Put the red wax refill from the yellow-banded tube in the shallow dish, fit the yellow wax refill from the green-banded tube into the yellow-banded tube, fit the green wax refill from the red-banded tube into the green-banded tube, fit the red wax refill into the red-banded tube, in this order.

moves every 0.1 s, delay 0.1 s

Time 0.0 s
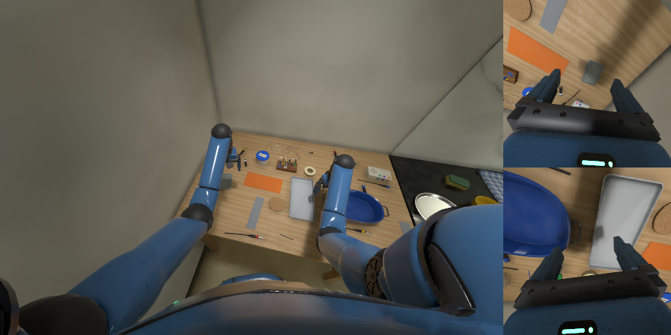C552 R598689356500600500401500487094e570645282 L475662370500600500401500487094e461627295

hold
B502499506
B507497521
B513495538
B516493548
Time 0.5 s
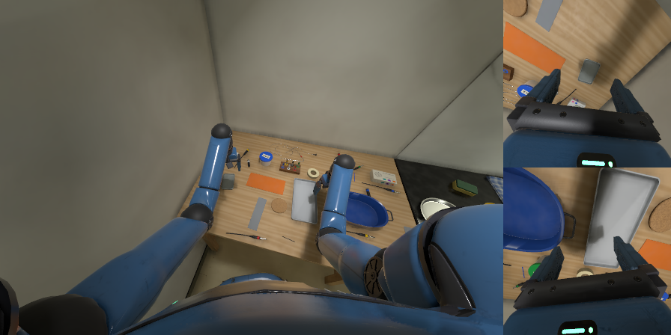C552 R598689356500600501401500487094e570645282 L475662371500600500401500487094e462628296

B516493547
B513495538
B507498521
hold
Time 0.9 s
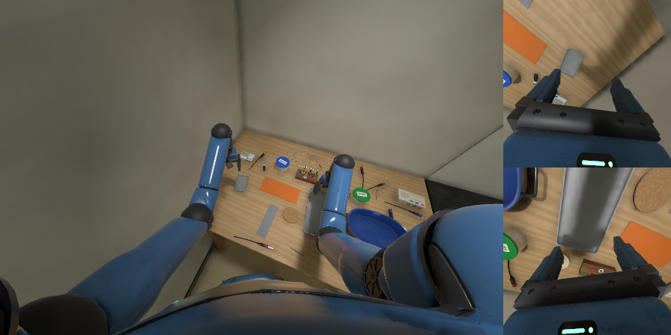C552 R598690355500600500401500487094e570645279 L475663369500600499401500487094e462627293

L501496494
hold
hold
hold
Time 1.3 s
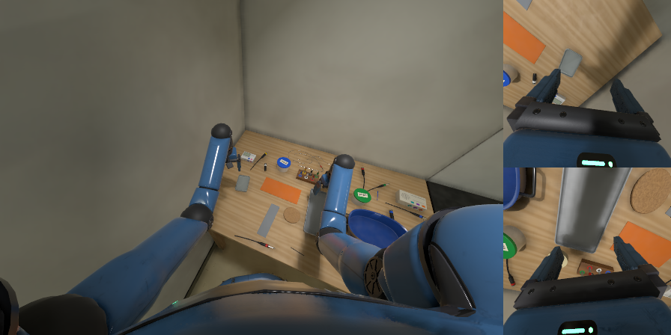C552 R598689357500600500401500487094e569645284 L475662371500600500401500487094e461628297

hold
hold
hold
hold
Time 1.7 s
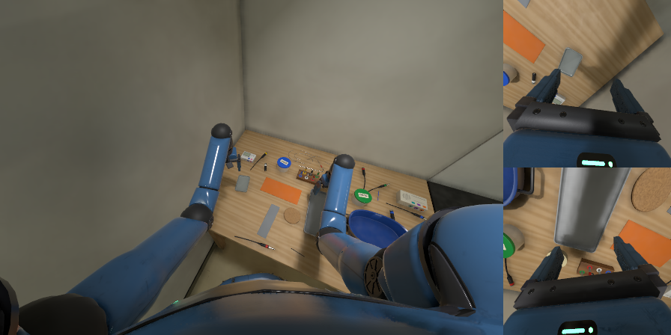C552 R598689355500600500401500487094e570645281 L475663370500600500401500487094e461627294

hold
hold
hold
R498497510503499501492 L498493507502499500500
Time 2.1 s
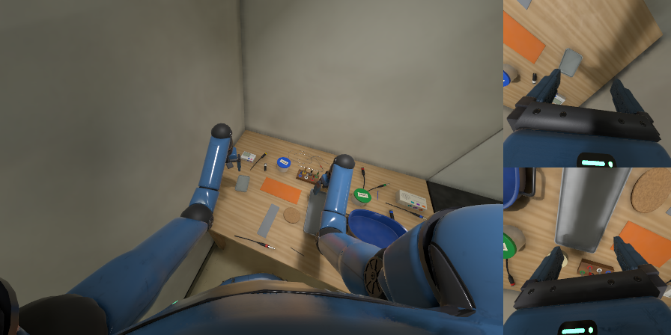C552 R598689356500600500401500487094e569645283 L475662370500600500401500487094e461627295

R496493520508498502477 L495483512505499499500
R494490529512496503500 L492472518508498498500
R492487536515495503461 L490465522510497498500
R491486539516495504500 L489462523510497499500
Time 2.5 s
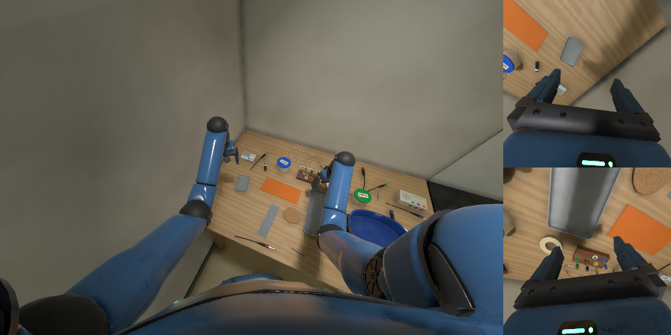C552 R596686366496599514402499482090e570644284 L473653376502600509401503484094e460625297

R491486540516495504460 L487461522510497499500
R492485541516495504471 L487461521511497498500
R492485541517495504460 L487462519511497498500
R492486540517495504500 L488467515509498499500
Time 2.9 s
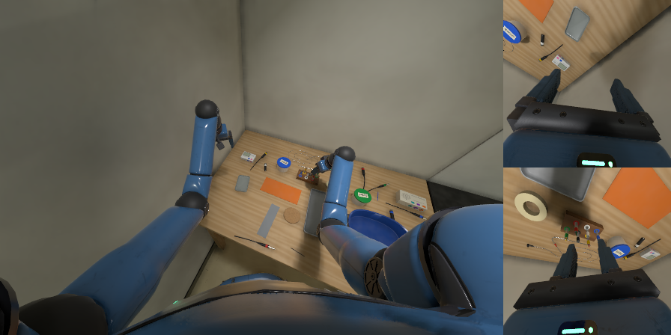C552 R592680384488592536404498474033e571642289 L467636386503597525402508480094e458620302

R491488538516495504500 L491473511507498500500
R493494533514496503500 L494482507504499500500
R495502525511497502500 L496489504502499500500
R497506515507498502500
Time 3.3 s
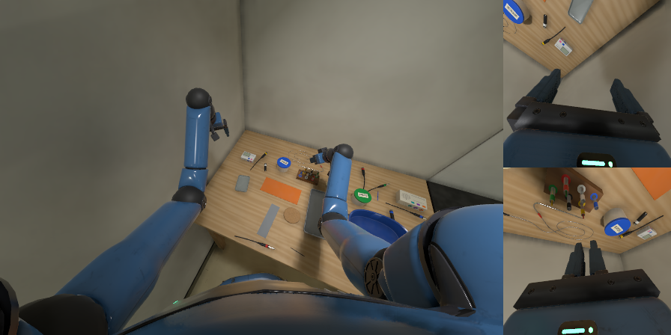C552 R588676400481582554406500467014e573639293 L463626391503594534403511479094e456617305

R499508505503499501500 L500499501501500500500
R500505500
R500502499 L500499499
hold
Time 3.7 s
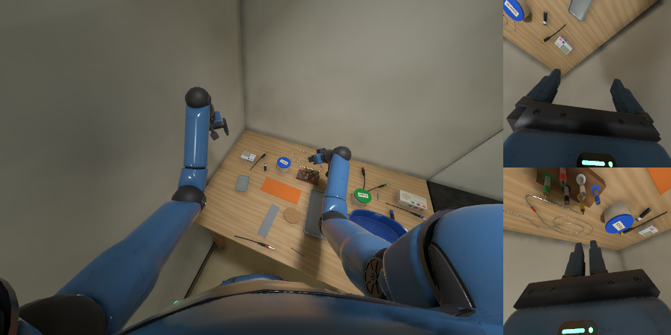C552 R588679403479579558406500466014e573638294 L463625391503594535403511479094e456616305

hold
hold
R500501500 L500501500
R500505500e500505500 L500505500e500505500
R500512500e500513500 L500513499e500513500
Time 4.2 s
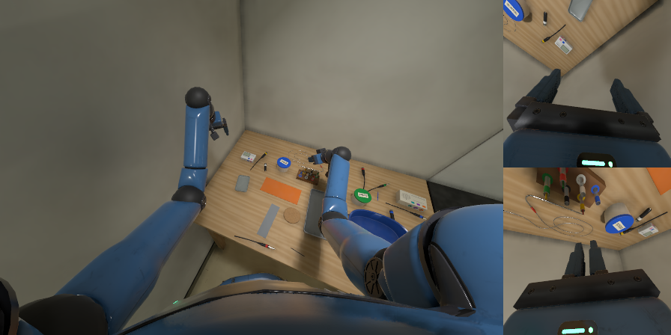C552 R588679403479579558406500466014e573638294 L463625391503594535403511479094e456616305

R499520500e500519500 L500520499e500520500
R500524500e500521500 L500523500e500522499
R500524500e500521500 L500524501e500522499
R500521500e500521500 L500521500e500521500
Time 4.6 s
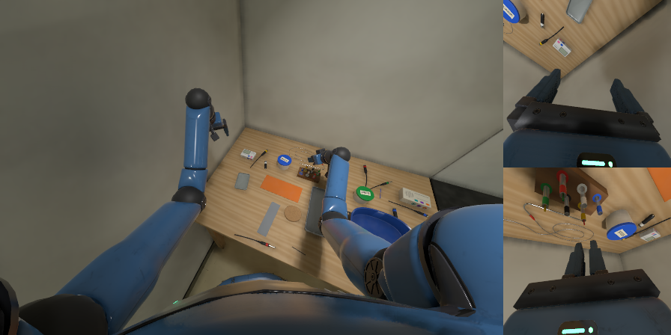C552 R588680403479579558406500466014e573638294 L463626391503594535403511479094e456617305

R500514499e500521500 L500514499e500518502
R500505499 L500505499
hold
hold
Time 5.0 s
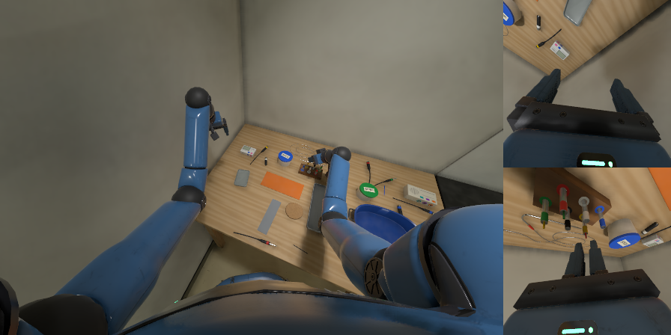C552 R587679402479579558406500466014e573638293 L463625391503594535403511479094e456616305

hold
hold
R500511499
R500521499
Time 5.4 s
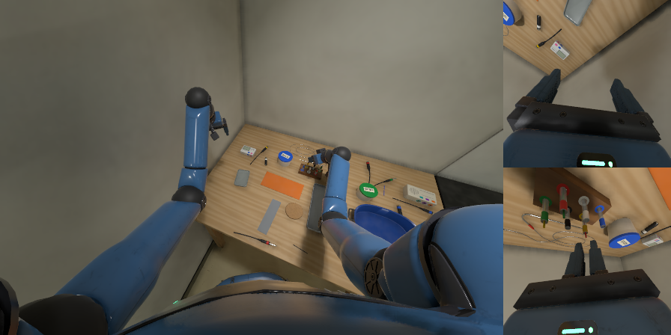C552 R588679403479579558406500466014e573638294 L463625391503594535403511479094e456616306

R500520499
R500514499
R500507499
hold
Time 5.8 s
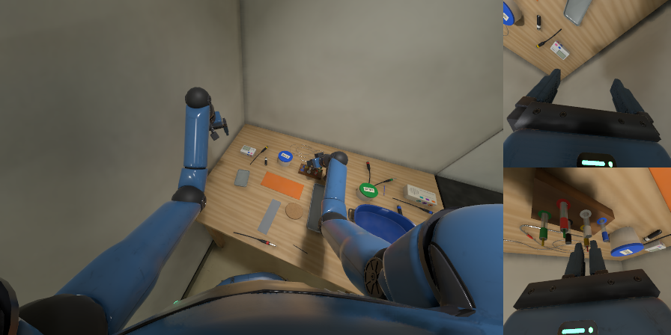C552 R587687402479579558406500466014e573639293 L463625391503594535403511479094e456616305

hold
R500500500501500500497
hold
hold
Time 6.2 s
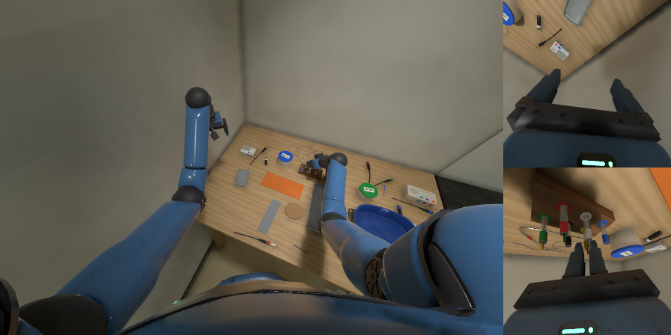C552 R588688402479578558406500466014e573639293 L463625391503594535403511479094e456616305

hold
hold
R500499500500500500497
hold
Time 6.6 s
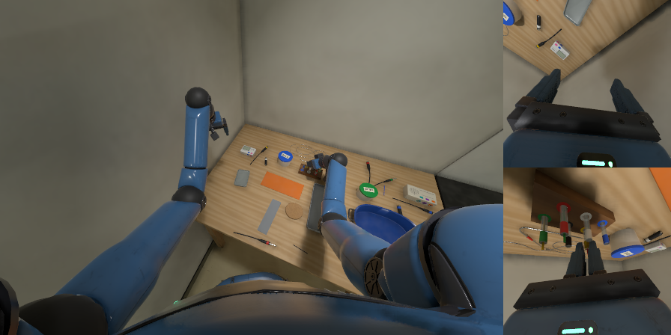C552 R588688402479578558406500466006e573639293 L463625391503594535403511479094e456616305

R500500499500500500497
R500500499
hold
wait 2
R500491500
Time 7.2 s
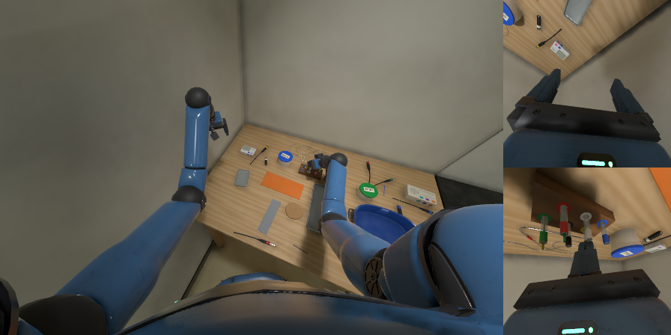C552 R588687402479578558406500466002e573639293 L463625391503594535403511479094e456616305

R500481500
R500475500
R500472500
R500471500
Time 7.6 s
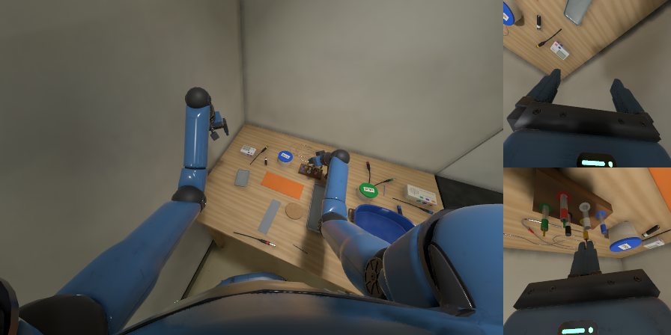C552 R588681402479578558406500466002e573639293 L463625391503594535403511479094e456616305

R498472499499499499500
R487474497499493493500
R474478494500486486500
R464490491500481481500
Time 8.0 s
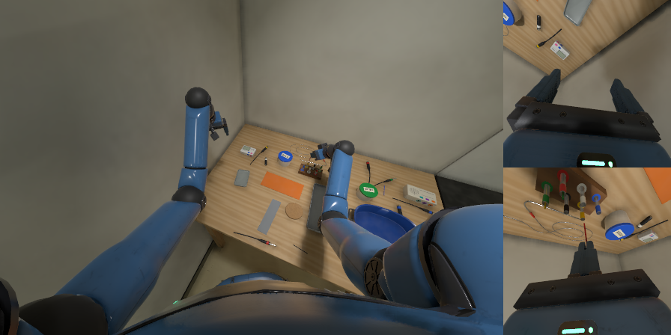C552 R585668402480580557408504461002e572638294 L463625391503594535403511479094e456616305

R458502490500477477500
R456508490500476476500
R456510490500476476500
R456510490500476476500
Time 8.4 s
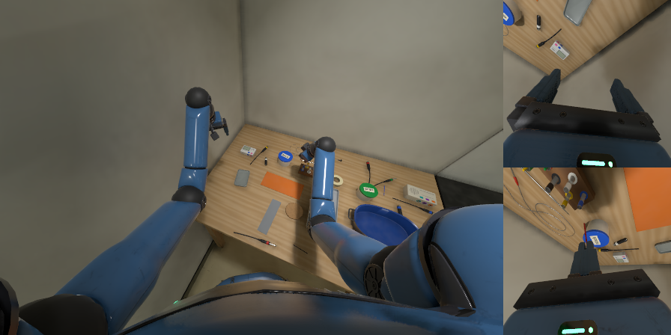C552 R568667397490585552432532434002e563641291 L463625391503594535403511479094e456616306

R456509490500476476500
R456509490500476476500
R456509491501476476500
R456509491501476476500
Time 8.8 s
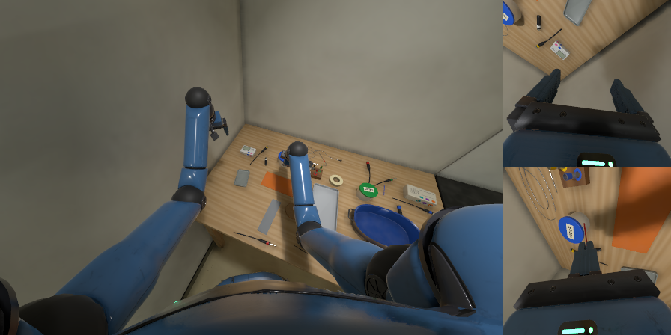C552 R548672393503586551477550417002e553644287 L463625391503594535403511479094e456616305

R456509490500476476500
R456508491500476476500
R456508491500477476500
R456508491500477476500
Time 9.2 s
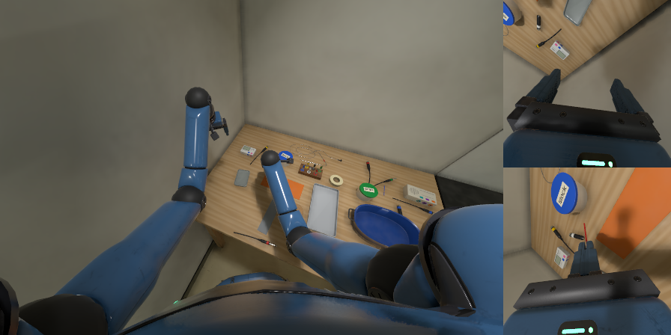C552 R528676389515582555528550418002e544645282 L463625391503594535403511479094e456616305

R455508492500476476500
R455508492500476477500
R455508492500476477500
R456512492500476477500
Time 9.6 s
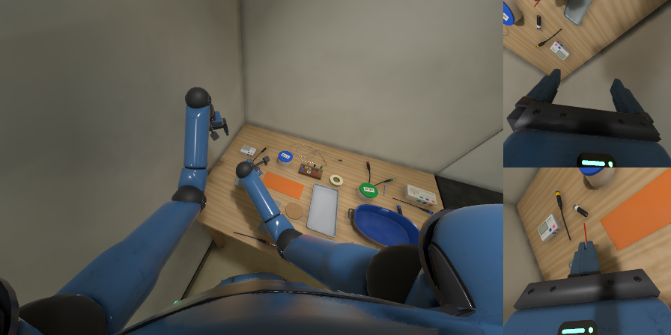C552 R508679385523574563571531437002e536644280 L463625391503594535403511479094e456616305

R458517492500478478500
R468523494500484484500
R481526497500490491500
R492521499500495496500
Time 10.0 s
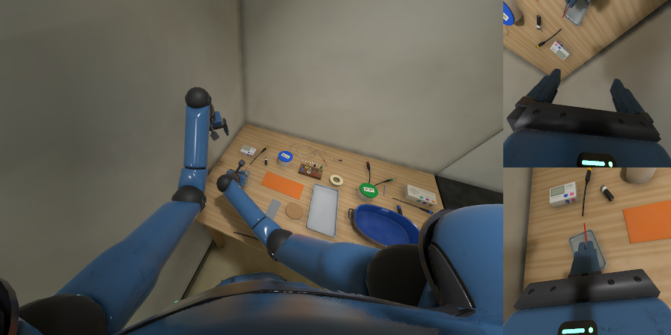C552 R490687382525566570593503463002e528642280 L463625391503594535403511479094e456616306

R498513499
R500506499
hold
R500499499500500500500
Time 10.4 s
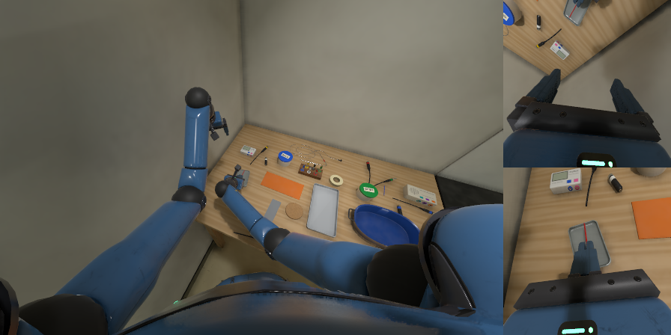C552 R488694381525565572595500468002e526641281 L463625391503594535403511479094e456616305

hold
R500500500
hold
R501504500
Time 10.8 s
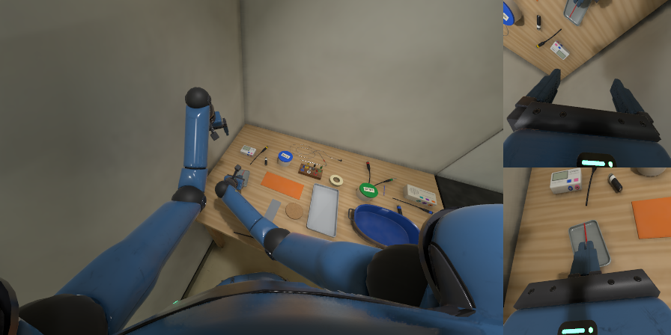C552 R488694381525565572595500468002e526641281 L463625391503594535403511479094e456616305

R501512500
R500515500
R499512500
R500507500
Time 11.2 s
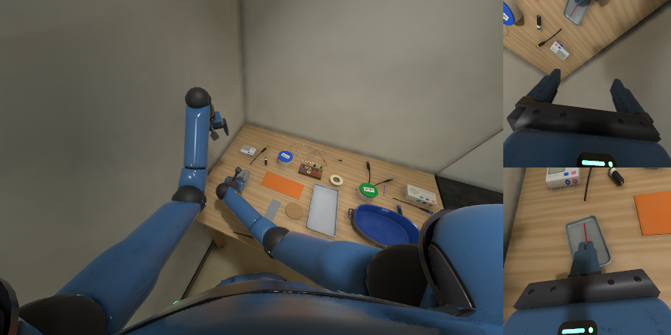C552 R488699381525565572595500467002e526641281 L463625391503594535403511479094e456616305

hold
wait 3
R500500500500500500512
hold
hold
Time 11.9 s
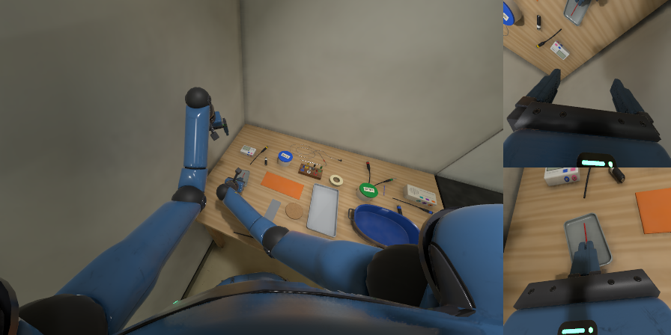C552 R488700381525565572595500468002e525640282 L463625391503594535403511479094e456616305

hold
hold
hold
hold
hold
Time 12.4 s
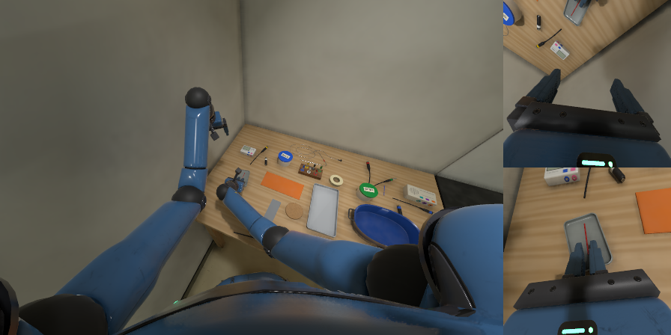C552 R488700381525565572595500468014e525640282 L463625391503594535403511479094e456616305

R500488499
R502475500500501501500
R511465501500506504500
R524462503500512507500
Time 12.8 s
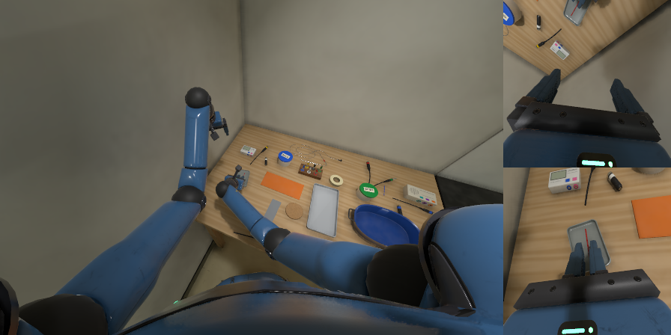C552 R489693381525566571594501466014e527641281 L463625391503594535403511479094e456616305

R538471504500519511500
R548483506500525514500
R553492507500527516500
R554496507500528516500
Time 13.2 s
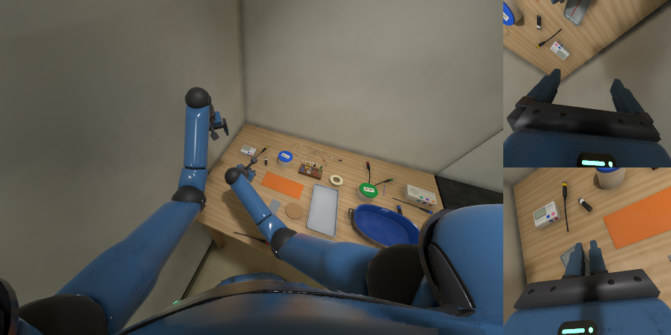C552 R507682384533571562577518439014e532643281 L463625391503594535403511479094e456616306

R554497506500528516500
R552496505500528516500
R552497505500528516500
R552497506500528517500
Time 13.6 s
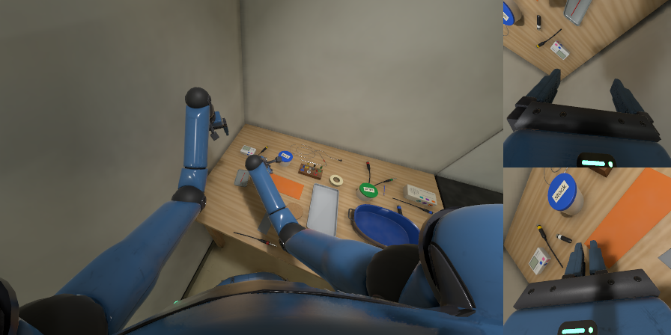C552 R531680386537581546538533413014e539643285 L463625391503594535403511479094e456616305

R551497506500528517500
R551496506500527516500
R550497506499527516500
R550496506499528516500
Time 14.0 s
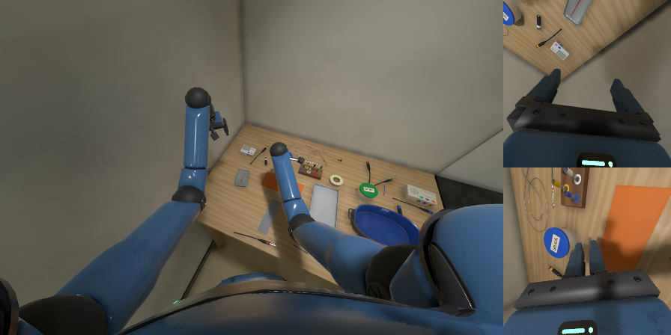C552 R554679389531590531489536407014e547641292 L463625391503594535403511479094e456616305

R550496506500528516500
R550496507500527517500
R549495507500527517500
R549495507500528516500
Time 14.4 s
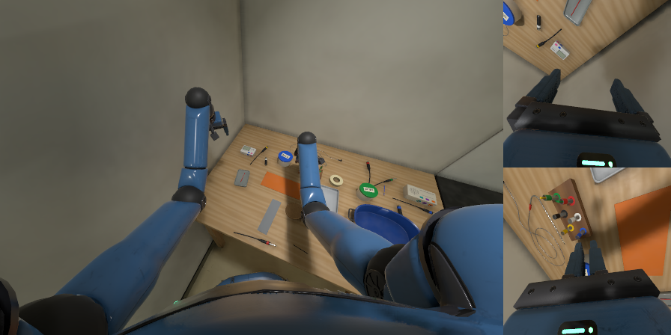C552 R576678393517597520443526422014e559635301 L463625391503594535403511479094e456616305

R549497507500528516500
R548498508500526516500
R541503507500522514500
R531508505500518510500
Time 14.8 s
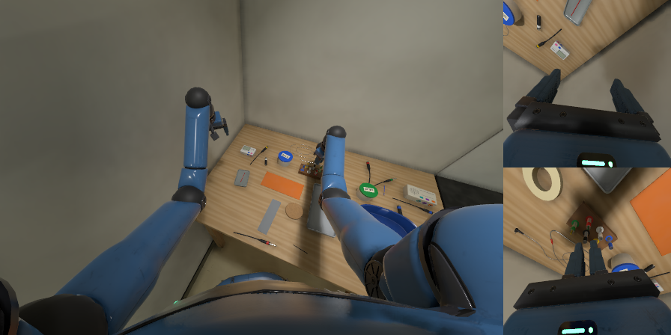C552 R598677396500599516412507453014e573626310 L463625391503594535403511479094e456617305

R517510503501511506500
R506508501
R501505500
hold
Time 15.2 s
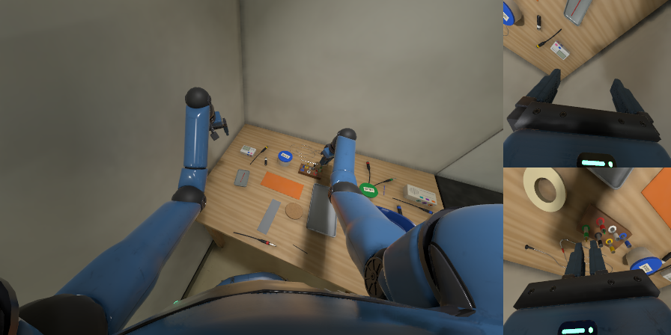C552 R604681397494598517406500465014e580621313 L463625391503594535403511479094e456616305

R500500500500500500500
hold
hold
hold
hold
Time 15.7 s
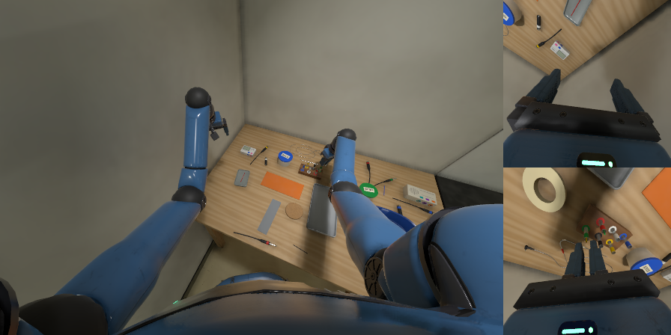C552 R604682397494598517406500465014e580620313 L463625391503594535403511479094e456616305

hold
hold
R500499499
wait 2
R500506500
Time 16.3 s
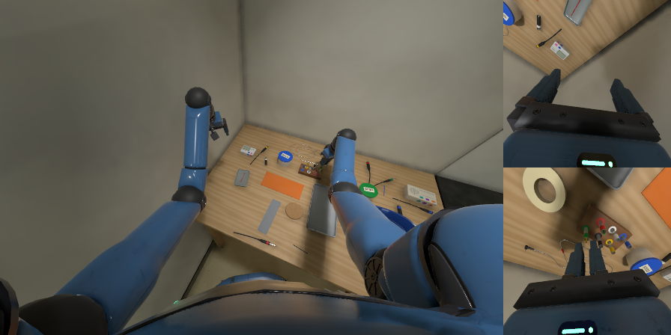C552 R604681397494598517406500465014e580621312 L463625391503594535403511479094e456616305

R500512500
R500512500
R500508500
hold
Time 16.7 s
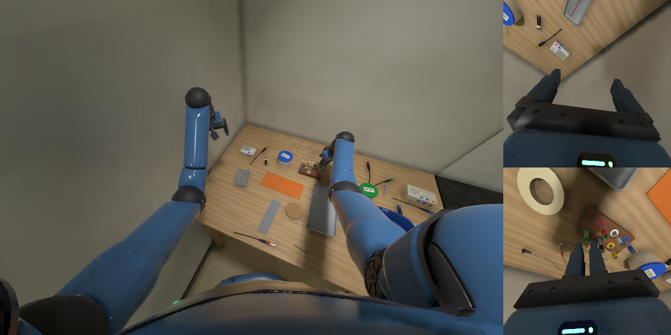C552 R604686397494598516406500465014e580620313 L463625391503594535403511479094e456616305

hold
R500500499500500499497
hold
hold
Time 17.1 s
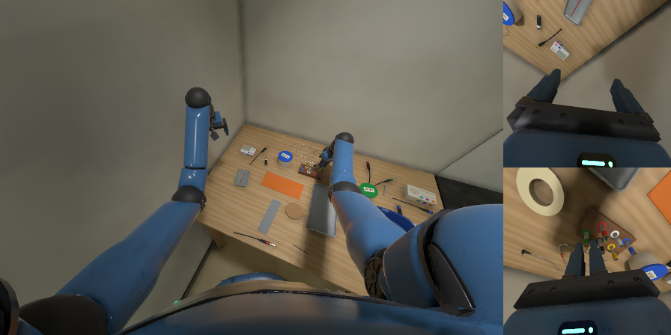C552 R604687397494598516406501465014e580620313 L463625391503594535403511479094e456616305

R500499500500500500497
hold
R500499500500500500497
hold
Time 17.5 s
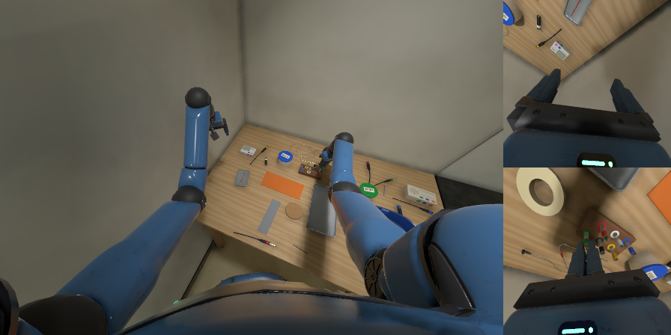C552 R604687397495598516406501465003e580620313 L463625391503594535403511479094e456616305

hold
hold
R500500500500500500497
hold
hold
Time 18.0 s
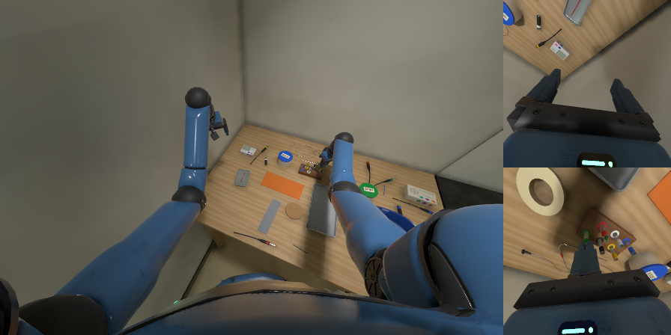C552 R604687397495598516406501465002e580620313 L463625391503594535403511479094e456616305

R500490500500500500506
R500481500
R500476499
R500473499
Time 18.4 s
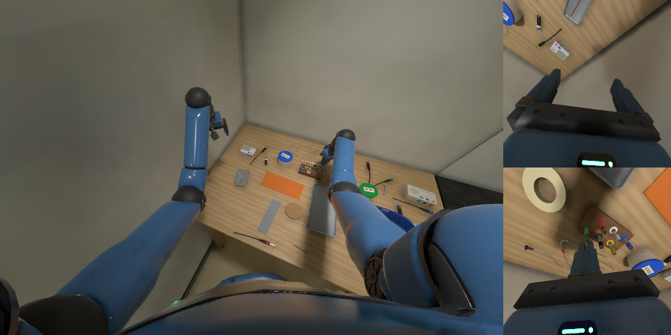C552 R604681397495598517406501465002e580621313 L463625391503594535403511479094e456616305

R500472499
R497472501
R483476507
R469482513
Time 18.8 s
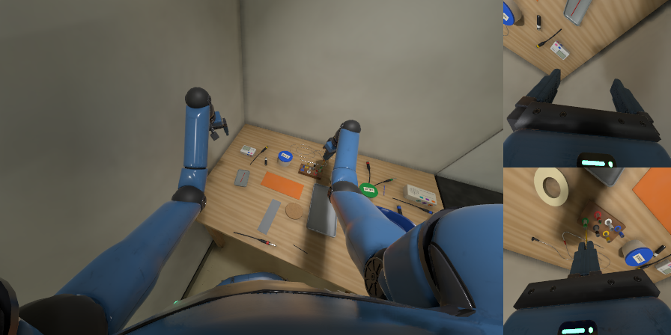C552 R603669398495598517406501466002e580620313 L463625391503594535403511479094e456616306

R463493515
R466502514
R478507509
R490507504
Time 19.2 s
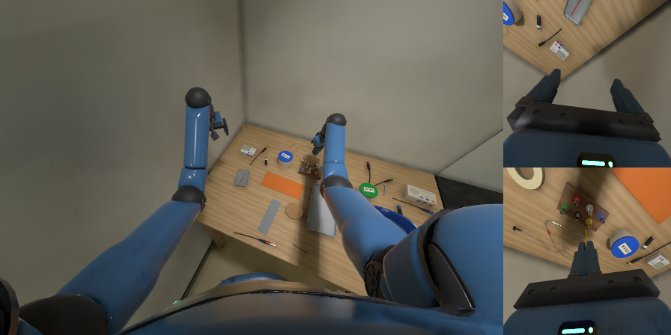C552 R588667404495599516406501465002e574618317 L463625391503594535403511479094e456616305

R498505501
R500501500
hold
hold
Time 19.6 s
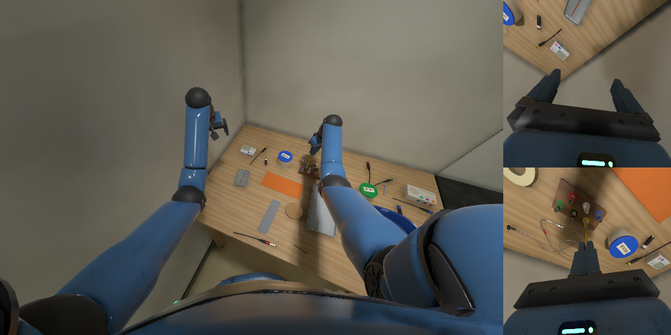C552 R587669405494598516406501465002e572618317 L463625391503594535403511479094e455616306

hold
R500500500
hold
hold
hold
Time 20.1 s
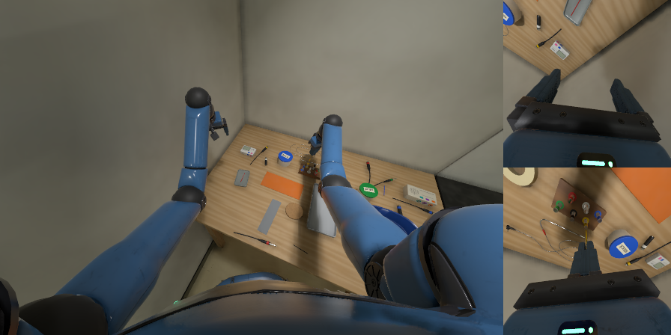C552 R587669405495598516406501465002e572618317 L463625391503594535403511479094e456616305

hold
R500503500
R500507500
R500509499
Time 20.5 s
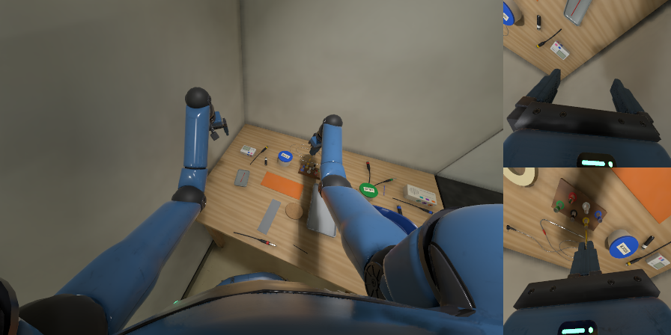C552 R587669405495598516406501465002e572618317 L463625391503594535403511479094e456616305

R500511499
R500516500
R500521500
R500524500500501500500
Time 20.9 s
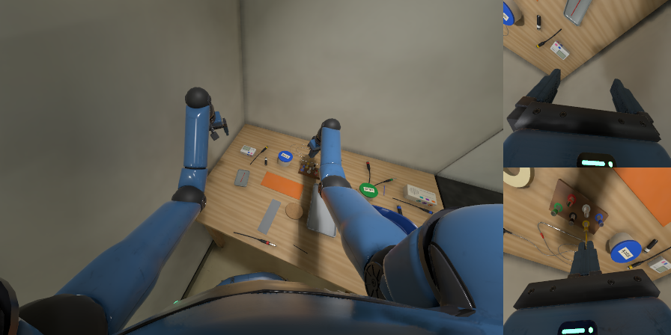C552 R587675405494599516406500465002e572618317 L463625391503594535403511479094e456616305

R500524500
R500518500500500500500
R500511499
R500505499
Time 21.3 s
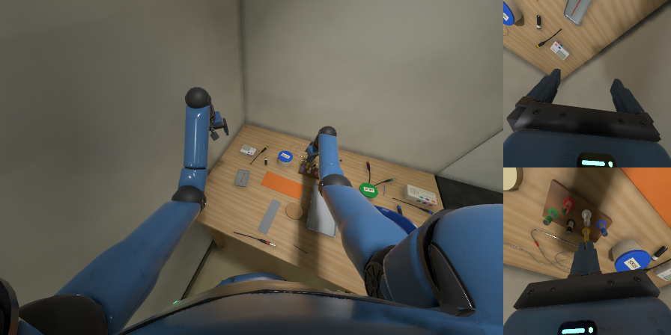C552 R587685405494599516406500466002e572617318 L463625391503594535403511479094e456616305

hold
hold
R500499500500500500512
hold
hold
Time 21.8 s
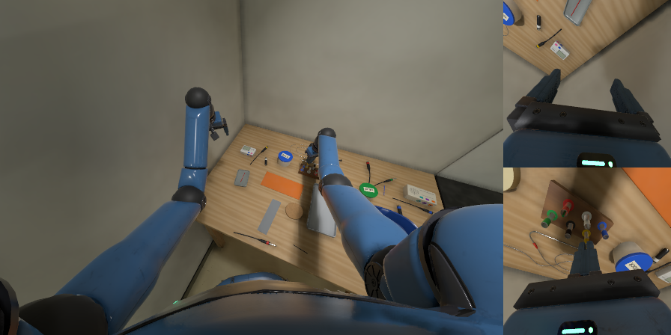C552 R587686405494599516406500466002e572617318 L463625391503594535403511479094e456616305

hold
hold
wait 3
R500490499
R502481496
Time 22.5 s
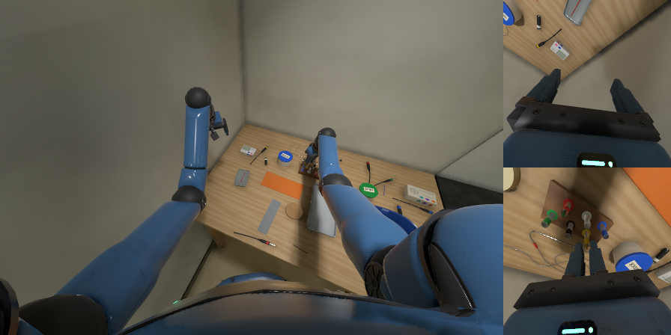C552 R587686405494599516406500466014e572617318 L463625391503594535403511479094e456616305

R511482485
R520487474
R521495472500500501500
R518501477
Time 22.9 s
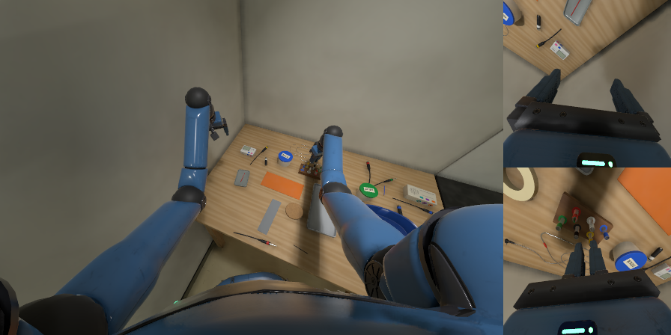C552 R592679398495599516406500466014e574624312 L463625391503594535403511479094e456616305

R511505486
R504506495
R501505499
hold
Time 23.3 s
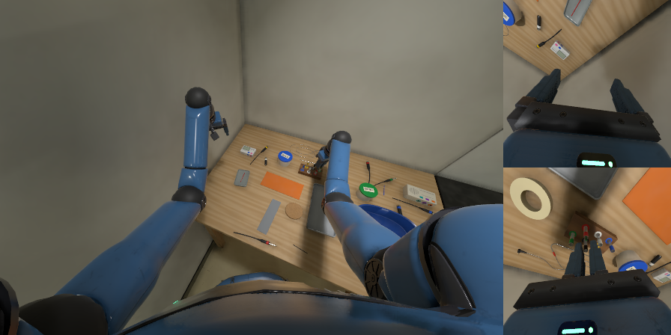C552 R596681392494598516406500466014e575628307 L463625391503594535403511479094e455616306

hold
hold
hold
hold
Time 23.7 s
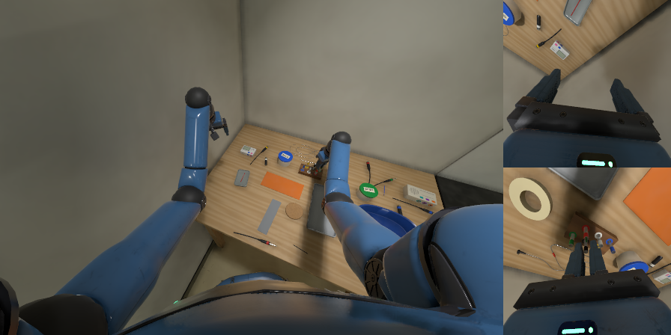C552 R597681392494598516406500466014e576628307 L463625391503594535403511479094e456616305

R500507500
R500514500
R500513499
R500508500
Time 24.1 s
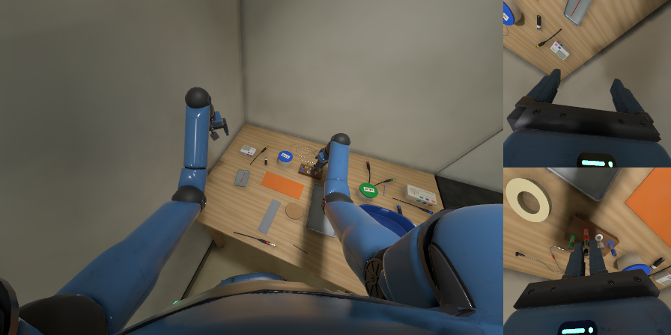C552 R597684392494599516406500466014e576628307 L463625391503594535403511479094e456616305

hold
hold
R500499499501500500497
hold
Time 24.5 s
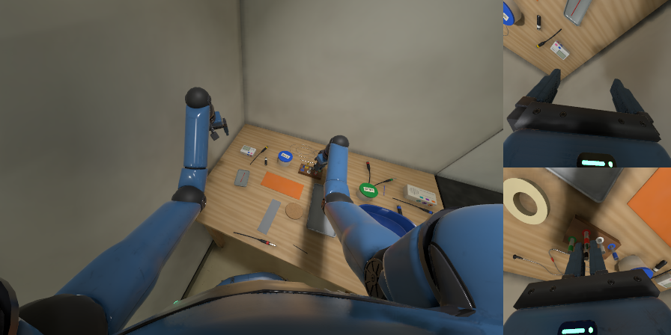C552 R597687392494598516406500466014e576628307 L463625391503594535403511479094e456616305

R500500500
hold
hold
R500499500500500500497
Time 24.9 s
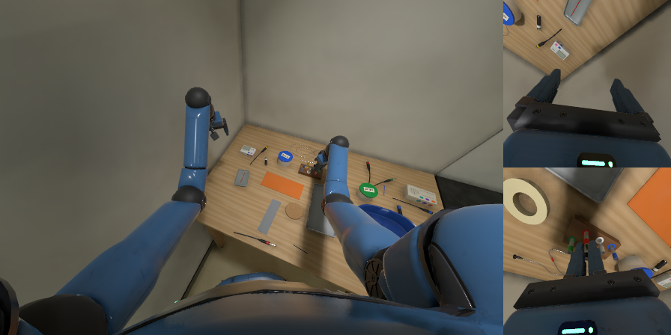C552 R597687392494598517406500466011e576629306 L463625391503594535403511479094e456616305

hold
R500500499500500500497
hold
hold
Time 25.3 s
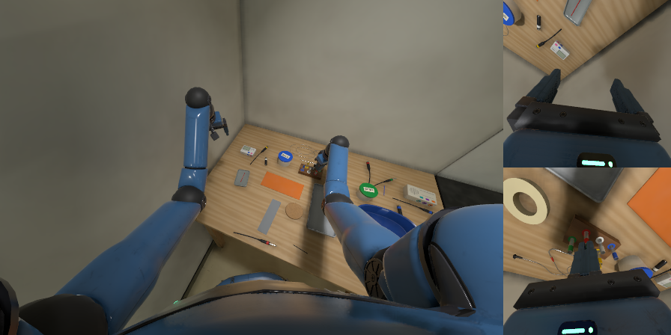C552 R597687392494598517406500466002e576629306 L463625391503594535403511479094e456616305

R500500500
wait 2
R500491500
R500481500
R500475500
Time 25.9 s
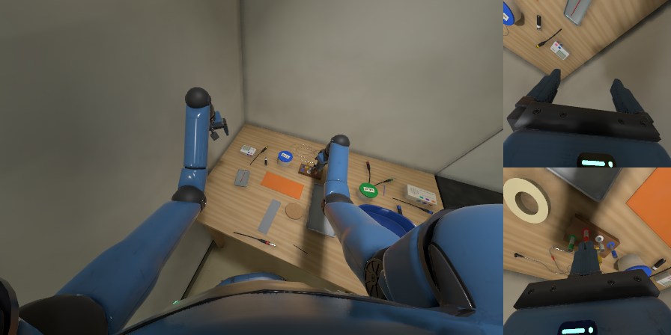C552 R597684392494598517406500466002e575629306 L463625391503594535403511479094e456616305

R500473499
R500472499
R501473500
R507476505
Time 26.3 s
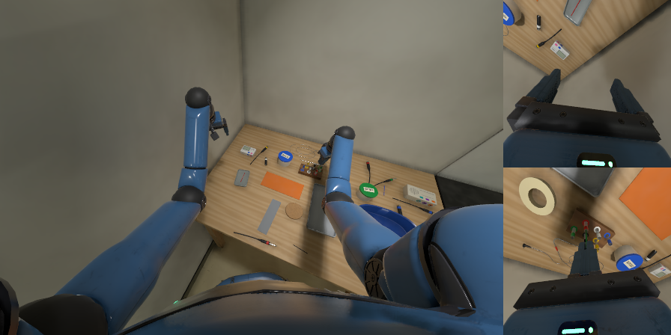C552 R597672392494598517406500466002e576628307 L463625391503594535403511479094e456616306

R514482511
R517494512
R515504510
R509507506
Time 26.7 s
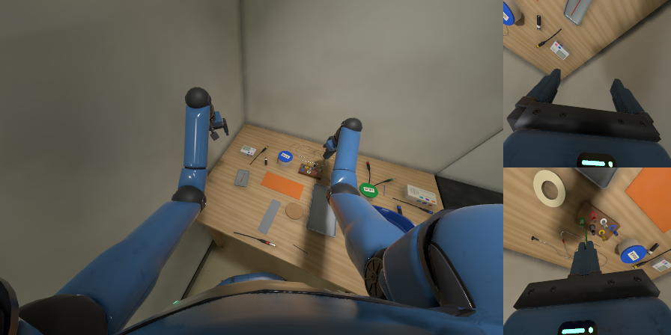C552 R603667396494598517406500466002e579622312 L463625391503594535403511479094e456616305

R503505502
R500502500
hold
hold
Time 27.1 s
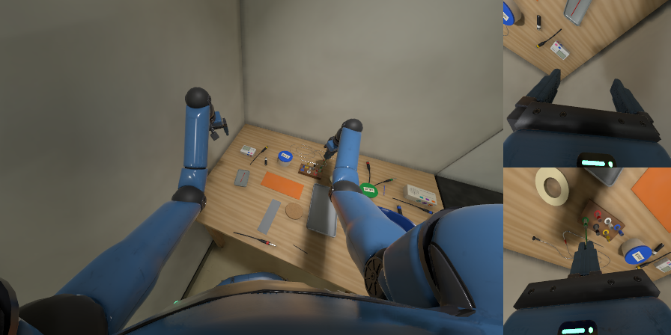C552 R604669397494598517406500466002e580620313 L463625391503594535403511479094e456616305

R500500500
hold
hold
R500500500
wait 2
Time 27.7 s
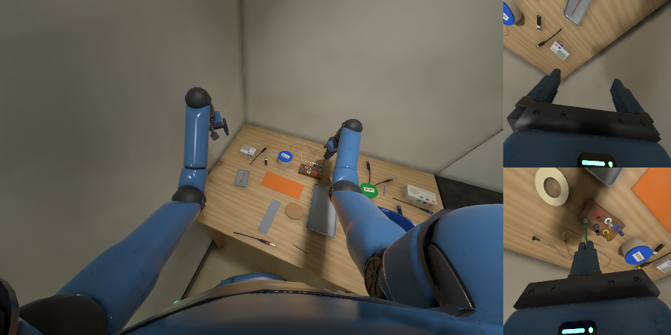C552 R604669397494598517406500466002e580620313 L463625391503594535403511479094e456616305

R500503499
R500506499501499499500
R500508500
R500510500500500500500
R500516500
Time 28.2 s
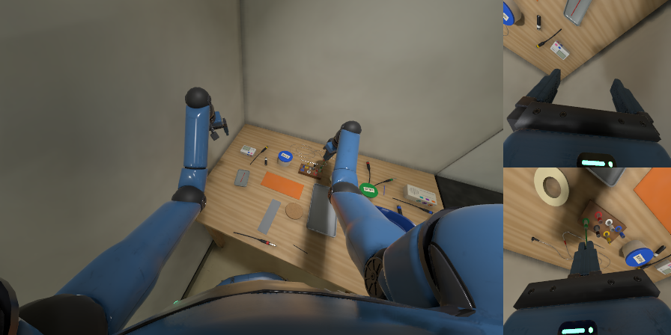C552 R604671397494598517406501465002e580621312 L463625391503594535403511479094e456616305

R500521500
R500524500
R500524500
R500518499
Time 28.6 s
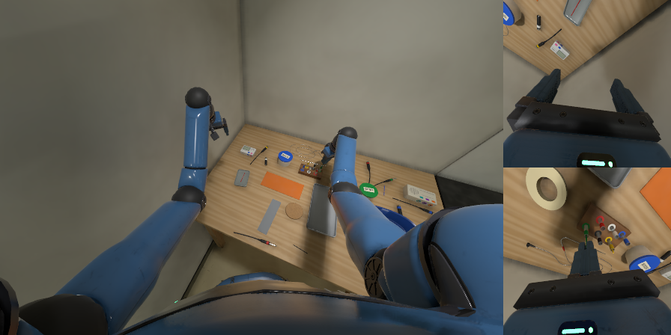C552 R604680398494598517406500465002e580621312 L463625391503594535403511479094e456616305

R500511499
R500505500
R500501500
hold
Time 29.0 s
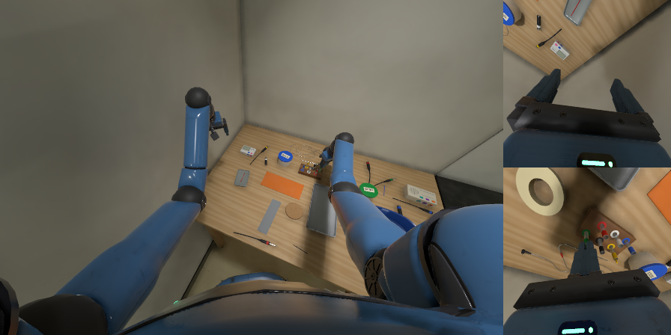C552 R604686397494598517406500465002e580620313 L463625391503594535403511479094e456616305

hold
R500499500500500500512
hold
hold
hold
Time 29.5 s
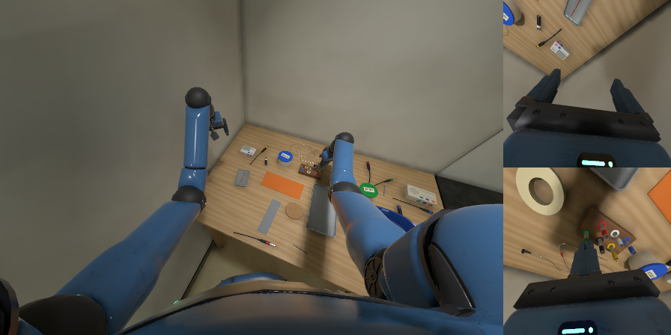C552 R604686397494598517406500465009e580620313 L463625391503594535403511479094e456616305

hold
hold
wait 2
R499488499500499500510
R495477499500497498500
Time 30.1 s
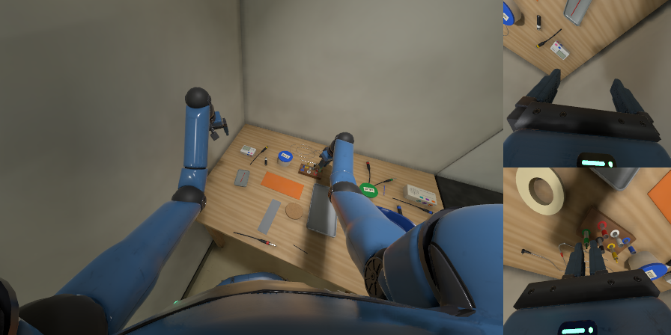C552 R604686397494598517406500465014e580620313 L463625391503594535403511479094e456616305

R480477496500489493500
R463484492500480487500
R454493491500475484500
R451500492500473483500
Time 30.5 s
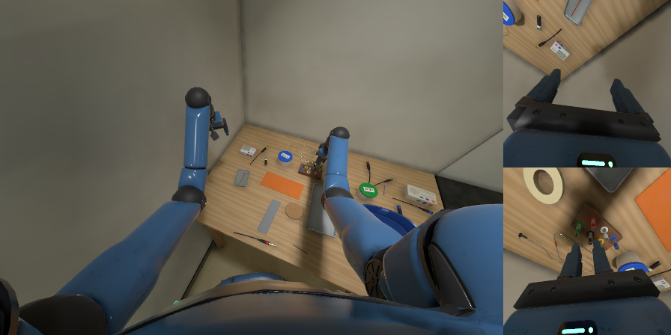C552 R595677396502598517414510450024e573627309 L463625391503594535403511479094e455616305

R450503492500473482500
R450504492500473482500
R451504492499473482500
R451504493499473482500
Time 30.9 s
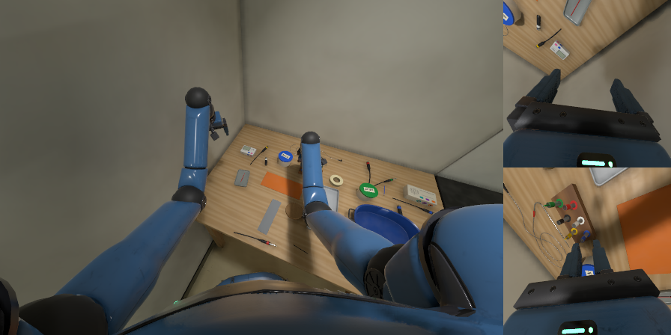C552 R574678392520595523447530421024e559636300 L463625391503594535403511479094e456616305

R450503493500473483500
R450503493500473483500
R450503494500473483500
R449502494500473483500
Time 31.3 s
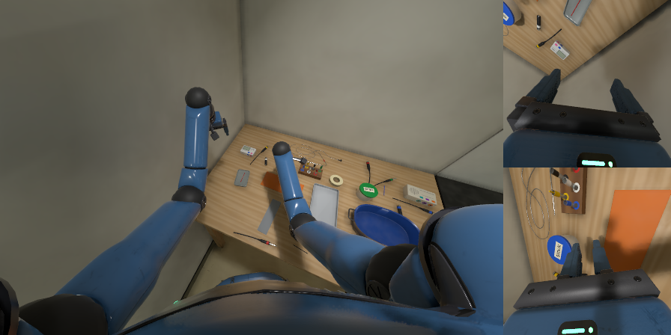C552 R552679389534588534494538408024e547641292 L463625391503594535403511479094e456616305

R449502494501473483500
R449503494501473483500
R449503494500473483500
R448502494500473483500
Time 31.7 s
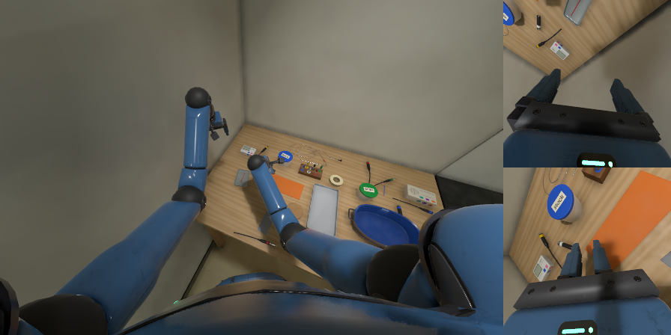C552 R529681386539577550542533416024e539643284 L463625391503594535403511479094e456616305

R447502494500473483500
R447504494500473483500
R449508494500474483500
R452514494500476485500
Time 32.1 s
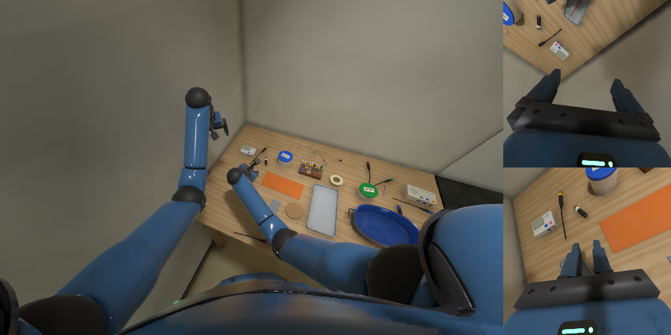C552 R505682383534567566580516442024e532643280 L463625391503594535403511479094e456616305

R465522495500482489500
R479527497500489494500
R491522499500495498500
R498513500
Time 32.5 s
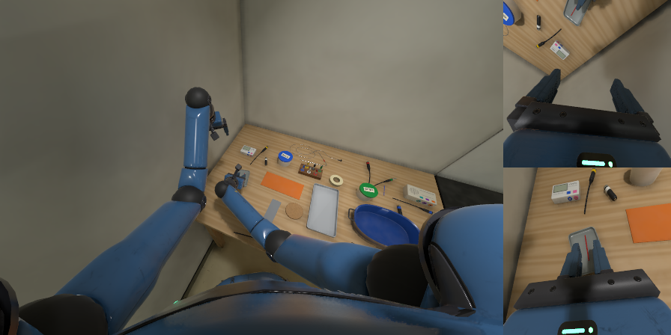C552 R489691381526561574594500466024e527642280 L463625391503594535403511479094e456616306

R500506500
hold
R501500499500500500500
hold
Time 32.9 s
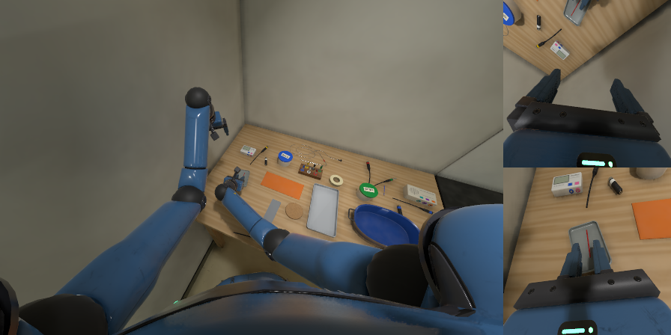C552 R488695381526561575595500468024e526641280 L463625391503594535403511479094e456616305

hold
hold
hold
R500500500
R501500500
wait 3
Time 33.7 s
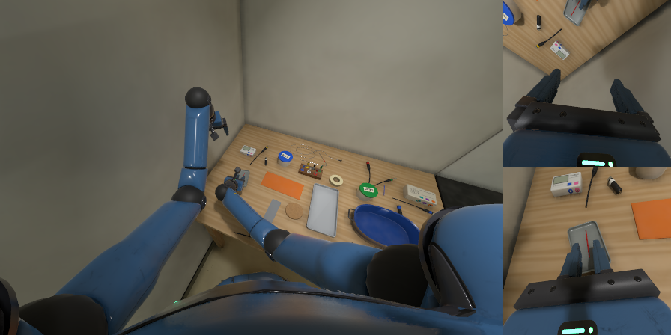C552 R488695381526561575595500468024e526641280 L463625391503594535403511479094e456616305

R500507500500500500497
R501515501
R501513501
R500508500
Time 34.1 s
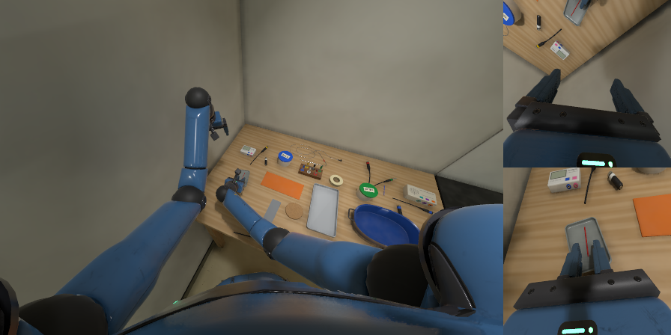C552 R489699382526561575595500468022e526641281 L463625391503594535403511479094e456616305

R499504500500500501497
hold
R501501499499500500496
hold
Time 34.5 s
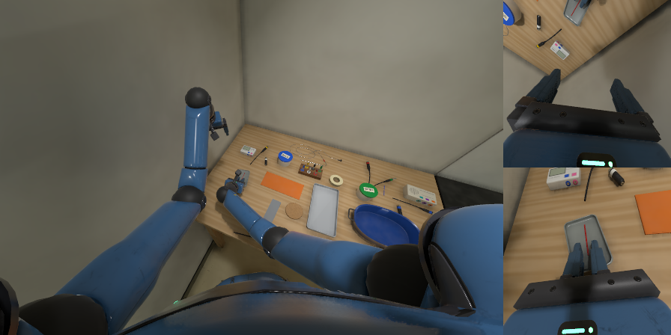C552 R488700382525561575595501468014e525640282 L463625391503594535403511479094e456616306

R500501500500500500497
R500501500
R500501499500500500497
hold
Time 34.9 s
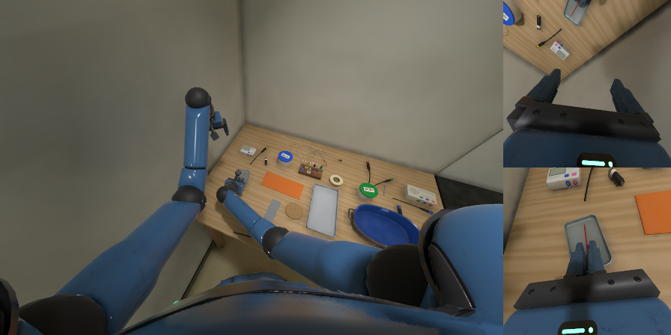C552 R488700382525561575595500468006e525640281 L463625391503594535403511479094e456616306

R501501500500500500497
hold
hold
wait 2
R500494500
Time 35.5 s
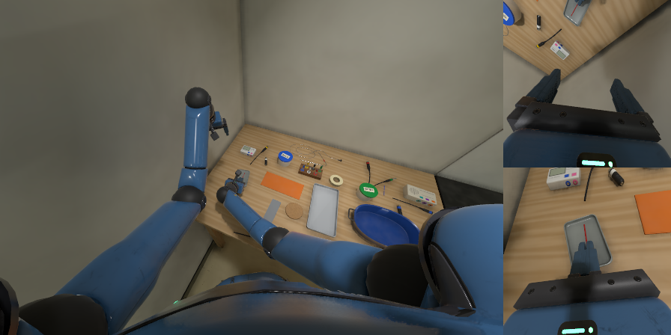C552 R489700382525561575595501468002e525640281 L463625391503594535403511479094e456616306

R501485500499500500500
R505471501499502502500
R513461500499504505500
R526463500497509511500
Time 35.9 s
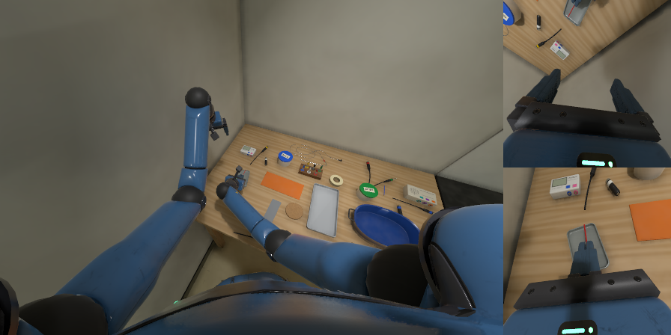C552 R490691382525563574594502466002e527642279 L463625391503594535403511479094e456616305

R539472501495515516500
R547482503494518520500
R551490503494519522500
R552493503494519522500
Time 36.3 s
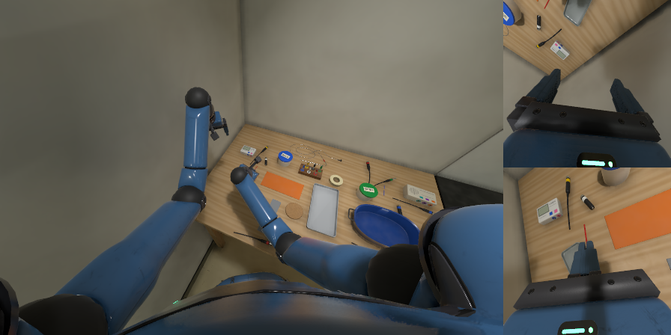C552 R508680383522574563580523445002e536645278 L463625391503594535403511479094e456616306

R551493502494520522500
R551492502494520522500
R551492502494519522500
R550492503493519522500
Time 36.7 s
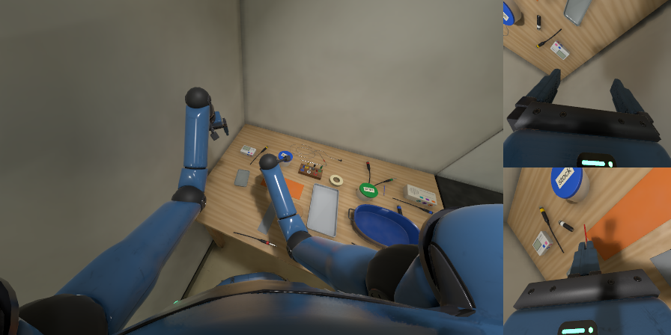C552 R531677384511586550549539422002e545646280 L463625391503594535403511479094e456616305

R550491503493520522500
R550491503494520522500
R549491503494519522500
R549491504494519522500
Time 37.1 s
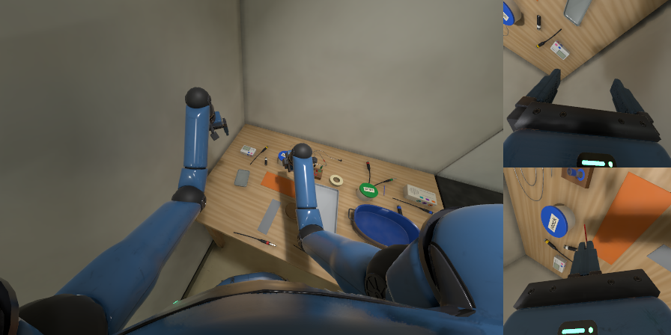C552 R553673385493591540509541409002e555645285 L463625391503594535403511479094e456616305

R549490504494519522500
R550490504493519522500
R549489504493519522500
R549490504494520522500
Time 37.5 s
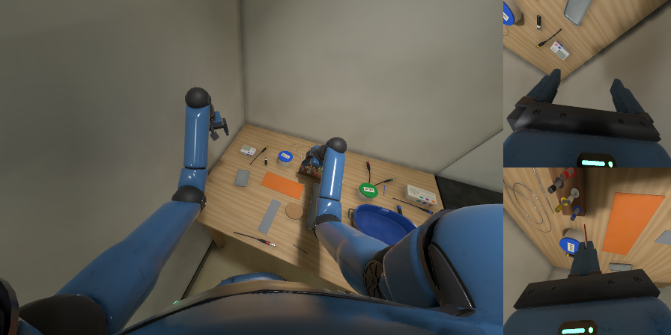C552 R576669387473589536469527409002e568640292 L463625391503594535403511479094e456616305

R548492505494519522500
R543497505495516519500
R534504503496513515500
R519508501498508508500
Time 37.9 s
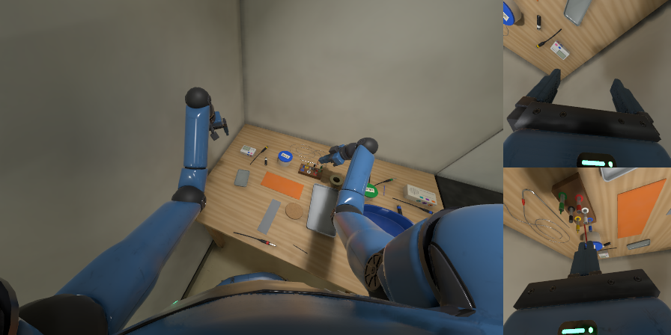C552 R595667389455581538440505420002e582633298 L463625391503594535403511479094e456616305

R507508501499503503500
R501506500
hold
hold
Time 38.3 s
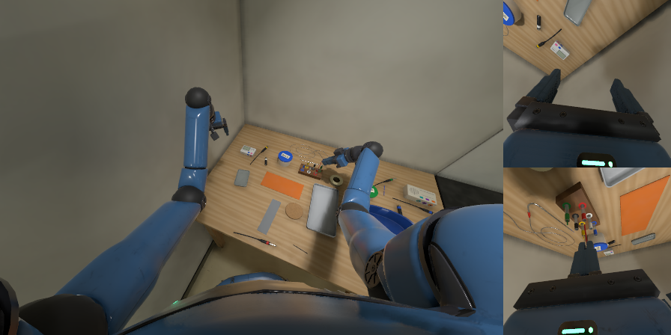C552 R599670390453579539436500423002e587631298 L463625391503594535403511479094e456616305

hold
hold
hold
hold
hold
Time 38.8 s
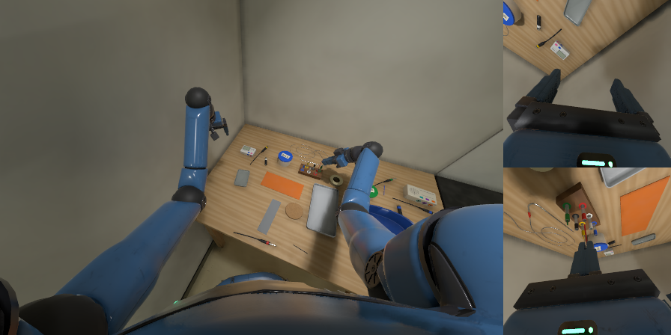C552 R599670390453579539436500423002e586631298 L463625391503594535403511479094e456616305

hold
R499503500500501500500
R499506500
R500509499
R500511499
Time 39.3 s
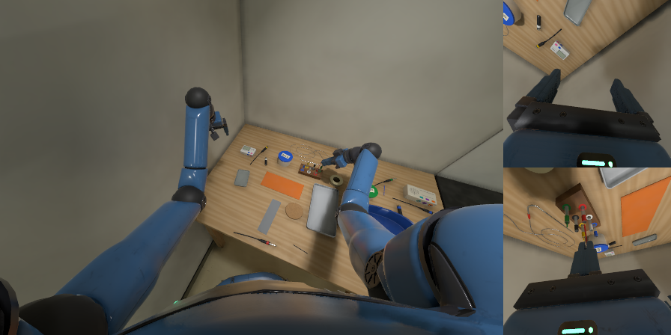C552 R599672390453579539436500423002e586631298 L463625391503594535403511479094e456616305

R500516499
R500521500
R500524500
R500524500
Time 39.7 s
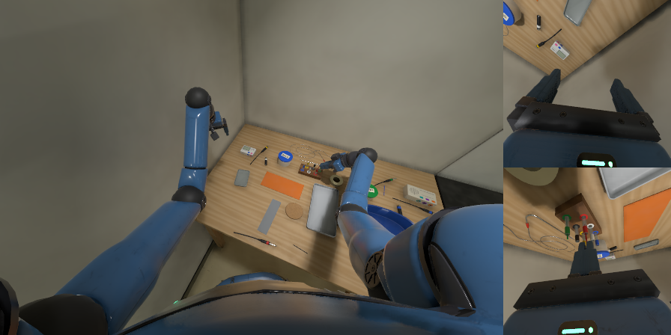C552 R599680390453579539436500423002e586632298 L463625391503594535403511479094e456616305

R500519500
R500511500
R500504500
R500501499
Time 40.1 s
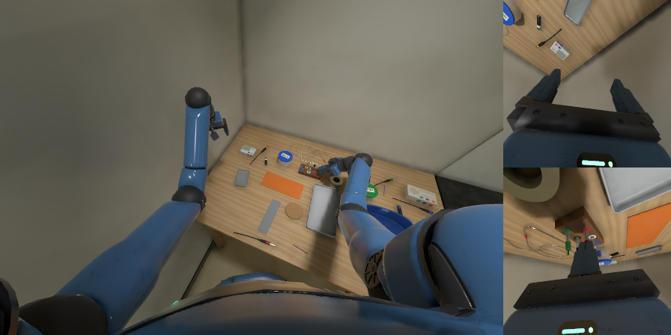C552 R599687390453579539436500423002e586631298 L463625391503594535403511479094e456616305

hold
hold
R500500500500500500512
hold
hold
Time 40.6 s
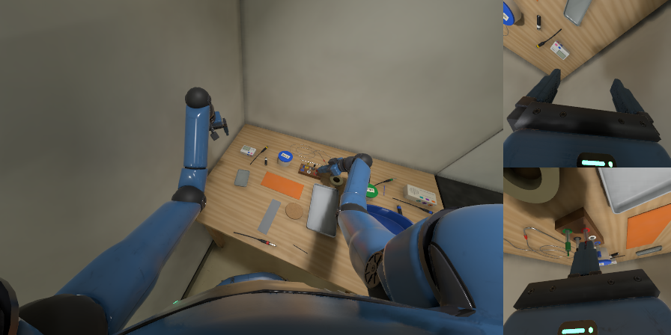C552 R599688390453579539436500423002e586631298 L463625391503594535403511479094e456616305

hold
hold
hold
hold
R500490500
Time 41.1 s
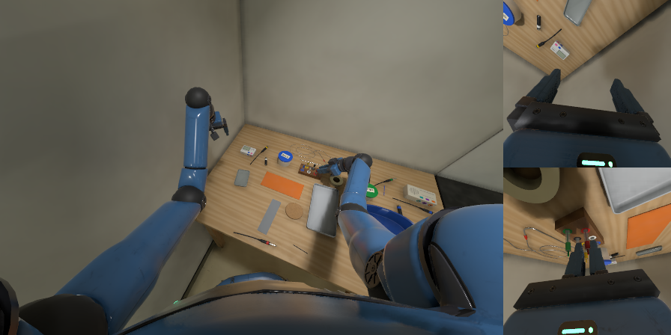C552 R599688390453579539436500423014e586631298 L463625391503594535403511479094e456616305

R500479499
R503472496
R507468493
R512471490
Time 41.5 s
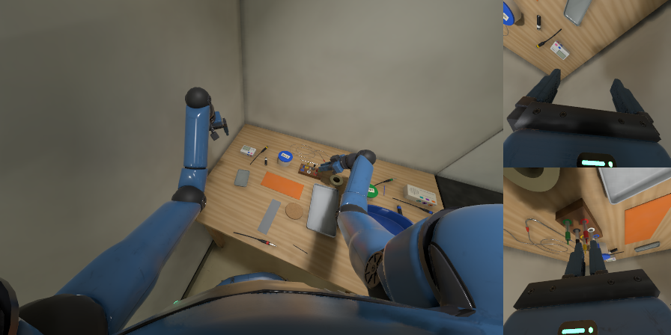C552 R599680389453579539436500423014e586632297 L463625391503594535403511479094e456616305

R514478488
R511486490
R507492494
R503496498
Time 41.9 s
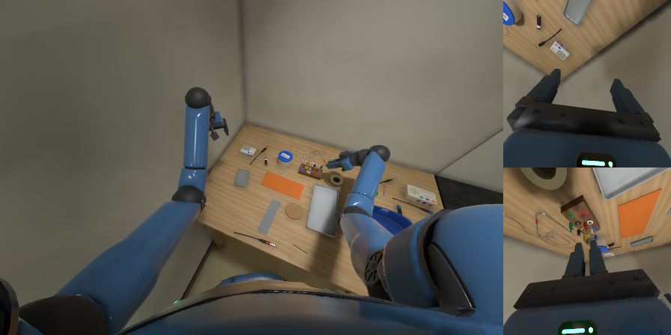C552 R605670385453579539436500424014e588632295 L463625391503594535403511479094e456616306

hold
hold
hold
hold
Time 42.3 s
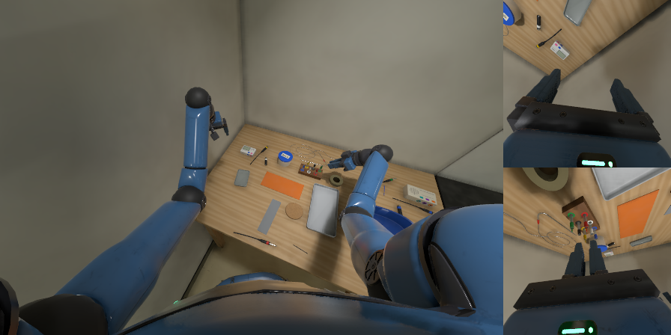C552 R606669384453579539436500423014e589632295 L463625391503594535403511479094e456616305

R500500499
hold
hold
hold
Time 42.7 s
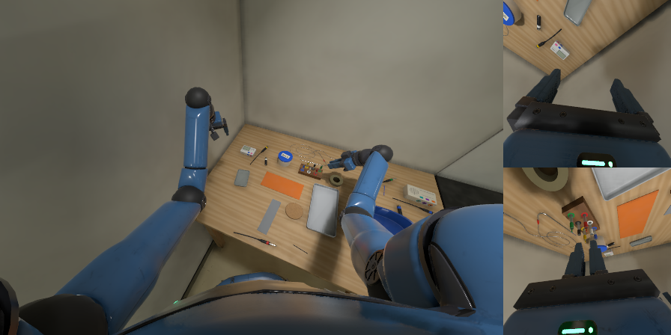C552 R605669384453579539436500423014e588632295 L463625391503594535403511479094e456616305

hold
hold
hold
hold
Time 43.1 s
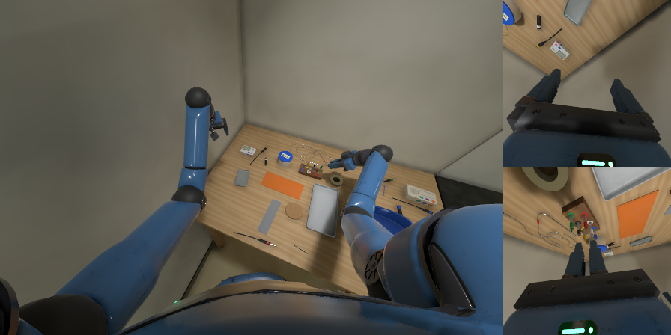C552 R606669384453579539436500423014e589632295 L463625391503594535403511479094e456616305

done
